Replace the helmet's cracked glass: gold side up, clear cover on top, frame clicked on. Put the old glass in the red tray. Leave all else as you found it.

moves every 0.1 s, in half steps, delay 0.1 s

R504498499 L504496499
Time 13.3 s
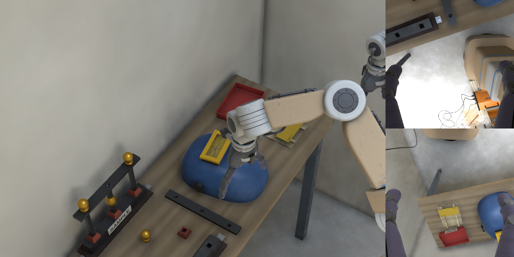C549 R608821549500600500423500437127t500426646i500574647e664747555 L516830495500600500578500563126t500575646i500426647e572750488

B501501501
B505503503
R503498500 B511506505
B516510508
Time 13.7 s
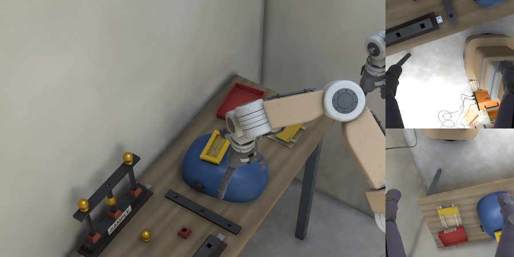C549 R606821549500600500423500436127t500426646i500574647e663747555 L515829494500600500577500564126t500575646i500426647e571750488

L499500501 B521513510
B526515513
B530518515
B533521517
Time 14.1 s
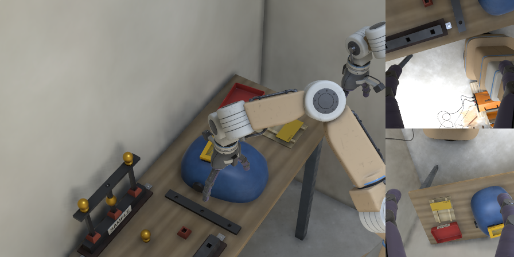C549 R593821551500600500425500434127t500426646i500574647e651747558 L504830493500600500575500566126t500575646i500426647e560750489

B536522518
B539524520
B541525521
B543526522
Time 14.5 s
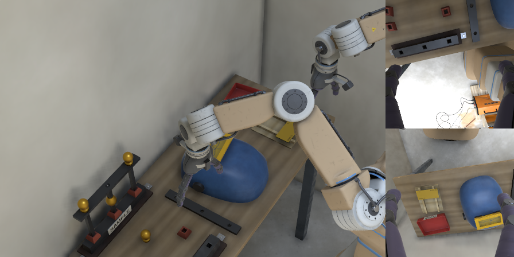C549 R571821553500600500429500429127t500426646i500574647e630747563 L485830490500600500571500570126t500575646i500426647e543750489

B544527522
B543527522
B543527522
B542525521
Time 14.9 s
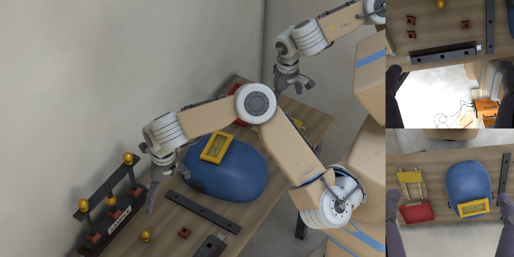C549 R545821554500600500434500425127t500426646i500574647e603747568 L464830485500600500566500575126t500575646i500426647e522750488

B539524520
B537523519
B534521517
B531519516
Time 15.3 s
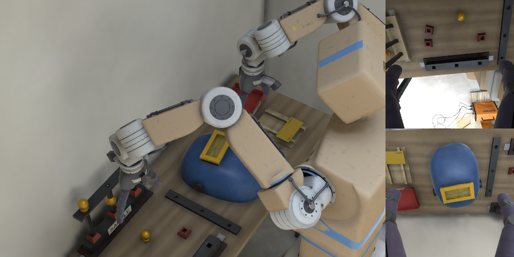C549 R523821553500600500438500421127t500426646i500574647e580747570 L446830480500600500562500579126t500575646i500426647e503750486

B527516514
B521513511
B516510508
B511507505
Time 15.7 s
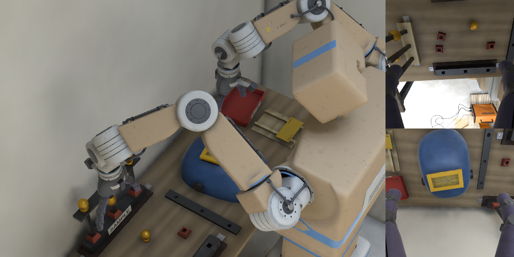C549 R508821551500600500442500419127t500426646i500574647e563747572 L434830475500600500559500581126t500575646i500426647e490750484

B506503503
hold
hold
hold
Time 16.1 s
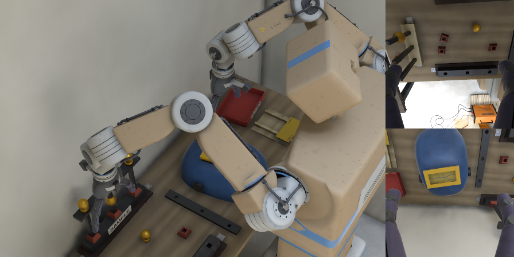C549 R505821551500600500442500418127t500426646i500574647e558747572 L432829475500600500558500581126t500575646i500426647e487750483

hold
hold
hold
hold
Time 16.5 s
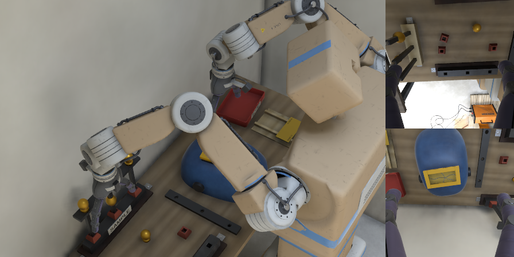C549 R505821551500600500442500418127t500426646i500574647e558747571 L432830475500600500558500581126t500575646i500426647e487750483

R504500502500498500500t500505500i500494500 L504494496497498500500t500495500i500506500
R504504504500494503500t500512500i500488500 L503492486493494501500t500488500i500512500
R505512509498484504500 L502484465480486500500t500488500i500512500
R507520516498474507500t500510499i500490499e509500538 L501472446467478501500t500490500i500511500
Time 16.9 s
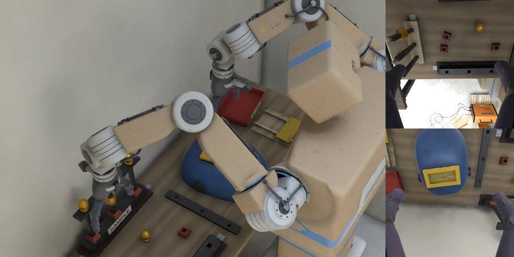C549 R505822552499600500445500416115t500434647i500565647e558747572 L432829472500600496555503583115t500567646i500434647e487750483

R508528523497466511500t500507500i500496500e512502550 L502460432458472502500t500493500i500511500
R508534526495460513500t500506500i500496500 L503452425452468504500t500495500i500511500
R508536526495456513500t500502501i500494501 L505446424448466506500t500495500i500510500
R506536527497456511500t500512502i500471500 L505442427447466509500t500494500i500504500
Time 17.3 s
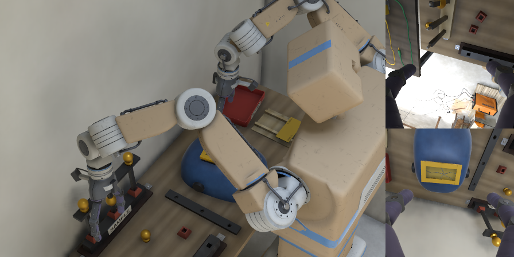C549 R506829556492600496470494405100t500443646i500559647e561748583 L431820456502594465536532588093t500557646i500447647e488751486

R508536528497458511500t500501500i500497500 L507438429446466510500t500493500i500503500
R508536528497456514500t500502500i500496500 L512434431445468511500t500499500i500507500
R508536528497454514500t500496499i500513499 L516430435444468514500t500486500i500529497
R508536528495456513500t500498499 L517432442444470514500t500498500i500501500
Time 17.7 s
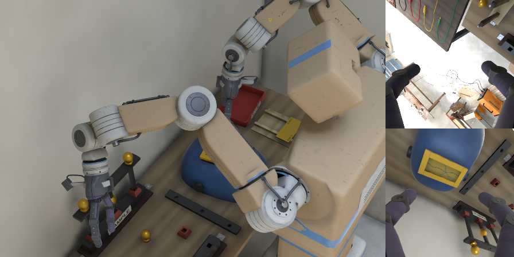C549 R507837562485598490504491400086t500446647i500548648e564752595 L432807440508574433511566574081t500552647i500454647e488756491

R505536528495458513500i500506499 L520430445443470513500t500496500i500502500
R505538528497456514500 L522428451442470514500t500504499i500485500
R505538528498456513500e512524536 L526428458439470514500
R506536527497456511500e511524531 L529428467437472513500i500493500
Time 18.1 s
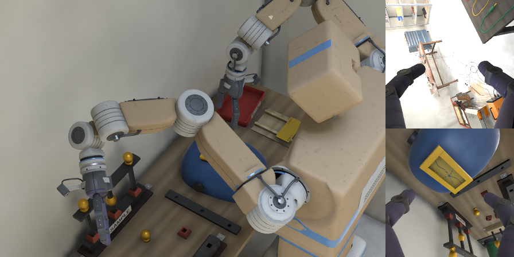C549 R507846568480596482537490408094t500445646i500555647e567757605 L436791428520543412488590541074t500547646i500457647e486767497

R506536527495456513500e511528531 L530428477439474511500
R505538528497456514500 L531428487437476513500
R505538528497456514500 L533428497436476511500
R504536527497456514500 L531430506436476511500
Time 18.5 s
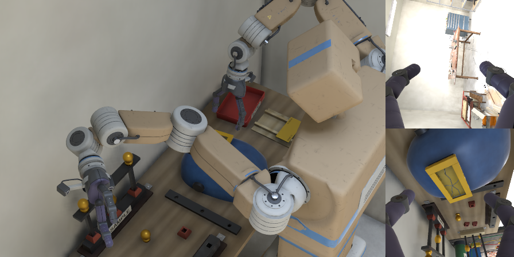C549 R508855574479594473566493425094t500445646i500555647e570763612 L443775424535505406475597496080t500548646i500452647e481784500

R504536527498456513500 L531430518435478513500
R505534526497458511500e499544523 L532432528435480513500
R505526520496466510500e501544521 L532440536437482513500
R504520516497474508500e498532513 L531442547436482514500
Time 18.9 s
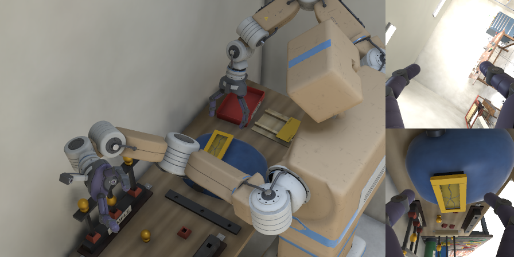C549 R508863580481591464586497449094t500445646i500555647e571770617 L449759429551468420470580449080t500549646i500452647e476803496

R503510509500484506500e494518503 L530448554436484514500
R503504503 L530454560436484514500
L527462566439484514500
L526468574437486515500
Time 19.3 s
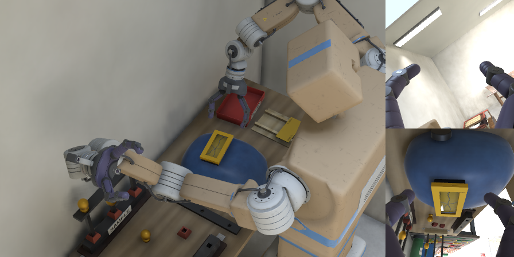C549 R509865581482590461591500458094t500445646i500555647e572774619 L455748443563444447470545416080t500549646i500452647e471818484

L525476578436488514500
L521484580437488513500
L518494582437488513500
L516502584436490511500
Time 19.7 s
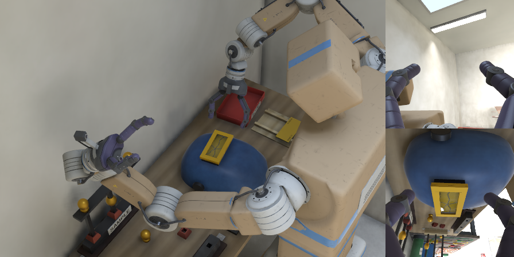C549 R509865581482590461591500458094t500445646i500555647e572774619 L460744461573435480474500403080t500549646i500452647e466825469

L515512582436492508500
L512520582436492506500
L509528579438494504500
L507534577438494501500
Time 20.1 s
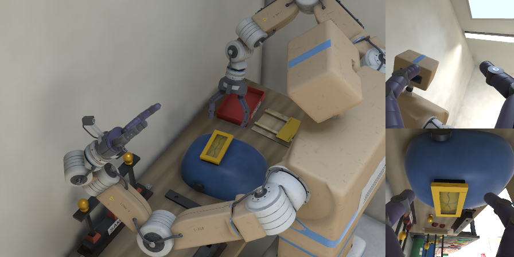C549 R508865581482590461591500458094t500445646i500555647e572774619 L462748480577438514479455413080t500549646i500452647e463825451

L507540574438492498500
L507544571436492494500
L505548567437492491500
L505550567437492491500
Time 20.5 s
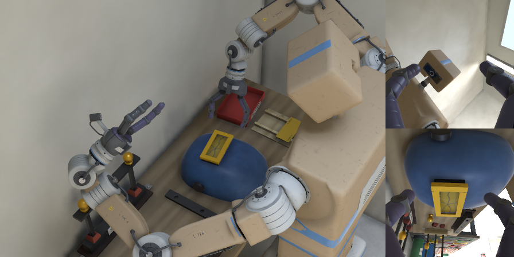C549 R508865581482590461591500458094t500445646i500555647e572774619 L463758497575449542480421442080t500549646i500452647e462820435

L511552567435490490500
L515552565437488489500
L520552564437488489500
L525552564438488487500
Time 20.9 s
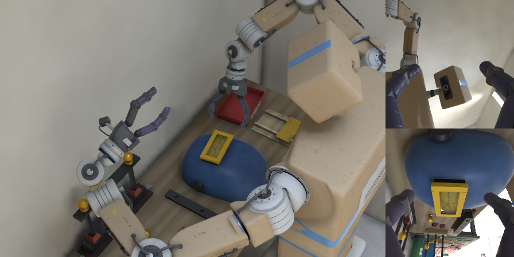C549 R508865581482590461591500458094t500445646i500555647e572774619 L465771511569468565474405481080t500549646i500452647e463808422

L531556564438486487500
L535556563438486490500
L538556558439486491500
L542560556439484494500
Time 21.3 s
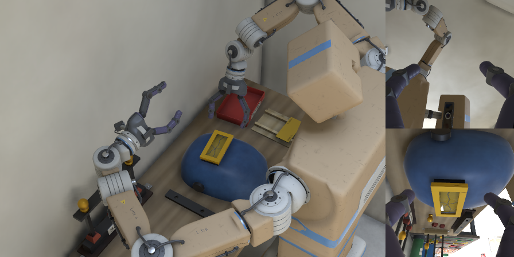C549 R508865581482590461591500458094t500445646i500555647e571774619 L471784525562494579465409521080t500549646i500452647e464798418

L544564555438482496500
L541564549441482499500
L538566546442482500500
L537568545442480500500
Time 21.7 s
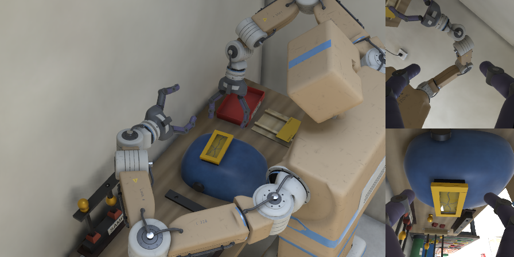C549 R508865581482590461591500458094t500445646i500555647e571774619 L479800536552528581457427553080t500549646i500452647e462790422

L534574542443478499500
L529576539443476499500
L526578536443474499500
L525578535446474499500
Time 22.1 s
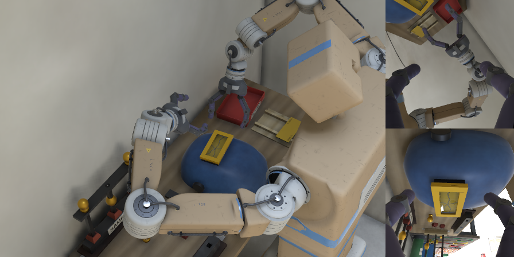C549 R508865581482591461591500458094t500445646i500555647e571774619 L485818545541560569445455571080t500549646i500452647e459782437

L523582533449472499500
L523582533449470499500
L526580530452470502500
L529584528452468504500
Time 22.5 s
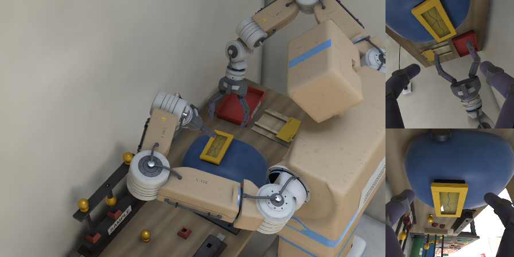C549 R509865581482590461591500458094t500445646i500555647e571774619 L489837552529582549430484569080t500549646i500452647e461777460

L532582525455466507500
L535578525459466509500
L533570521467468512500
L531558515473472512500
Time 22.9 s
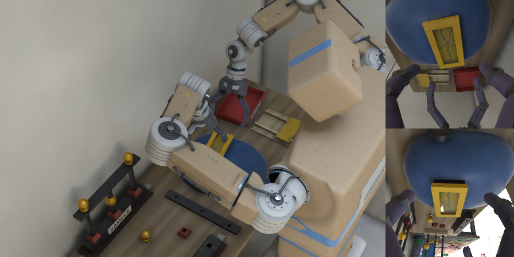C549 R509865581482590461591500458094t500445646i500555647e571774619 L495855557516596525415500552080t500549646i500452647e470778485

L520534509484482510500
L511516503493492507500
hold
hold
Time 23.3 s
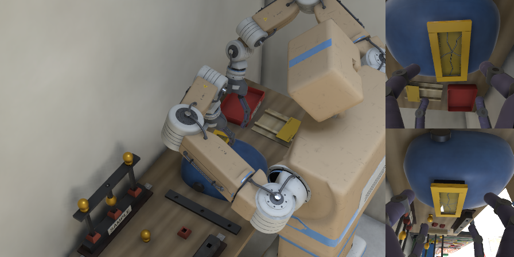C549 R509865581482590461591500458094t500445646i500555647e571774619 L499862559507599516409500542080t500549646i500452647e479780497

L500496497500500500500
hold
L503498497
hold
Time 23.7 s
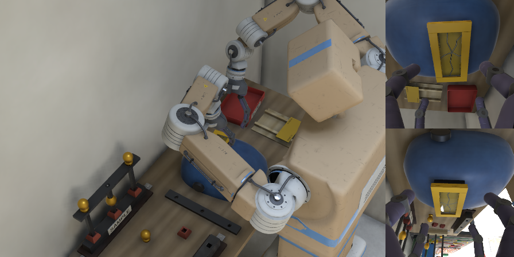C549 R509865581482590461591500458094t500445646i500555647e572774619 L499862559507599515409500542080t500549646i500452647e480780498

hold
R502496496 L502496496
R503494494
L500496494
L502496496
hold
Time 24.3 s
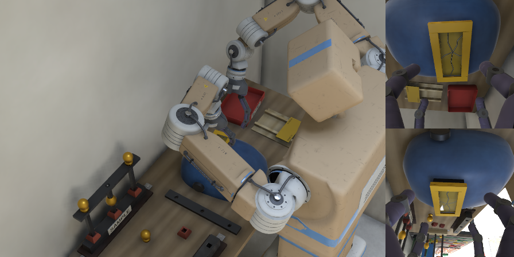C549 R509865581482590461591500458094t500445646i500555647e572774619 L499862559507599515409500542080t500549646i500452647e480780498

hold
R496500490 L501502499
R492504480 L503508503
R485512461 L504524507
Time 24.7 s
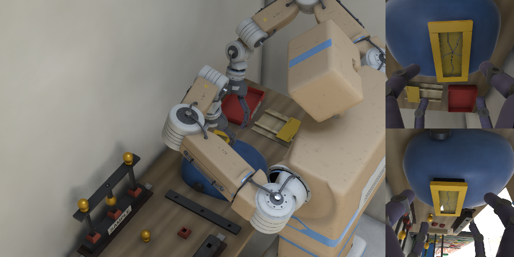C549 R508865580482590461591500458094t500445646i500555647e571774619 L499863559507599515409500542080t500549646i500452647e480780498

R480520450 L504538507
R481530454 L503542503
R487534469 L503540500
R496532484 L501528499
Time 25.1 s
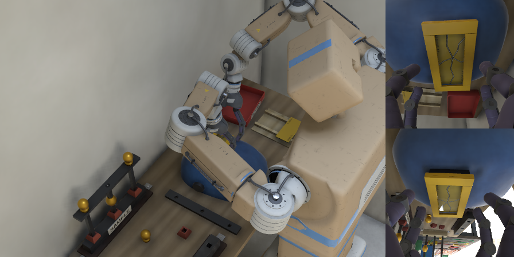C549 R504871571482590461591500458094t500445646i500555647e565778615 L500871561507599515409500542080t500549646i500452647e481785500

R500528494 L501514499t500493500i500506500
R501522499 L501502499t500487500i500512500
R501520499
R501516499 L502498496t500489500i500512500
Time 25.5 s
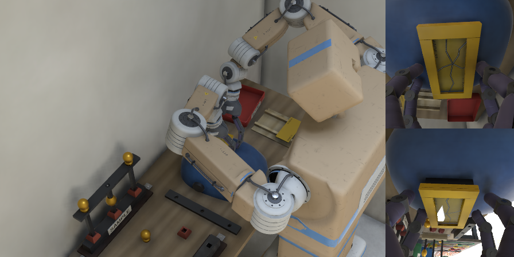C549 R504877570482590461591500458094t500445646i500555647e562783614 L500874561507599515409500542066t500541646i500458647e481788501

R501514499 Lt500497500i500505500
R503514497 Lt500481496i500528493
R504514499 Lt500465489i500548481
Ri500497502 Lt500458483i500557471
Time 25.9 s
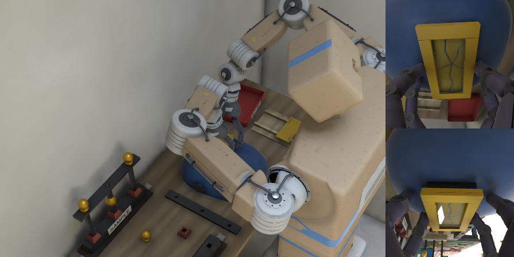C549 R503878570483590460591498458096t500445646i500557645e561784614 L500874561507599516409500542060t500539646i500462647e481788501

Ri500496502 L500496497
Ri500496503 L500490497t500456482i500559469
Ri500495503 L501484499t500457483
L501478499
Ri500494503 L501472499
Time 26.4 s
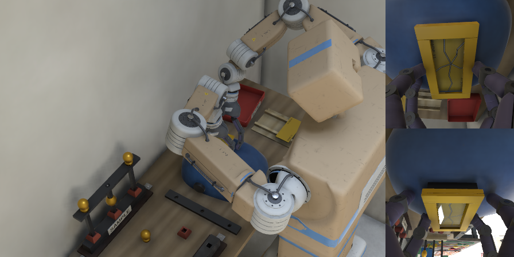C549 R504878570484590460591497458097t500445646i500558646e561785614 L500874561507599515409500542058t500537645i500462646e481788501

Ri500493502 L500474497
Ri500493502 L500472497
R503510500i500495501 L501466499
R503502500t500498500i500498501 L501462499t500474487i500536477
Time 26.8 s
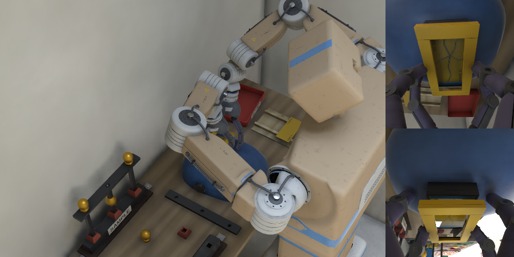C549 R504878570484590459591497458097t500445646i500558646e561785614 L500869561507599516409500542014t500517641i500487641e481785500

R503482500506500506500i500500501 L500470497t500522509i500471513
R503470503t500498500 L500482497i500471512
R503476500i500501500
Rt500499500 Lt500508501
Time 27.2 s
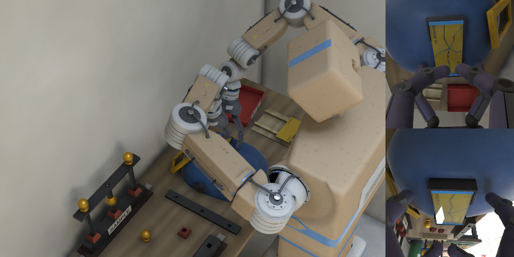C549 R504876571483591461591499458098t500443646i500557647e562782614 L499863561507599516409500542020t500522645i500485643e481781500

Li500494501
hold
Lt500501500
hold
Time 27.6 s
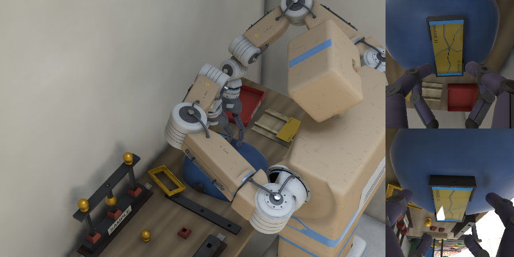C549 R504875571482591462591500458099t500442646i500558647e563782614 L500863561507599516409500542043t500530646i500470647e482781500

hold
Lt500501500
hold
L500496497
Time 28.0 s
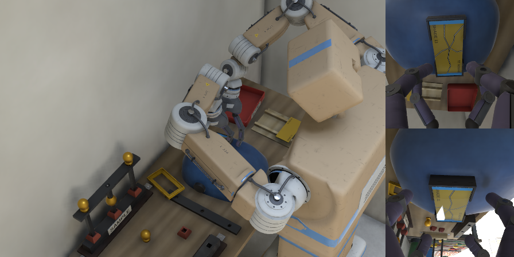C549 R504874571482591462591500458099t500442646i500558647e563782614 L500863561507599516409500542044t500531646i500470647e481781500

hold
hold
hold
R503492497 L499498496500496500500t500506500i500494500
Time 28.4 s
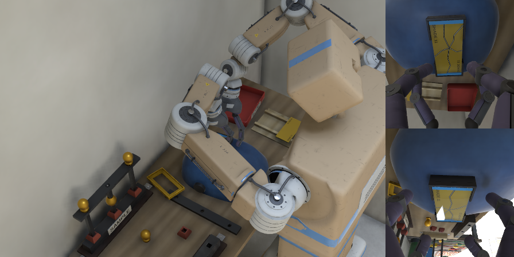C549 R504875571482591462591500458099t500442646i500558647e563782614 L499863561507599516409500542045t500531646i500470647e482781500

R503486497 L493498493500492500500t500515500i500484500
R503476497 L479498484500480500500
R504466496t500506500i500495500 L464498474500468500500t500510500
R504464496t500512500i500489500 L448498466499454501500e474494470
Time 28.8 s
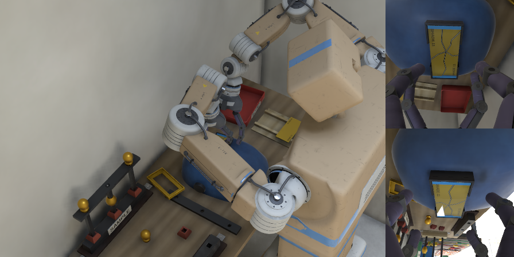C549 R504871571482591462591500458099t500442646i500557647e564780615 L496863559505599516405500532071t500544646i500457647e480781498

R504470496i500489500 L440498463497446500500e478482468
R502480496t500508500i500489500 L434498460497442500500e477488467
R502490496501500499500t500504500i500489500 L433498462497440500500e478494468
R499494493506500497500t500503500i500495500 L434508460497440500500e482500476
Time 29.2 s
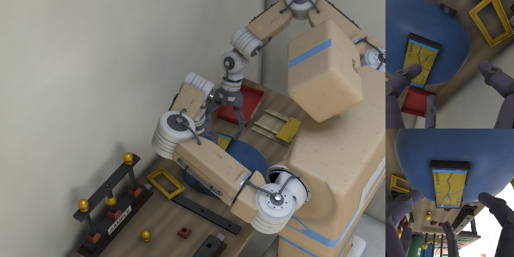C549 R505866570482591462591500458075t500454646i500545647e565776615 L483863552499599515400500492076t500546646i500454647e474779491

R499494490510500496500t500505500i500495500 L436520462499442501500e482510478
R496494487513500493500t500497500i500499500 L440536463499444501500e481528483
R495496486516500493500t500508499i500481497 L444552468497450500500e483540488
R493494484516500493500t500504500i500498500 L454562478499462501500e490544498
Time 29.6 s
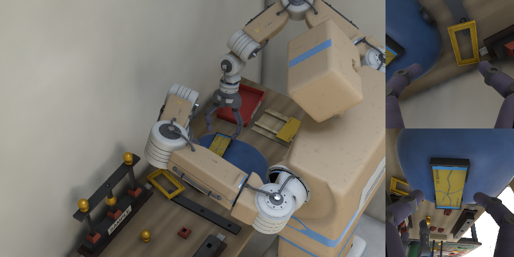C549 R504866569486594469591500458068t500456646i500540647e562774611 L468869544493599512413500451076t500546646i500454647e470781485

R496494484516500493500t500517498i500479496 L468564492500474500500
R499492484516500493500t500501500i500507501 L476564506500486500500
R498494486514500495500 L483560517
R499496490510500496500 L485552522
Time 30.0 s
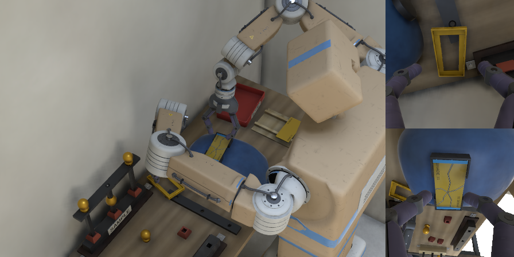C549 R503865566490597480591500458046t500466645i500529646e556771602 L461884544492599510422500437076t500546646i500454647e469791487

R500496494507500496500 L488542522
R500496497 L490526518
L494512511
L498502504
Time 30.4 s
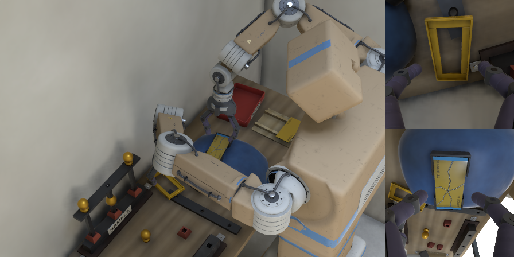C549 R502865565493598484591500458059t500462646i500537647e553769597 L458892548492599510422500438076t500546646i500454647e473799493

hold
hold
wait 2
R503498500
R504498502 L503496500
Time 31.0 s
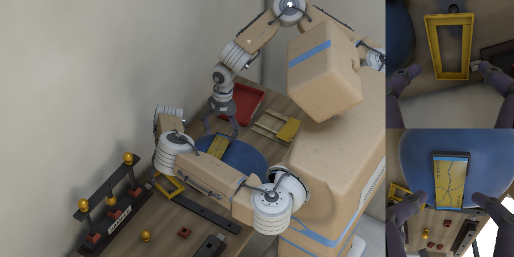C549 R502865565493598484591500458059t500462646i500538647e553770597 L457892549492599510422500438076t500546646i500454647e474799493

hold
hold
L503496497
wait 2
L501498499
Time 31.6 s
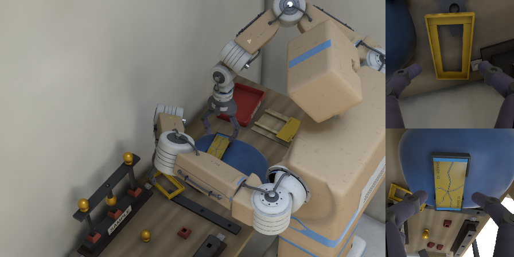C549 R502865565493598484591500458059t500462646i500538647e554770597 L458892549492599511422500438076t500546646i500454647e474799493

L500502500499498501500
L496512501496498501500
L494518503493500501500
L497524503
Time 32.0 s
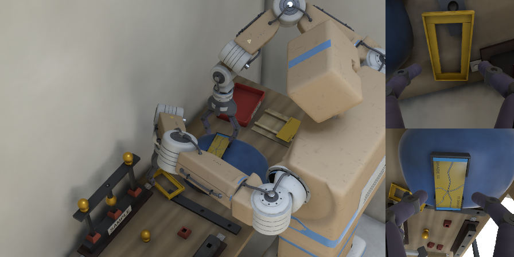C549 R502865565493598484591500458059t500462646i500538647e554770597 L456894550491599508422498437076t500546646i500454647e475801495

L500530503497500500500
L500528500
L503522497
L504514496
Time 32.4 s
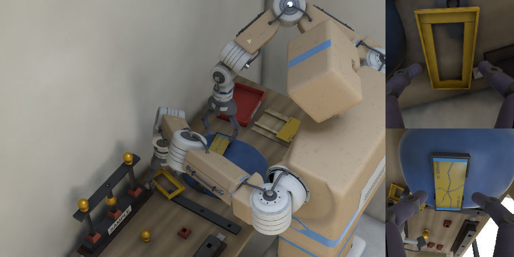C549 R502865565493598484591500458059t500462646i500538647e554770597 L456901550491599506422497437076t500546646i500454647e481806500

hold
L503498497
Lt500494500i500506500
Lt500488500i500512500
Lt500488500i500512500
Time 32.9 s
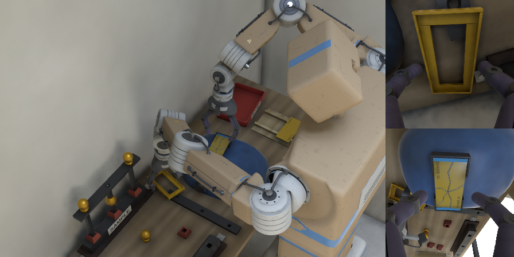C549 R502865565493598484591500458059t500462646i500538647e554770597 L456902551491599506422497437074t500546646i500455647e482808501

Lt500493500i500507500
Lt500499499
Lt500495499i500510498
Lt500493499i500514498
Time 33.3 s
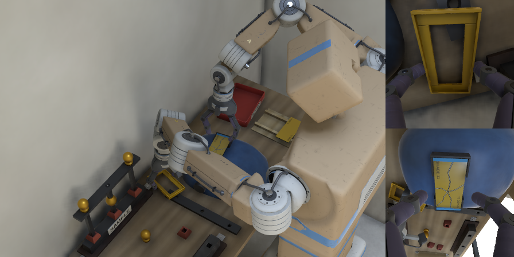C549 R502865565493598484591500458059t500462646i500538647e554770597 L456902551491599506422497437062t500539646i500460647e482808501

Lt500492499i500513498
Lt500489499i500514498
L502494496
L502488496
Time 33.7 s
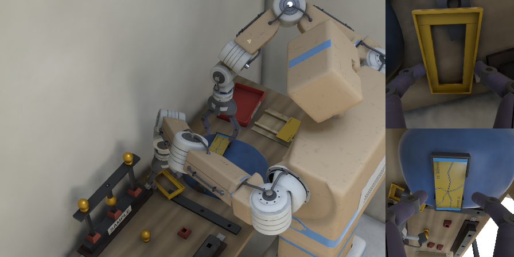C549 R502865565493598484591500458059t500462646i500538647e554770597 L456902551491599506422497437060t500539646i500462646e482808501

L503478497
L504470496
L506462492
L507458487
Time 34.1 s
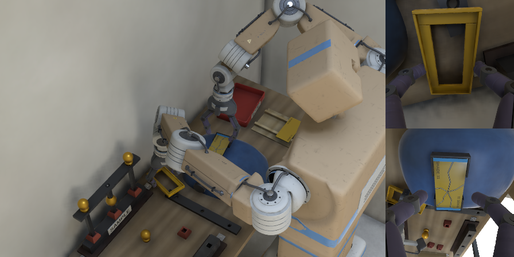C549 R502865565493598484591500458059t500462646i500538647e554770597 L456898550491599506422497437060t500539646i500462646e480805500

L509456486
L509456486
L509466486
L507476490
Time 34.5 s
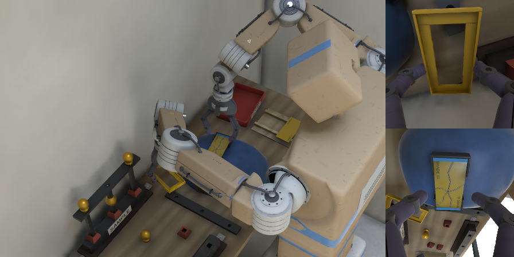C549 R502865565493598484591500458059t500462646i500538647e554770597 L457889548491599507422497437060t500539646i500462646e475798496

L504486493
hold
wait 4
L503498497
hold
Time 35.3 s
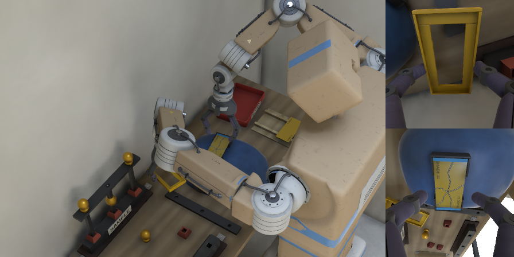C549 R502865565493598484591500458059t500462646i500538647e554770597 L457888547491599506422497437060t500539646i500462646e474796494

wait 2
R500502494
R499506490
R496518484
R495530483
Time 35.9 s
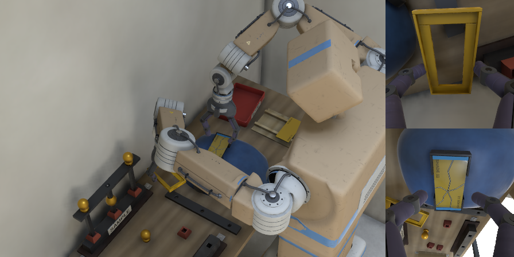C549 R502866564493598484591500458059t500462646i500538647e553770597 L457888547491599506422497437060t500539646i500462646e474796494

R496536487
R499534493
R503524497
R503512500
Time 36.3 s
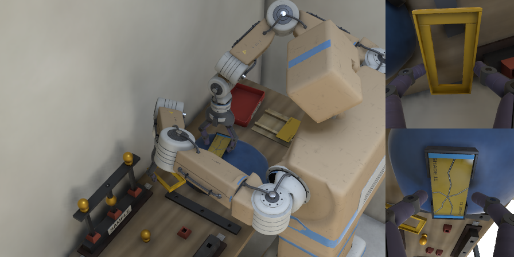C549 R501874562493598484591500458059t500462646i500538647e550776595 L457888547491599506422497437060t500539646i500462646e474796494

R503502500
hold
Rt500505500i500495500
hold
Ri500495500
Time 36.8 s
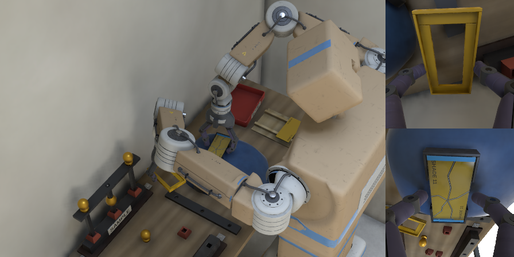C549 R501875562493598484591500458058t500463646i500537647e549777595 L457888547491599506422497437060t500539646i500462646e474796494

Rt500505500i500495500
Ri500495500
Rt500500501i500499500
Rt500503500i500494499
Rt500503499
Rt500505499i500493499
R503496500
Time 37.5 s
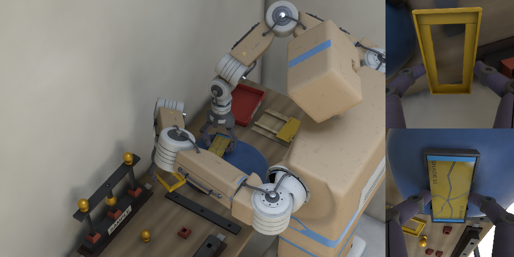C549 R501875562493598484591500458048t500468646i500532647e549777595 L457888547491599506422497437060t500539646i500462646e474796494

R503490500
R501478499
R501468499
R503464497
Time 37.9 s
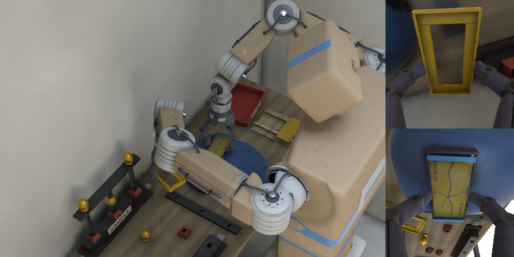C549 R501872562493598484591500458048t500468646i500532647e550776595 L457888547491599506422497437060t500539646i500462646e474796494

R503468497
R503474500
R503486500
hold
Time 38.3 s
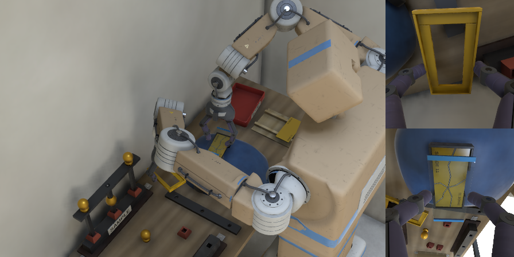C549 R501866562493598484591500458048t500468646i500532647e551772595 L457888547491599506422497437060t500539646i500462646e474796494

R501496499
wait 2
R507498504 L503494497
R515498513 L504490496
R533496532500504500500e522490529 L509478492504502502500
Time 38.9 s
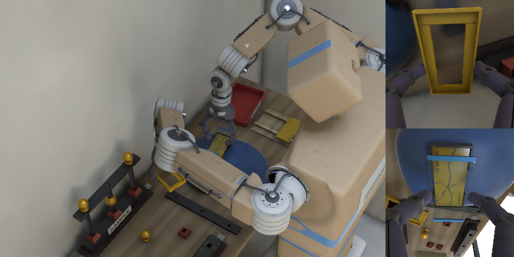C549 R501866562493598484591500458048t500468646i500532647e552771595 L457887547491599506422497437060t500539646i500462646e474796494

R553496549500506500500 L517468483510506502500
R568498565500506500500 L532458470521512502500e447486415
R575498573500508500500 L545452457532516502500e436496381
R579498577501510499500 L555446445542522504500e443504356
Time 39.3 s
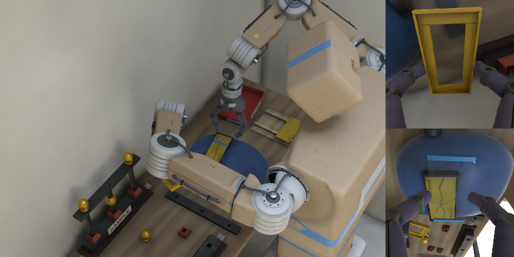C549 R511866572492598484589500455048t500468646i500532647e560769605 L461882544490598515419501441060t500539646i500462646e467793484

R579498577501508499500 L561446439547526505500
R583500581501508499500e583514567 L567444434551528504500
R580506578501508499500e586532564 L568448435549526503500
R579524580501510499500e585544557 L568450438549526503500
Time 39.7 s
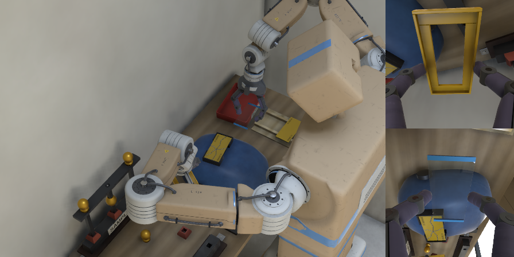C549 R528866590491598485586501449048t500468646i500532647e578768620 L473870532492587548410515459060t500539646i500462646e457795451

R580544581500510497500e586560553 L567448439551528504500
R570560568500508500500e574568540 L552448450551528504500
R559572559500506500500e562570530 L536448463551528504500
R540574539501504499500 L520448478554528504500
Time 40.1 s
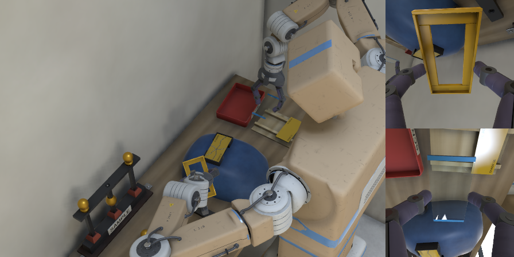C549 R544875606490598485582500443048t500468646i500532647e597780632 L487859521502564577404523484060t500539646i500462646e465803415

R519570520 L507448490554526504500
R507554507 L497450494552526506500
R503536500 L496454496554526507500
R501516499 L497464497554526507500
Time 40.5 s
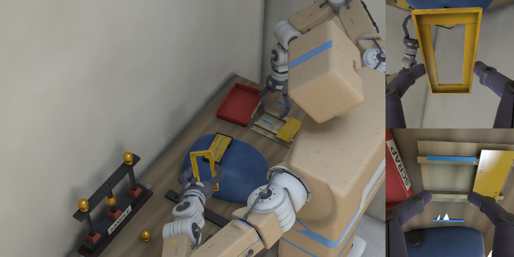C549 R550890612490599486581500442048t500468646i500532647e600791634 L489847518517532593403520511060t500539646i500462646e476805399

Re503518503 L499476499552526506500
R501498499 L500488500548524504500
L500498500540522504500
L500500500528514504500
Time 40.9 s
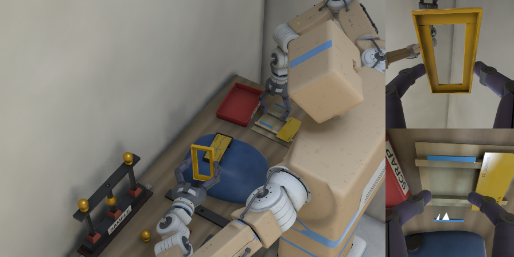C549 R550893612490599486581500442048t500468646i500532647e601794634 L489840518535498594406508535060t500539646i500462646e474810403

L503500500516508502500
L503498500507504502500
L503498500503500500500
hold
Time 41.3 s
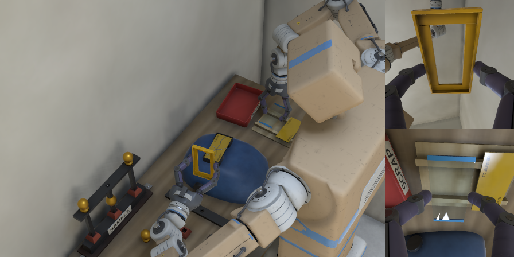C549 R550893612490599486581500442048t500468646i500532647e601794634 L489840518542486590409501543060t500539646i500462646e472815407

hold
L501498499
hold
L500498500
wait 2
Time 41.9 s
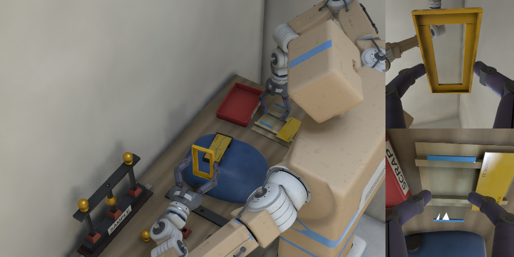C549 R550893612490599486581500442048t500468646i500532647e601794634 L489840518541485590409501542060t500539646i500462646e472815407

hold
R499500501
R497504506
R494514508
R494522508
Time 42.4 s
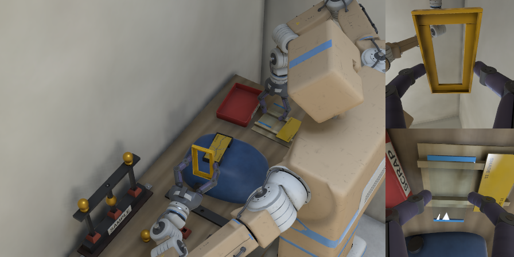C549 R549894613490599486581500442048t500468646i500532647e600795634 L489840518541485590409501542060t500539646i500462646e472815407

R497526506
R501524504
R501516501
R501508499t500503499i500495499
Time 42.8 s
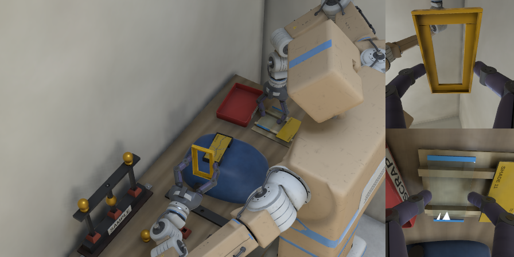C549 R548900614490599486581500442048t500468646i500532647e598798634 L489840518541485590409501542060t500539646i500462646e472815407

Rt500501500i500498500
Rt500499500i500501500
Rt500497500i500503500
Rt500495500i500505500
Rt500494500i500506500
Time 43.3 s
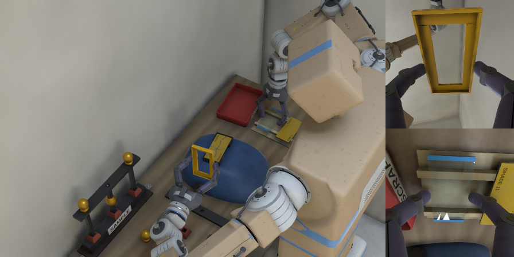C549 R548900614490599486581500442052t500466646i500534647e598799634 L489840518541485590409501542060t500539646i500462646e472815407

Rt500496500i500504500
hold
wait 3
R501492499
R501480499
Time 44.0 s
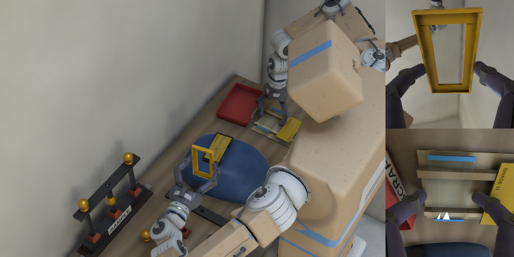C549 R548900614490599486581500442061t500461646i500538647e598799634 L489840518541485590409501542060t500539646i500462646e472815407

R501458499
R497436494
R484422480500498500500
R467416462500496500500
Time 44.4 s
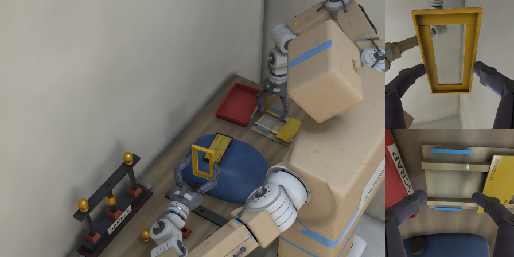C549 R548892613490599486581500442061t500461646i500538647e600794634 L489840518541485590409501542060t500539646i500462646e472815407

R446410441500494500500e442444480
R432410426499492499500
R427424418499490499500
R427442418500490500500
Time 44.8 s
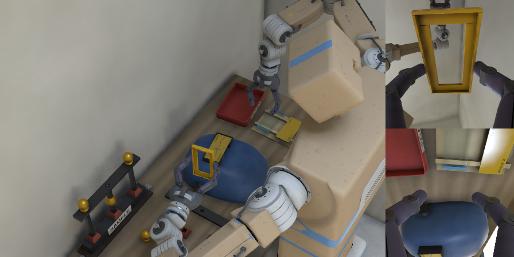C549 R537874602490599486584500445061t500461646i500538647e590783630 L489840518541485590409501542060t500539646i500462646e472815407

R426464416500490500500 L503496500
R424482415499490501500
R424494418499490501500
R427498420499490501500e418502429
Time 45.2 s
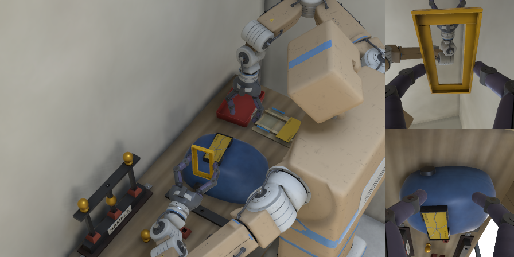C549 R520866584492599486587500452061t500461646i500538647e570778619 L489840518541485590409501542060t500539646i500462646e472815407

R434498425499492501500e430502429
R445498436499494501500e445504436
R463498458500496503500e463502452
R482498478500496503500
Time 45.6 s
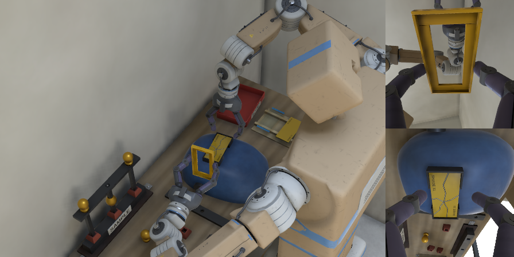C549 R505866568493599484590499457061t500461646i500538647e555779605 L489840518541485590409501542060t500539646i500462646e472815407

R494496494
R501498499
hold
hold
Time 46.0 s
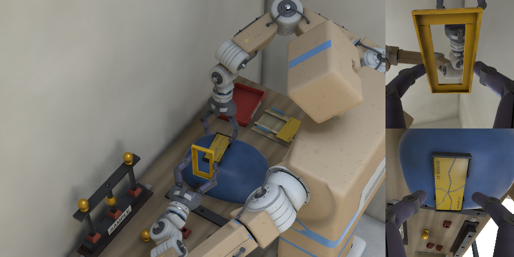C549 R502866565493598484591500459061t500461646i500538647e553779602 L489840518541485590409501542060t500539646i500462646e472815408

R500500497
R499506493
R498520486
R496532484
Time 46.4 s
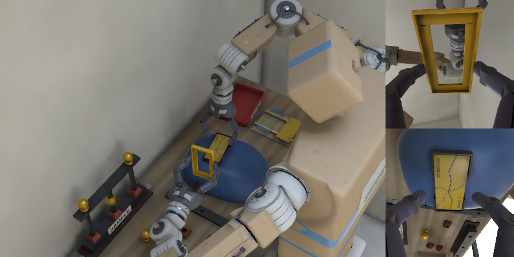C549 R501867564493598484591500459061t500461646i500538647e552779601 L489840518541485590409501542060t500539646i500462646e472815407

R497536489
R502534496500500500500
R504524499
R506512500
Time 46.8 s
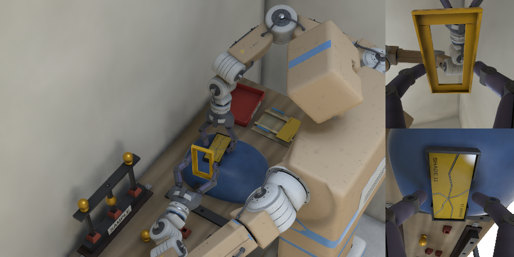C549 R501875562493599484591500459061t500461646i500538647e550784599 L489840518541485590409501542060t500539646i500462646e472815407

hold
hold
Rt500506500i500495500
Rt500510500
Rt500505500i500495500
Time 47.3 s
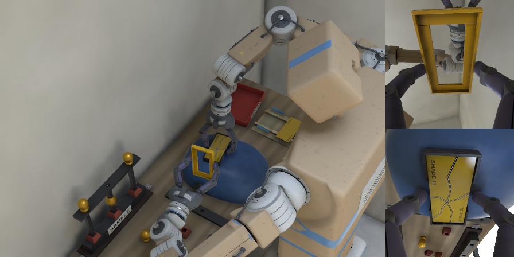C549 R501876562493598484591500459060t500462646i500538647e549786599 L489840518541485590409501542060t500539646i500462646e472815407

Rt500505500i500495500
R503498500t500500499i500494500
Rt500502499i500497499
R503496500t500504499i500494498
R503490500t500506499
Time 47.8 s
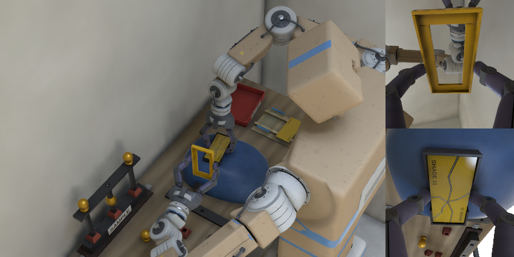C549 R501876562493598484591500459049t500467646i500532647e549786599 L489840518541485590409501542060t500539646i500462646e472815407

R503480500i500495499
R504464502
R506452506
R511458523
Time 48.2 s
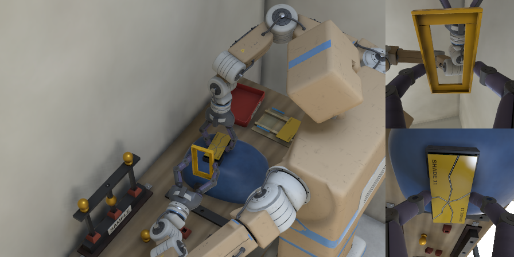C549 R501872562493598484591500459048t500469646i500533646e550783599 L489840518541485590409501542060t500539646i500462646e472815407

R514470544
R522484573500502500500
R529494594
R533498604500502500500
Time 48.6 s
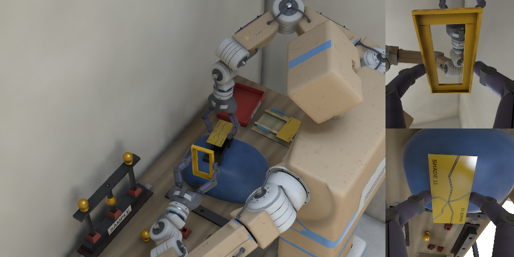C549 R503866571493599485591500458048t500469646i500533647e555779605 L489840518541485590409501542060t500539646i500462646e472815408

R533498607
R534498608500502500500
R536498610
R536500610501502499500e538496528
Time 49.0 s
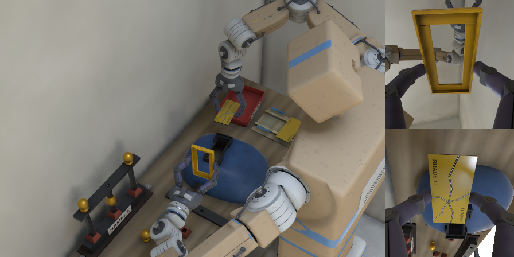C549 R510866594492598484590500457048t500469646i500533647e566779616 L489840518541485590409501542060t500539646i500462646e472815407

R533504604501504499500e529496519
R529514597
R526528586
R525542576
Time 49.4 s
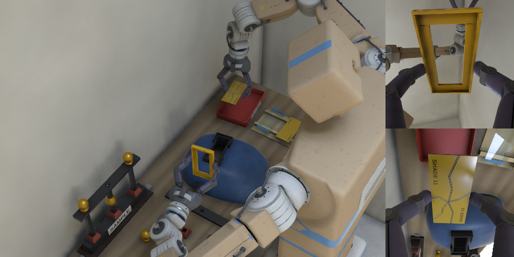C549 R517868617493598484589500455048t500469646i500533647e574779622 L489840518541485590409501542060t500539646i500462646e472815407

R521552568501502501500
R517558553e494550506
R515562536e491556503
R510556516e490546498
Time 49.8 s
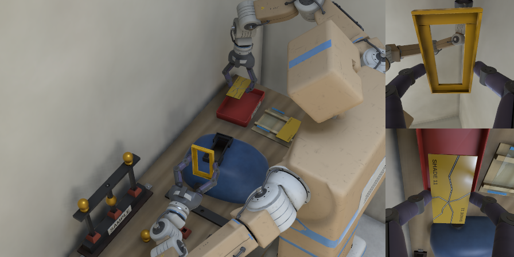C549 R521879632492598484589500455048t500469646i500533647e575787624 L489840518541485590409501542060t500539646i500462646e472815407

R504548504
R501534499
R501518499
hold
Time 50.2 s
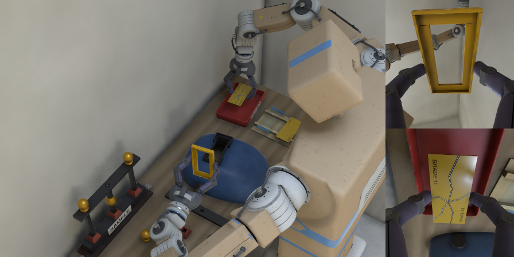C549 R522890634492598484589500454048t500469646i500533647e573795624 L489840518541485590409501542060t500539646i500462646e472815407

hold
hold
R504502499
R504508499501502499500
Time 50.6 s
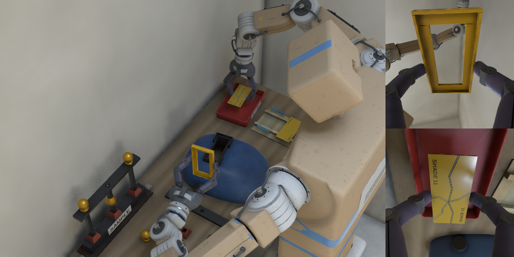C549 R521891634492599485589500454048t500469646i500533647e573795624 L489840518541485590409501542060t500539646i500462646e472815407

R506520497504502499500
R506532497506500497500
R506538500
R504536499
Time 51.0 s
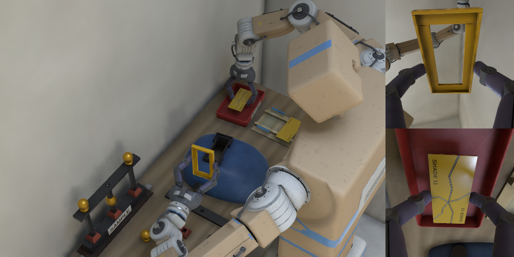C549 R522897634494599487589500454048t500469646i500533647e572798623 L489840518541485590409501542060t500539646i500462646e472815407

R504524499
R501512499t500503500i500496500
R501502499t500501500i500498500
Rt500499500i500501500
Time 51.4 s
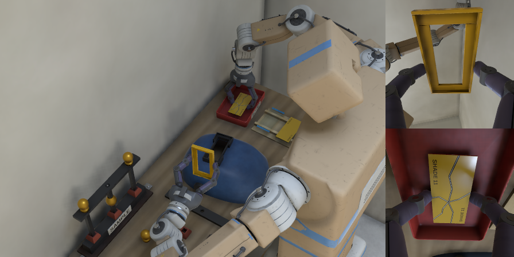C549 R522902634494599487589500454048t500469646i500533647e570803622 L489840518541485590409501542060t500539646i500462646e472815407

Rt500497500i500503500
hold
hold
Rt500498500
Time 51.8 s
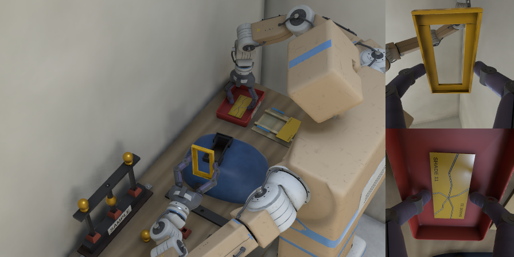C549 R522902634494599488589500454053t500466646i500535647e570803622 L489840518541485590409501542060t500539646i500462646e472815407

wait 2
R503490500t500499500
R503480500
R504460499
R506444497
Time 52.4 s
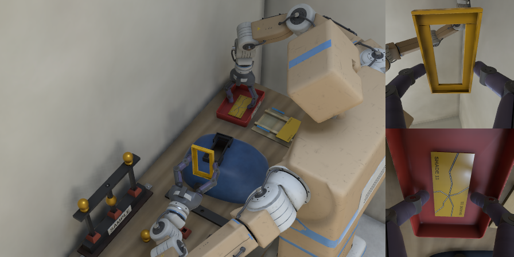C549 R522900634494599488589500454055t500464646i500536647e571801622 L489840518541485590409501542060t500539646i500462646e472815407

R513440493
R526452484500502500500t500497500i500502500
R549472467497504500500
R570490455497506500500
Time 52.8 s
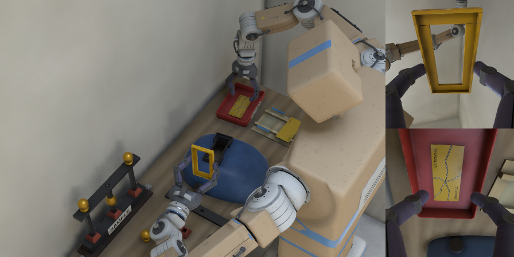C549 R525889632493599488588500453056t500464646i500536647e577793626 L489840518541485590409501542060t500539646i500462646e472815407

R586496446497508500500
R595498437497508500500e583494526
R595498434496508501500
R596498433496508501500
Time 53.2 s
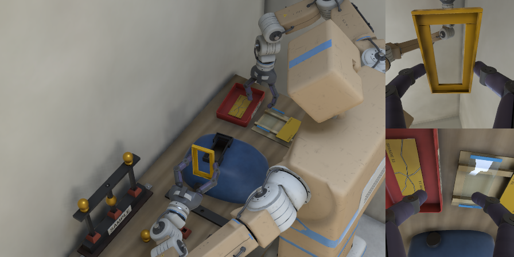C549 R541888621492599488586501449060t500461646i500537647e594791633 L489840518541485590409501542060t500539646i500462646e472815407

R591498439497508500500
R585500444497508500500
R562500458
R540500473499502499500
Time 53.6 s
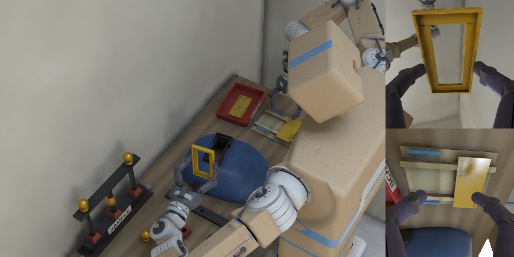C549 R560888608489599487582501443060t500461646i500537647e612793635 L489840518541485590409501542060t500539646i500462646e472815407

R520506486
R509512495499500499500
R501514499
R501512499
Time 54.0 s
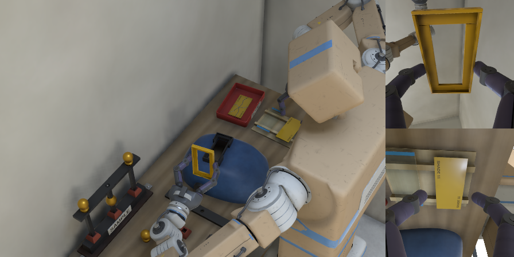C549 R566890604490599486581500442060t500461646i500538647e615795635 L489840518541485590409501542060t500539646i500462646e472815407

R501506499
hold
hold
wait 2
R499502496e490494501
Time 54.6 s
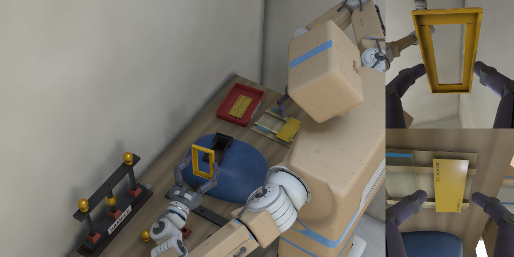C549 R566892604490599486582500442060t500461646i500538647e615796635 L489840518541485590409501542060t500539646i500462646e472815407

R497506491
R493516487
R490526484
R495532489
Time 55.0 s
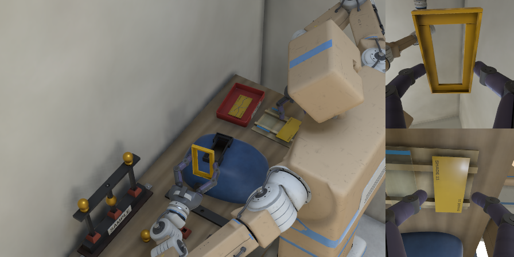C549 R565894603490599486582500442060t500461646i500538647e612796635 L489840518541485590409501542060t500539646i500462646e472815407

R500530494
R501520499
R501510499
hold
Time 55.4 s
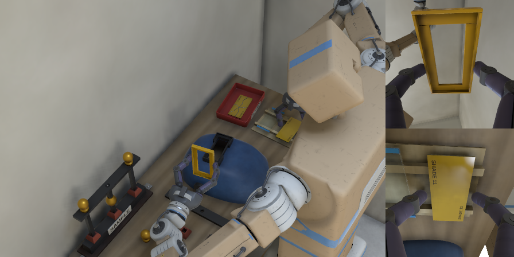C549 R564900601490599486582500442060t500461646i500538647e608800635 L489840518541485590409501542060t500539646i500462646e472815407

hold
Rt500506500i500495500
Rt500510500
Rt500505500i500495500
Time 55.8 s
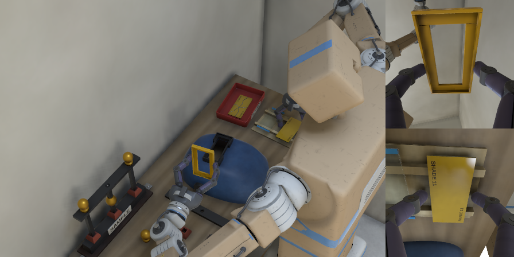C549 R564901601490599486582500442056t500464646i500536647e608800635 L489840518541485590409501542060t500539646i500462646e472815407

Rt500505500i500495500
Rt500501500i500497500
Rt500505499i500493499
hold
R501492499t500506499i500492498
R501480499
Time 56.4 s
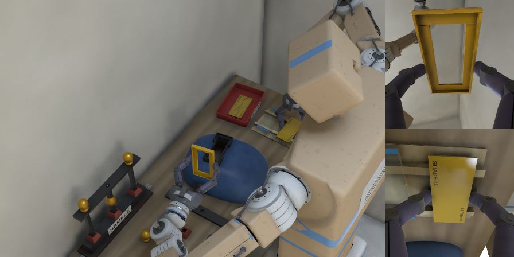C549 R564901601490599486582500442048t500469646i500533647e608800635 L489840518541485590409501542060t500539646i500462646e472815407

R499458499
R492436494i500493499
R474418481500498500500
R456414468500496500500e448446492
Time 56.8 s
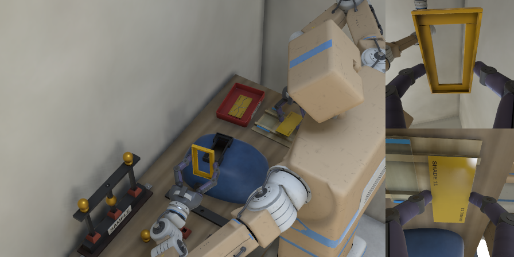C549 R562891600490599486582500442047t500469646i500533647e610796635 L489840518541485590409501542060t500539646i500462646e472815407

R442422459500494500500e430444487
R436430453500492500500
R432442449499492499500
R428452447499494499500
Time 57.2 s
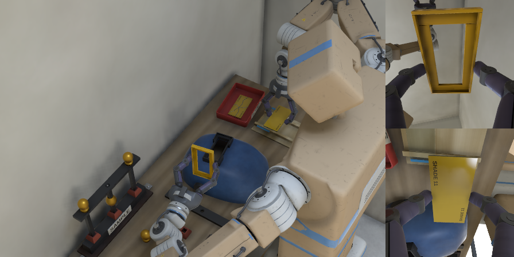C549 R549875591490599486584500446047t500469646i500533647e597785632 L489840518541485590409501542060t500539646i500462646e472815408

R424470446499494501500
R419484444499492501500
R421492443500492500500
R421496443500492500500e416498444
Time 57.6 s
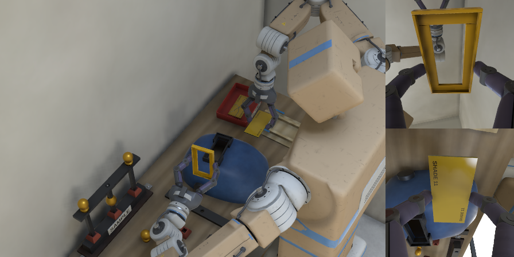C549 R532869580492599485587499451047t500469646i500533647e578780625 L489840518541485590409501542060t500539646i500462646e472815407

R419498444500492503500e424496437
R422498444500492503500
R426496449500492503500
R436496456500494503500
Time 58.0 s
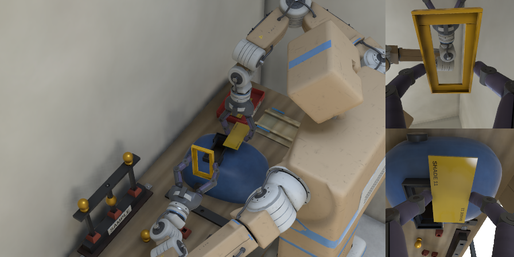C549 R514869568493599485590499456047t500469646i500533647e560779611 L489840518541485590409501542060t500539646i500462646e472815407

R456498468
R476498481499498501500
hold
hold
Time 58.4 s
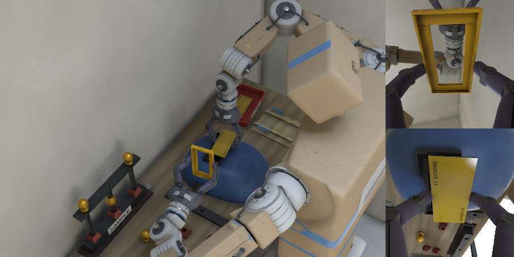C549 R505869561493598484591499458047t500469646i500533647e552780602 L489840518541485590409501542060t500539646i500462646e472815407

R503498500
hold
R503496500501500501500
R499498501501500504500
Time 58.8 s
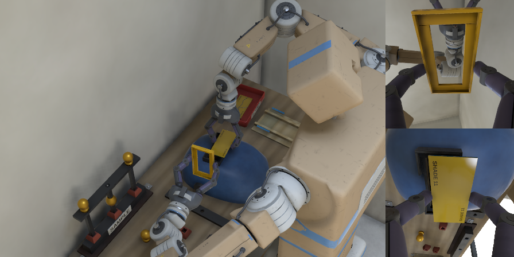C549 R505869561493598484591500458047t500469646i500533647e552781602 L489840518541485590409501542060t500539646i500462646e472815407

R494500503500500508500
R487502504498500513500
R483506502498500516500
R487510501500500511500
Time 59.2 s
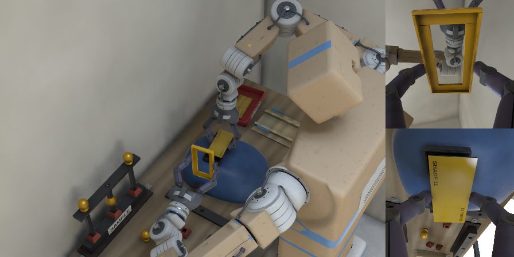C549 R502870562486598484591506458047t500469646i500533647e553781603 L489840518541485590409501542060t500539646i500462646e472815407

R494512500501500507500
R500510500
R503508500
R503504500
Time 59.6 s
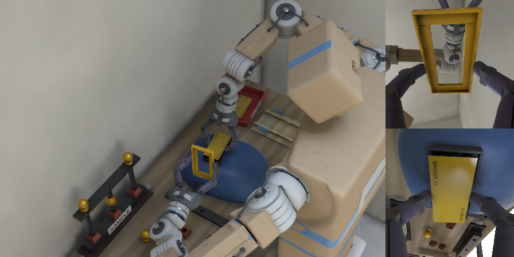C549 R500873562482597484590510459047t500469646i500533647e553784604 L489840518541485590409501542060t500539646i500462646e472815407

R503502500
R506500503
R506498506
R504498504504500499500
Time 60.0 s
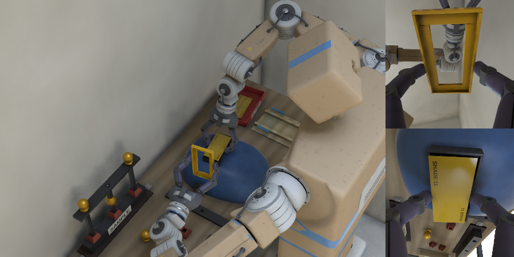C549 R501874562482597484590510459047t500469646i500533647e553784604 L489840518541485590409501542060t500539646i500462646e472815407

R503500500509500497500
R506500497507500496500
R507500499
R506500500499500496500
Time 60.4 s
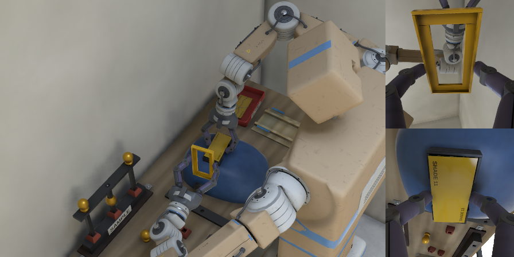C549 R501874562484598488591510459047t500469646i500533647e552784602 L489840518541485590409501542060t500539646i500462646e472815407

R503502500496500490500
R500504500495500489500
R500504500495500489500t500504499i500495499
Rt500501500i500498500
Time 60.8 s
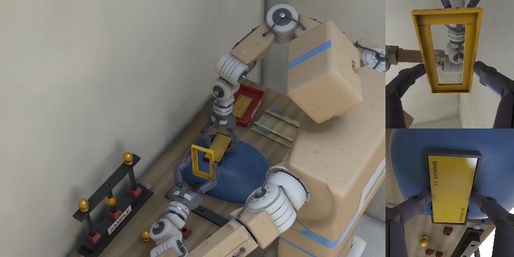C549 R501875562491599485591502459047t500469646i500533647e550785600 L489840518541485590409501542060t500539646i500462646e472815407

Rt500499500i500501500
Rt500497500i500503500
Rt500495500i500505500
Rt500493500i500506500
Rt500495500i500503500
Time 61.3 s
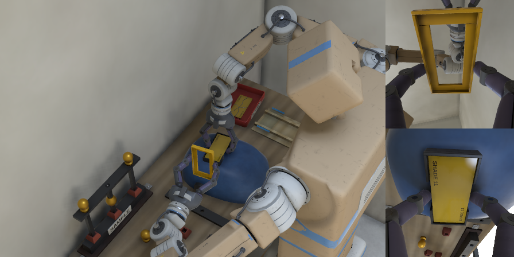C549 R501876562493599485591500459053t500466646i500535647e550785599 L489840518541485590409501542060t500539646i500462646e472815407

hold
hold
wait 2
R503490500
R503480500
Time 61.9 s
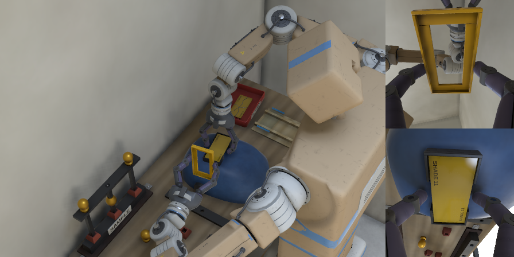C549 R501876562493599485591500459061t500461646i500539647e550785599 L489840518541485590409501542060t500539646i500462646e472815407

R504464502
R508454506
R522458520500502500500
R536472538500504500500
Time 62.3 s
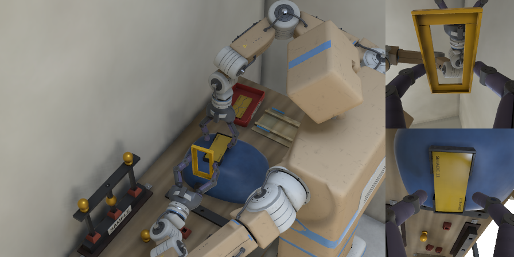C549 R502868563492599485591501459061t500461646i500539647e551781600 L489840518541485590409501542060t500539646i500462646e472815407

R554486559499506499500
R569494575499508499500e562490568
R577498581500508500500e573494571
R580498584500508500500e580496567
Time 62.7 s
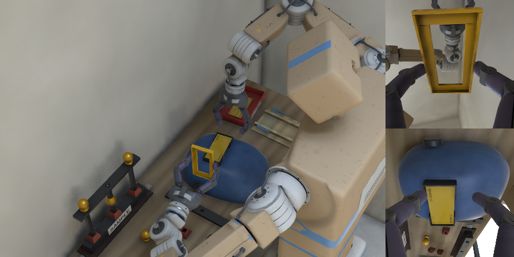C549 R514866577492598485589501454061t500461646i500539647e561778612 L489840518541485590409501542060t500539646i500462646e472815407

R579498583499508499500e583498559
R576500582500508497500
R579506585501510499500
R577512584500508500500
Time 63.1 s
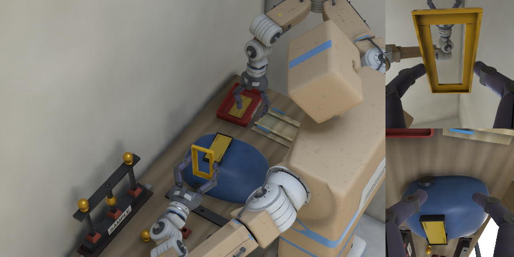C549 R530866594491598485586500449061t500461646i500539647e580778625 L489840518541485590409501542060t500539646i500462646e472815407

R570526577500508500500
R561540567501506499500
R552550555501506499500
R544556546
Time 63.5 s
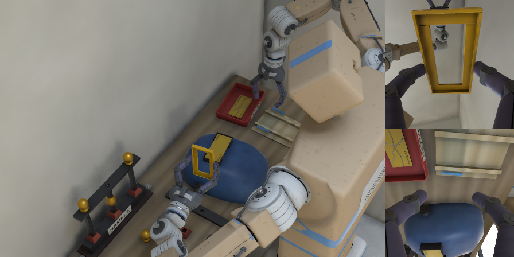C549 R544873610490598486583500444061t500461646i500539647e598783632 L489840518541485590409501542060t500539646i500462646e472815407

R532558533500504500500e521526508
R521560522
R511552509
R506544503
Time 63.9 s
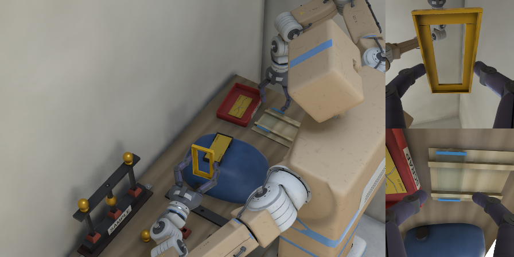C549 R550886617490598485582500442061t500461646i500539647e604789634 L489840518541485590409501542060t500539646i500462646e472815407

R501526499
R500512497
R501502499
hold
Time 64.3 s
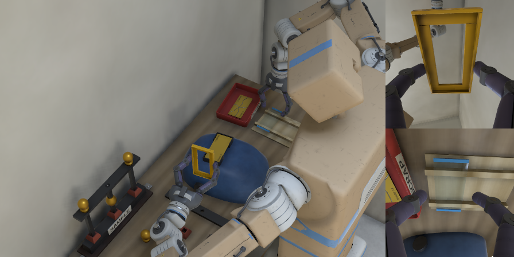C549 R550892617490598486582500442061t500461646i500539647e603793634 L489840518541485590409501542060t500539646i500462646e472815407

hold
hold
R499500496
R496506490
R493516487
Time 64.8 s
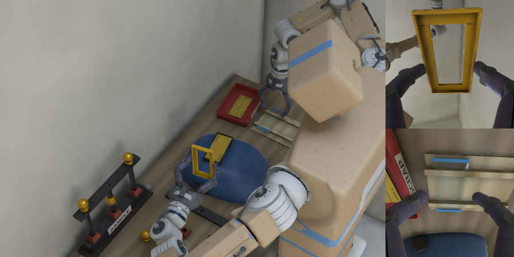C549 R550892616490598486582500442061t500461646i500539647e603793634 L489840518541485590409501542060t500539646i500462646e472815407

R492526486
R495532489
R500530494
R501520499
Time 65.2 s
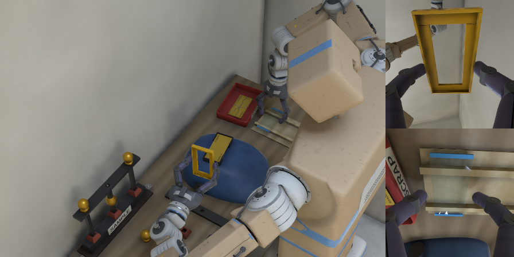C549 R548898614490598486582500442061t500461646i500539647e599797634 L489840518541485590409501542060t500539646i500462646e472815407

R501510499
R501502499
hold
Rt500505500i500494500
Ri500489500
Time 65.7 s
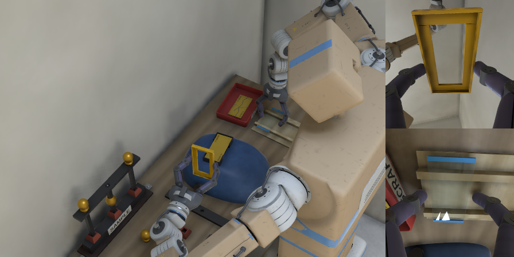C549 R548901614490598486582500442061t500461646i500539647e598799634 L489840518541485590409501542060t500539646i500462646e472815407

Rt500505500i500495500
Rt500505500i500494500
Rt500501500i500498500
Rt500504499i500493498
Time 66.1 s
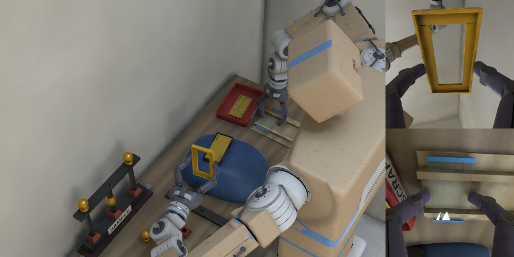C549 R548901614490598486582500442049t500467646i500532647e598799634 L489840518541485590409501542060t500539646i500462646e472815407

R501496499t500503499
R501490499t500504499i500493498
R501480499i500494499
R500458497
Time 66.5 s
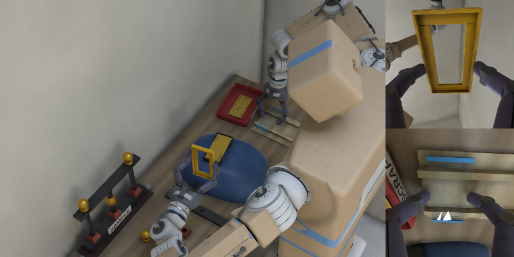C549 R548900614490598486582500442048t500466646i500530646e598798634 L489840518541485590409501542060t500539646i500462646e472815407

R497438491
R481420474500496500500
R466414455e464448488
R455420441500494497500
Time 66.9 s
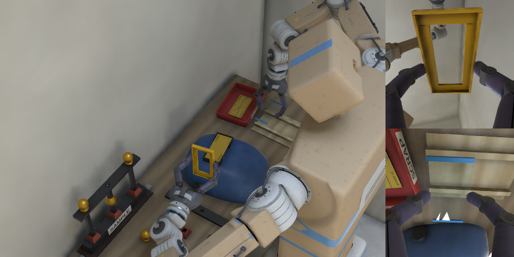C549 R545886610489598486582501443048t500467646i500530646e599792634 L489840518541485590409501542060t500539646i500462646e472815407

R451432437500492497500
R448444434500492500500
R447454429499492501500
R444468426500492500500
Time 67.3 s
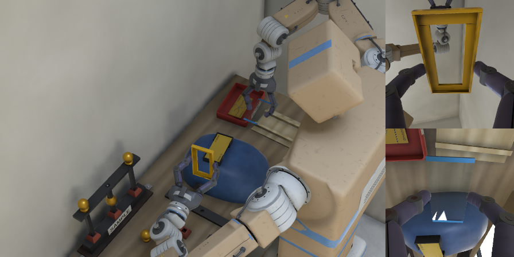C549 R534872596491599486585501448048t500467646i500530646e587783629 L489840518541485590409501542060t500539646i500462646e472815407

R442484425500492500500
R438494424499492501500
R438496421499492501500e422498442
R440498422499492501500e427496435
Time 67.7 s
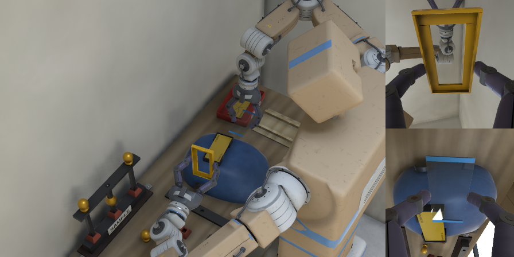C549 R520869580492599485588500453048t500467646i500530646e570780620 L489840518541485590409501542060t500539646i500462646e472815407

R441498426499492501500e432502432
R449498435500494500500
R462496448499496501500
R477496467
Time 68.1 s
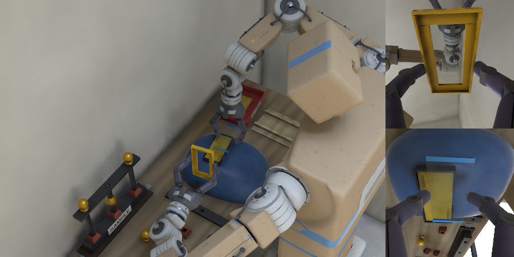C549 R508869565494599485591499457048t500467646i500530646e556780606 L489840518541485590409501542060t500539646i500462646e472815407

R489498486500498503500
R499498496
hold
hold
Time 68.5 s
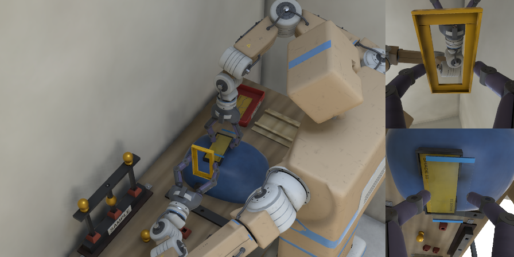C549 R505869562493598484591500459048t500467646i500530646e552781602 L489840518541485590409501542060t500539646i500462646e472815407

hold
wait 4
R499498501500500503500
R494500503500500506500
R489504503501500510500
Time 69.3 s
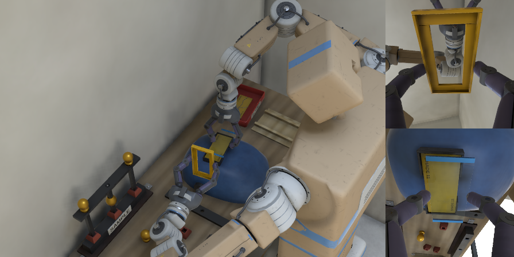C549 R504869562491598484591501459048t500467646i500530646e553781602 L489840518541485590409501542060t500539646i500462646e472815407

R487506501501502513500
R490510501500502511500
R496512501498500507500
R500512500
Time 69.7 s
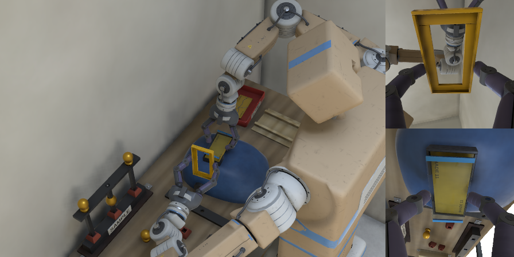C549 R501872562484597485590508458048t500467646i500530646e553782603 L489840518541485590409501542060t500539646i500462646e472815407

R503508500
R503504500
hold
R504500502
R504500504501500501500
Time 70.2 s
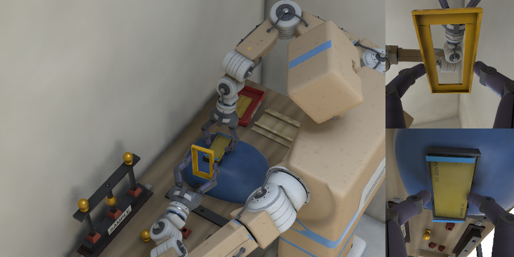C549 R501873562483597484590509458048t500467646i500530646e553784604 L489840518541485590409501542060t500539646i500462646e472815407

R504500504504500499500
R504502502509500497500
R506500497
R507498499
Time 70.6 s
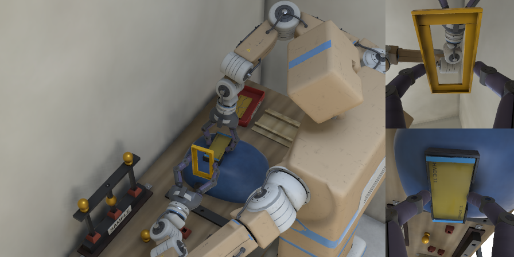C549 R501874562485598488591509459048t500467646i500530646e552784602 L489840518541485590409501542060t500539646i500462646e472815407

R506498500499500496500
R503500500496500490500
R500500500496500490500
R501500501496500493500i500496500
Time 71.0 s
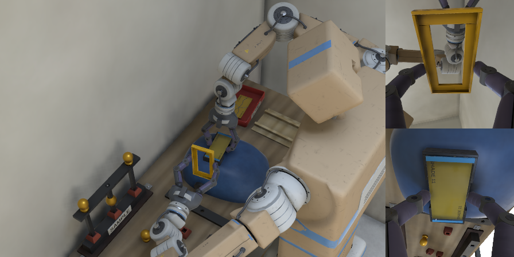C549 R502875562489598487591504458048t500466646i500530646e551784601 L489840518541485590409501542060t500539646i500462646e472815407

R501500501497500494500t500501500i500499500
Rt500499500i500501500
Rt500496500i500503500
Rt500494500i500505500
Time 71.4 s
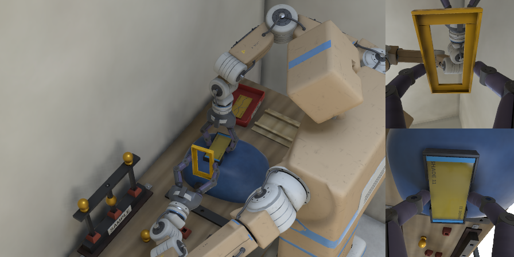C549 R502875562493599485591501458050t500466646i500532647e550785600 L489840518541485590409501542060t500539646i500462646e472815407

Ri500506500
Rt500498500
hold
hold
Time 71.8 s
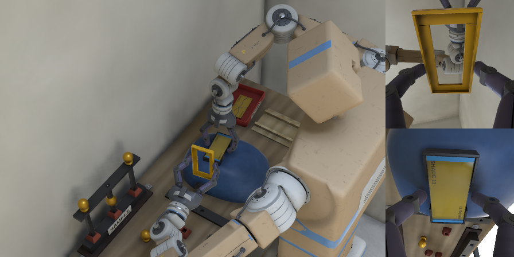C549 R502875562492599485591501458060t500461646i500537647e550785600 L489840518541485590409501542060t500539646i500462646e472815407

hold
R504496502
R504490502
R503480500
R503464500
R504452502
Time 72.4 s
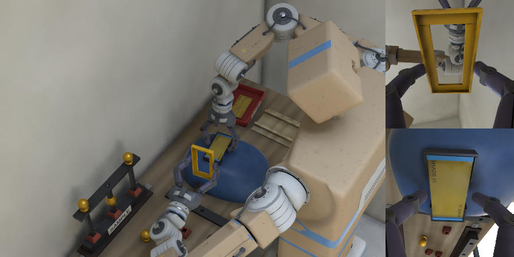C549 R502873563492599485591501458061t500461646i500538647e550783600 L489840518541485590409501542060t500539646i500462646e472815407

R506458506
R505472509
R505486511499500499500
R505494511
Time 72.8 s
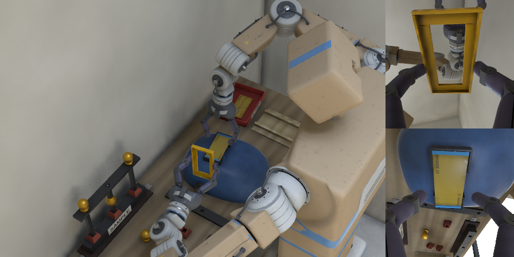C549 R502865563492599485591501458061t500461646i500538647e552779601 L489840518541485590409501542060t500539646i500462646e472815407

R504498510
R506498506
hold
hold
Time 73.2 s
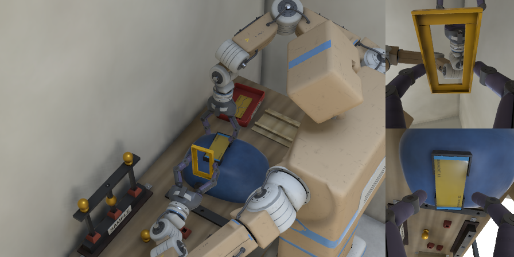C549 R502865565493599485591500458061t500461646i500538647e553778602 L489840518541485590409501542060t500539646i500462646e472815407

hold
R504496502496500501500t500491500i500509500
R504494502490500504500
R510488502481500509500
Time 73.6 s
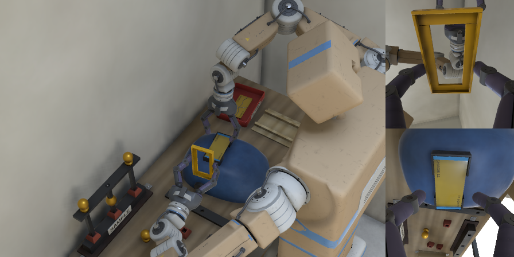C549 R503865565492598483591500458068t500457646i500541647e553778602 L489840518541485590409501542060t500539646i500462646e472815407

R513482502470500515500
R516478502457500519500
R518474502453500520500i500501500
R518470502451500521500
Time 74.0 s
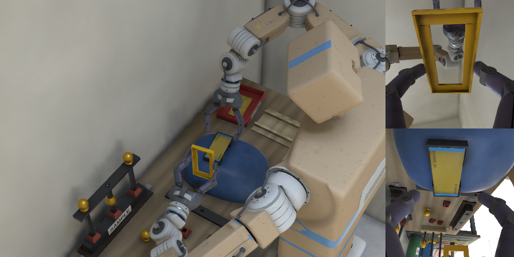C549 R504861565481589459591500458078t500452646i500546647e564783616 L489840518541485590409501542060t500539646i500462646e472815407

R517470500450500523500 L504498502
R518472499450500523500e577554546 L507498510
R518474502450500523500 L514498523
R518476502450500523500 L522498540
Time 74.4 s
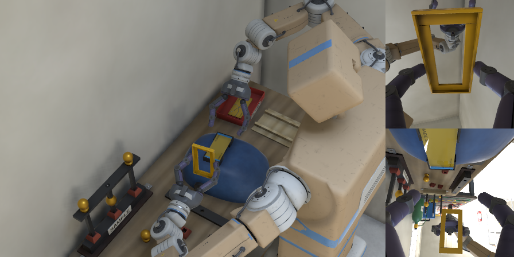C549 R507854564468565431591500458078t500452646i500547647e581794628 L489840520541485590409501542060t500539646i500462646e472816408

R516478502449500521500 L528498559501500499500e478524549
R511484500449500521500 L534496570503500500500
R508492500448500524500 L538498577
R507496499448500524500 L539498576501500499500
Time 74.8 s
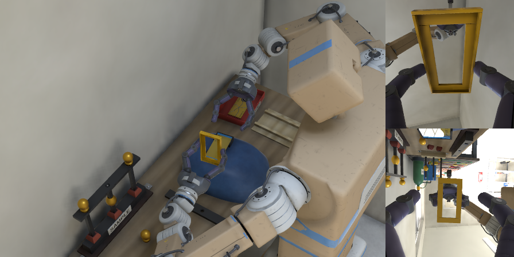C549 R510850564460530413591500458078t500452646i500547647e594808632 L495840533542484589409501542060t500539646i500462646e468820418

R504502499450500523500 L536498573501500499500
R503504497456500520500 L531496562
R503504497461500517500 L524498549500500500500
R502502496474500511500 L516498526
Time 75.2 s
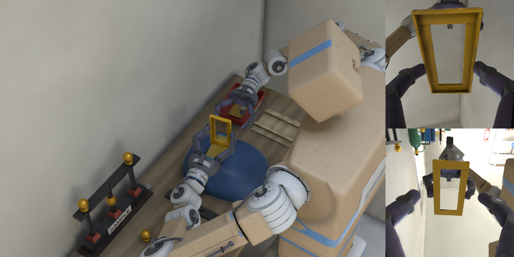C549 R510849564458493409591500458078t500452646i500547647e597825628 L503840548542483589410501543060t500539646i500462646e466827432

R502500496486500505500 L508498512
hold
hold
hold
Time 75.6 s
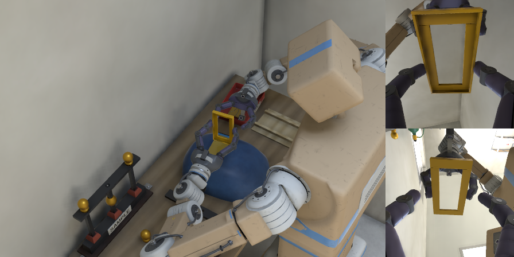C549 R510849564459483411591500458078t500452646i500547647e597831624 L504840550542483589410501543060t500539646i500462646e466829436

hold
hold
R500498497
R500498494
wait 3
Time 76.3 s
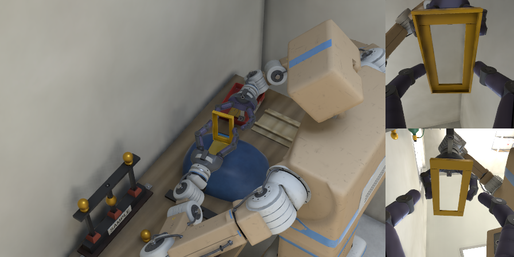C549 R510849564459483410591500458078t500452646i500547647e596831624 L504840550542483589410501543060t500539646i500462646e466829436

R500496497 Lt500486497i500519497
R500496494 Lt500485497i500520497
R498492486 Li500521497
R492490477499500501500
R488488470
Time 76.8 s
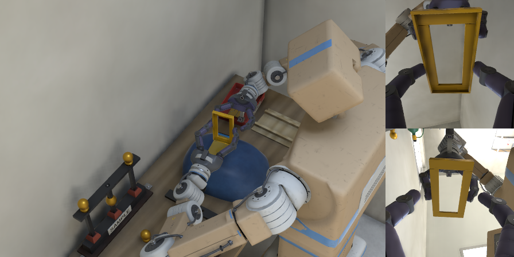C549 R509849562459483410591500458078t500452646i500547647e596832624 L504840550542483589410501543060t500538646i500461647e466829436

R485488464499500499500
R488488467
R492490472
R496492482
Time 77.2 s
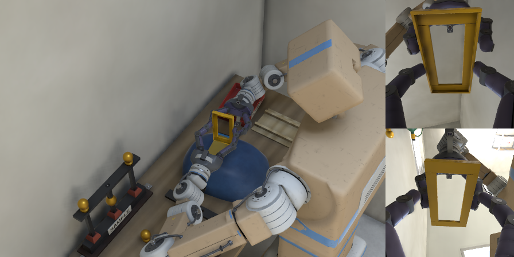C549 R506847555459482411591499458078t500452646i500547647e593833622 L504840550542483589410501543060t500538646i500461647e466829436

R497494491t500506500i500494500
Rt500512500i500488500
hold
Rt500511500i500488500
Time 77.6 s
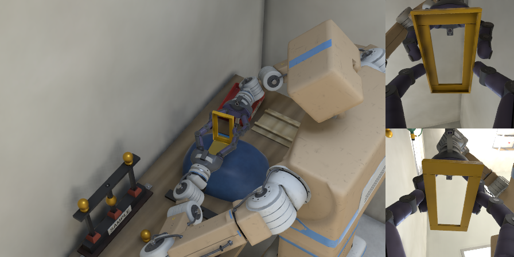C549 R505846553459482411591499458065t500460646i500541647e592833622 L504840550542483589410501543060t500538646i500461647e466829436

Rt500501499i500496499
Rt500506499i500488498
Rt500511498i500480496
Rt500512498i500480496
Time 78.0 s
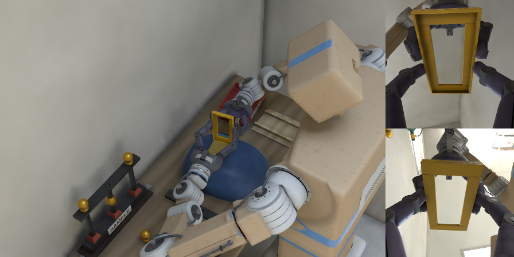C549 R505846553459482411591499458062t500461646i500539647e592833622 L504840550542483589410501543060t500538646i500461647e466829436

Rt500515498i500478496
hold
Ri500478496
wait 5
Lt500489498i500516497
Lt500496500i500506500
Lt500501500i500499500
Lt500503500i500497500
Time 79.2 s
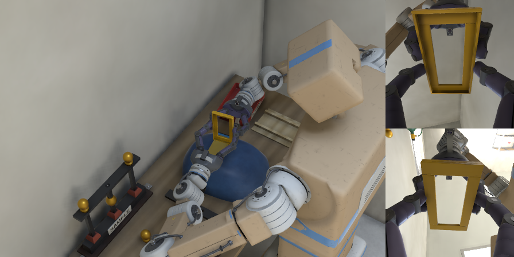C549 R505846554459482411591499458060t500462646i500539646e592833622 L504840550542483589410501543061t500539646i500461647e466829436

Lt500505500i500495500
Lt500509500i500491500
Li500494500
Lt500504500
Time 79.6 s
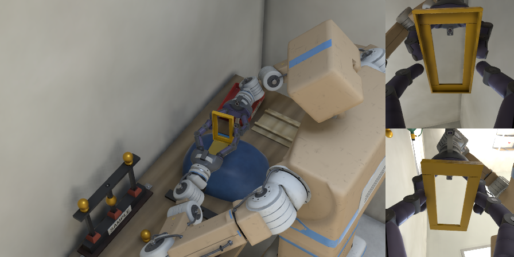C549 R505846554459482411591499458060t500462646i500539646e592833622 L504840550542483589410501543074t500546646i500455647e466829436

hold
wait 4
L500496494
L496496484
R503498500503500500500 L487498466e498484474
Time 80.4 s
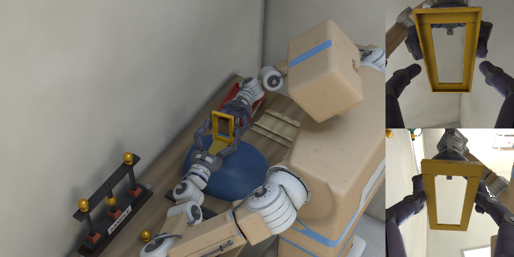C549 R505846554459482411591499458060t500462646i500539646e592833622 L503840550542483589410501543078t500548646i500453647e466829435

R503500500507500496500 L479498446
R503504503517500492500 L475498439499500501500
R503508506527500488500 L476502443493500504500t500493500i500505499
R504512510537500484500 L481508463480502511500t500487500i500511499
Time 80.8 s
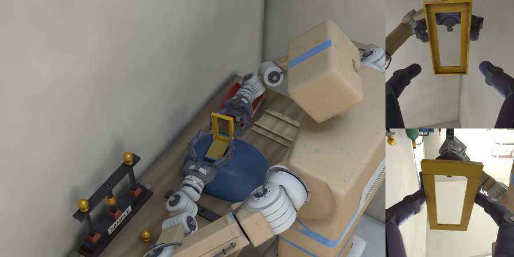C549 R505847554458492410591499458060t500462646i500539646e592830624 L498841539542484590409501542078t500548646i500453647e466824426

R504514513543500481500 L486514483467502515500i500511500
R504516513544498480500 L492518497460500519500t500489500i500512500
R504516513544498480500 L493520504454500522500t500488500i500512500
R503514511546500481500e472430508 L494520506453500523500t500490500i500512500
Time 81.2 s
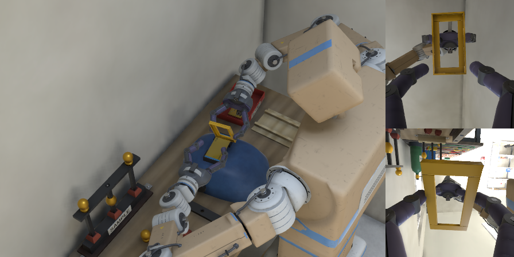C549 R506852557460525412591499458060t500462646i500539646e591818629 L495845535542512590409501542052t500534646i500465647e465815419

R504514510546500481500e466428502 L496520507453500523500t500496499i500506499
R504514510544500480500 L496522507453502523500t500497500i500504500
R504516510546500478500 L494522508453502523500t500495499i500505499e474442566
R501516510546500478500 L494522508453500523500t500490498i500512497e475434581
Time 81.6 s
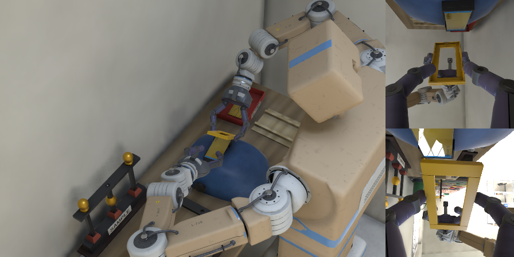C549 R506857560466558426591499458060t500462646i500539646e585803629 L493851537538548579410500543035t500526646i500474646e461804425

R503516509544498480500 L496522507453498523500t500498500i500503500e482436589
R503516509544498480500 L497522508450498523500t500503501i500498501
R503514509546500481500 L496520510453500523500
R503518509547500480500 L497520508456500520500
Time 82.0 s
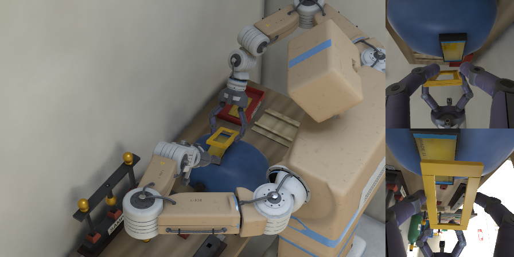C549 R506862562477583449591499458060t500462646i500539646e573791624 L492857538527577558409500542028t500523646i500478646e458791443

R503518506544500480500 L498516507464500518500
R503516506539500483500 L500510503477500511500
R501512504533500485500 L501504499489500505500
R501506501521500491500
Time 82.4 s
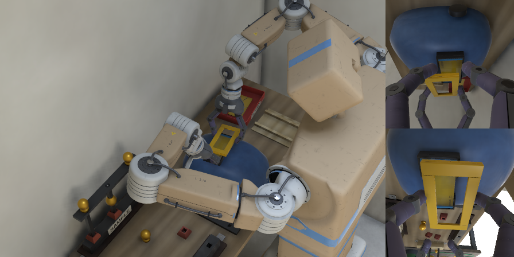C549 R507866565490597476591500458060t500462646i500539646e559782611 L490861539518590539409500542032t500525646i500476646e460782461

R503502500513500496500 L503498500499500501500
hold
hold
hold
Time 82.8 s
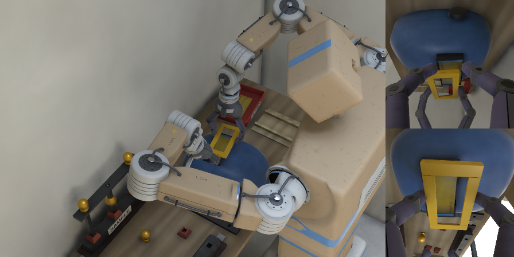C549 R507867566493599485591500458060t500462646i500539646e555780605 L490861539518591538409500542032t500525646i500476646e461782463

hold
R500498497498500504500
R496500498497500508500
R489506500495498518500
R486510500495498524500
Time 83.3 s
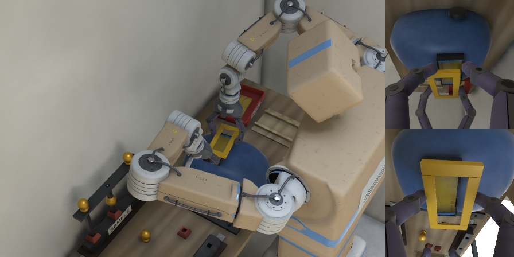C549 R506867565490598484591502458060t500462646i500539646e556780606 L490861539518591538409500542032t500525646i500476646e461782463

R492514500495500518500
R497514500497500508500
R500514500
R501512499
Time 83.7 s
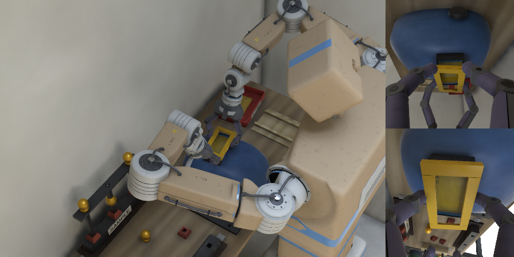C549 R503871566478596481590512458060t500462646i500539646e558784611 L491861539518591538409500542032t500525646i500476646e460782463

R501506499
R501502499 L506498503
R503500497 L511500517
R502498496501500501500 L518502536
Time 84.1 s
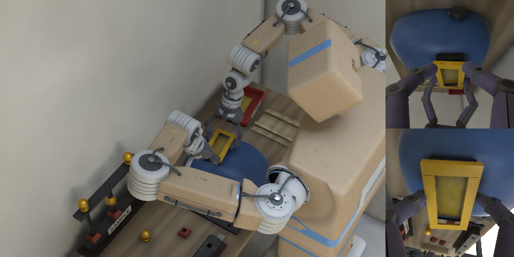C549 R503873565478596481590512459060t500462646i500539646e558786611 L491861539518591538409500542032t500525646i500476646e461782463

R500498494507500499500 L527506557
R500500497510500496500 L535510572
R499500499 L535514572e529508574
R497498500501500499500 L530518560
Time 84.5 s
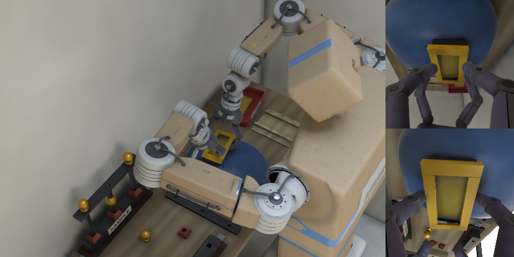C549 R503873565479597485590513459060t500462646i500539646e556785608 L496863551518591538409500542032t500525646i500476646e464783476

R499500501499500496500 L520520539501498501500
R499500501496500490500 L510518516
R500502500496500487500 L504516504
R499502499495500489500 L501514499
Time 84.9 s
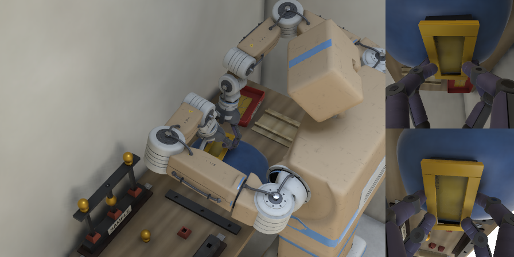C549 R502874565483597484591509459060t500462646i500539646e554785606 L500868560517591538409500541032t500525646i500476646e469786485

R501500499496500493500 L501510499
R501500499 L501506499
R501504499 L503510497
R501506499 L503516497
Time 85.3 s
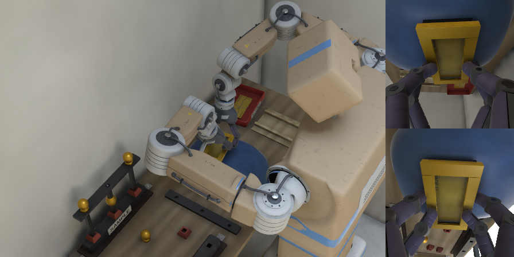C549 R502875565489598481591502459060t500462646i500539646e553786605 L500871560517591539409500541032t500525646i500476646e469788485

R501506499 L503522497
R501506499 L500528497
L500530497i500500501
Lt500495499i500508499
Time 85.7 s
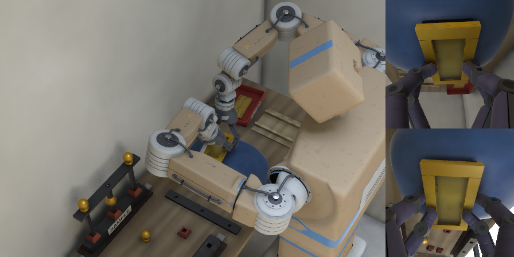C549 R502875565489598481591503459060t500462646i500539646e553787605 L500871560517590540409499541032t500524645i500475645e468789485

Lt500490498i500516497
R501504499 L502528496t500488497i500519495
L502522493t500493499i500513498
L507510485t500505502i500494502
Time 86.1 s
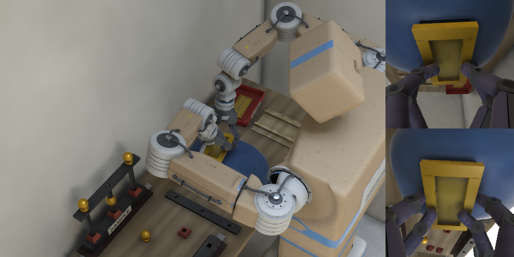C549 R502875565489598481591502459060t500462646i500539646e553787605 L499872561516590541409498540019t500520643i500484643e468789485

R501502499 L505490476t500511503i500481505
R501500499 L498472472t500511502i500482504
R501496499 L493460479t500509502i500488502
R501494499 L496460484t500503500
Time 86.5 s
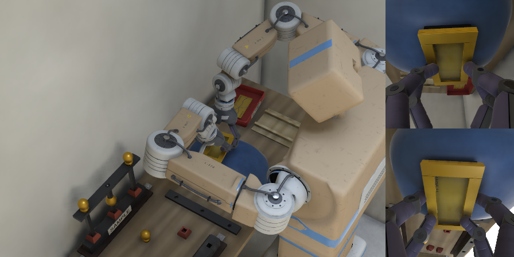C549 R502875565489598481591502459060t500463646i500539646e553787605 L499869558516591539409499541037t500528646i500475646e467787483

L499474490
R504494499 L500486494
hold
hold
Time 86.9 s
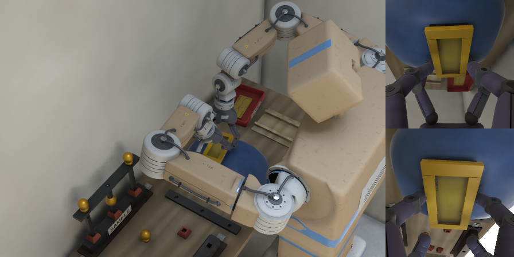C549 R502875565489598481591502459060t500462646i500539646e553786605 L498864555517591539409500541045t500531646i500470647e466784480

hold
hold
hold
R503494500
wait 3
L500496494
Rt500511498i500483498 L499494490
R501496499t500504500i500494500 L495488480499500501500
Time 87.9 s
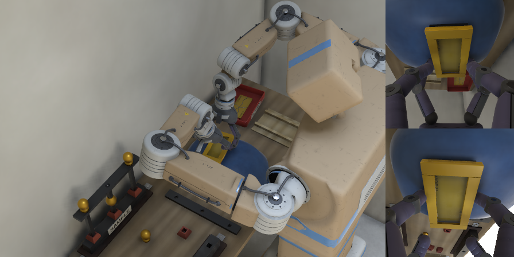C549 R502875565489598481591502459060t500462646i500539646e553786605 L498864555517591538409500541045t500531646i500470647e466784480

R501498499t500499500i500501500 L489480469496500501500
Rt500497500i500503500 L487476460496500501500
Rt500495500i500505500 L484474457496500501500e492476466
Rt500489500i500510500 L483476456496500501500
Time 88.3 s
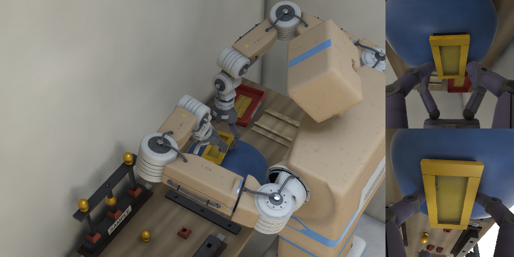C549 R502875565489598481591502459064t500460646i500541647e553786605 L495861549516592537409500541045t500531646i500470647e464781475

Rt500492500i500507500 L484476457496500501500
R503494500 L484474457494500503500
R503488500 L484474457
R504468499e502478496 L485476461496500501500
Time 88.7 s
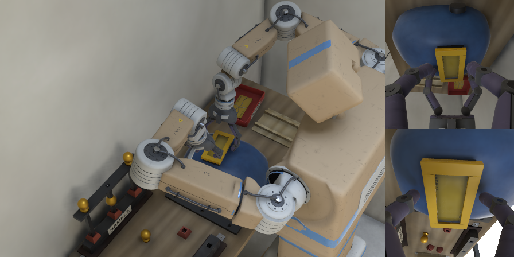C549 R502874565489598481591502459081t500451646i500548647e553786605 L491856540515593534409500541045t500531646i500470647e463776466

R504448499e506464497 L488480464496500501500
R503430500e509454495 L494484476
R503422500 L496492487
R503430500
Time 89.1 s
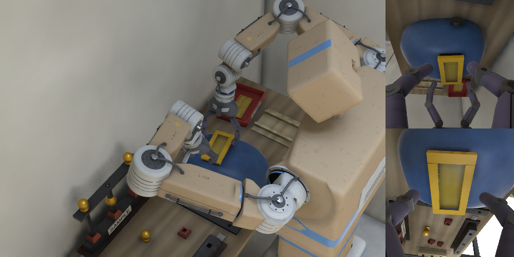C549 R502864565489598481591503459081t500451646i500548647e555779605 L488852533514594532409500541045t500531646i500470647e462773460

R504448504 L501496499499500501500
R510474516501500499500
R516490529502500496500
R523496539503500494500
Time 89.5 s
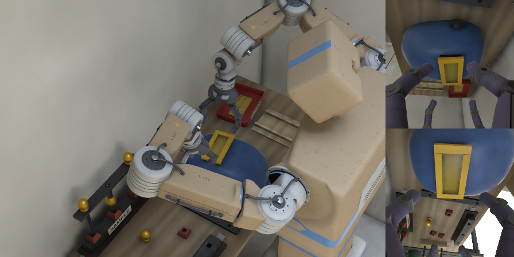C549 R503854567489598482591503459081t500451646i500548647e558772605 L487851532514594532409500541045t500531646i500470647e462773459

R524498543504500496500
R519498534503500497500
R512498519
R507498507501500499500
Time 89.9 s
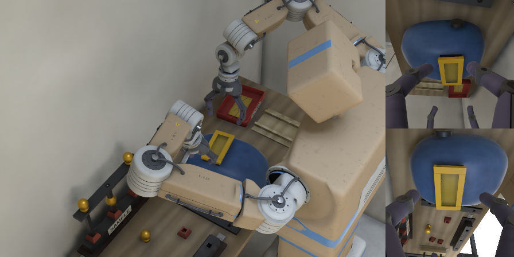C549 R507853575492598484591501459081t500451646i500548647e561771608 L488851532514594531409500541045t500531646i500470647e462773459

R504498502
hold
hold
hold
hold
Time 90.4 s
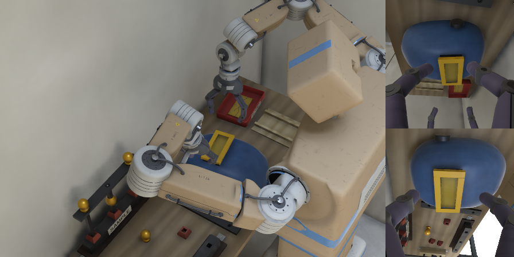C549 R507853576493598484591500459081t500451646i500548647e561771609 L488851532514594531409500541045t500531646i500470647e462773459

hold
R503500500 L503496500
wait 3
L504498499
hold
L503498500
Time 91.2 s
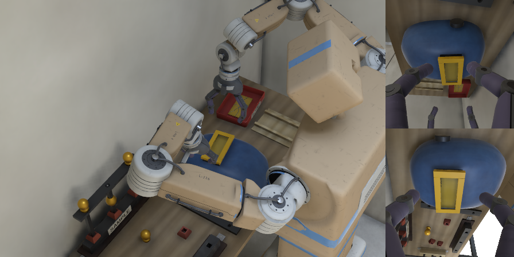C549 R507854576493598484591500459081t500451646i500548647e561771609 L488851532514594531409500541045t500531646i500470647e462773459

hold
hold
hold
hold
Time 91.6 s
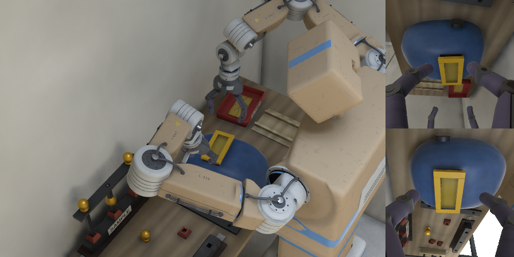C549 R507854576493598484591500459081t500451646i500548647e561771609 L488851532514594531409500541045t500531646i500470647e462773459

hold
hold
hold
hold
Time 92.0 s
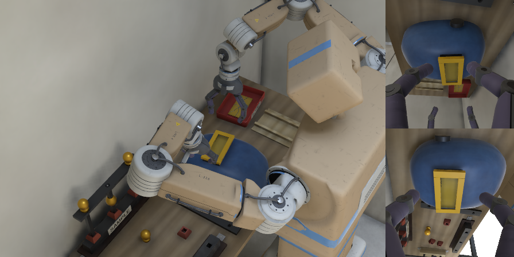C549 R507854576493598484591500459081t500451646i500548647e561771609 L488851532514594531409500541045t500531646i500470647e462773459

done
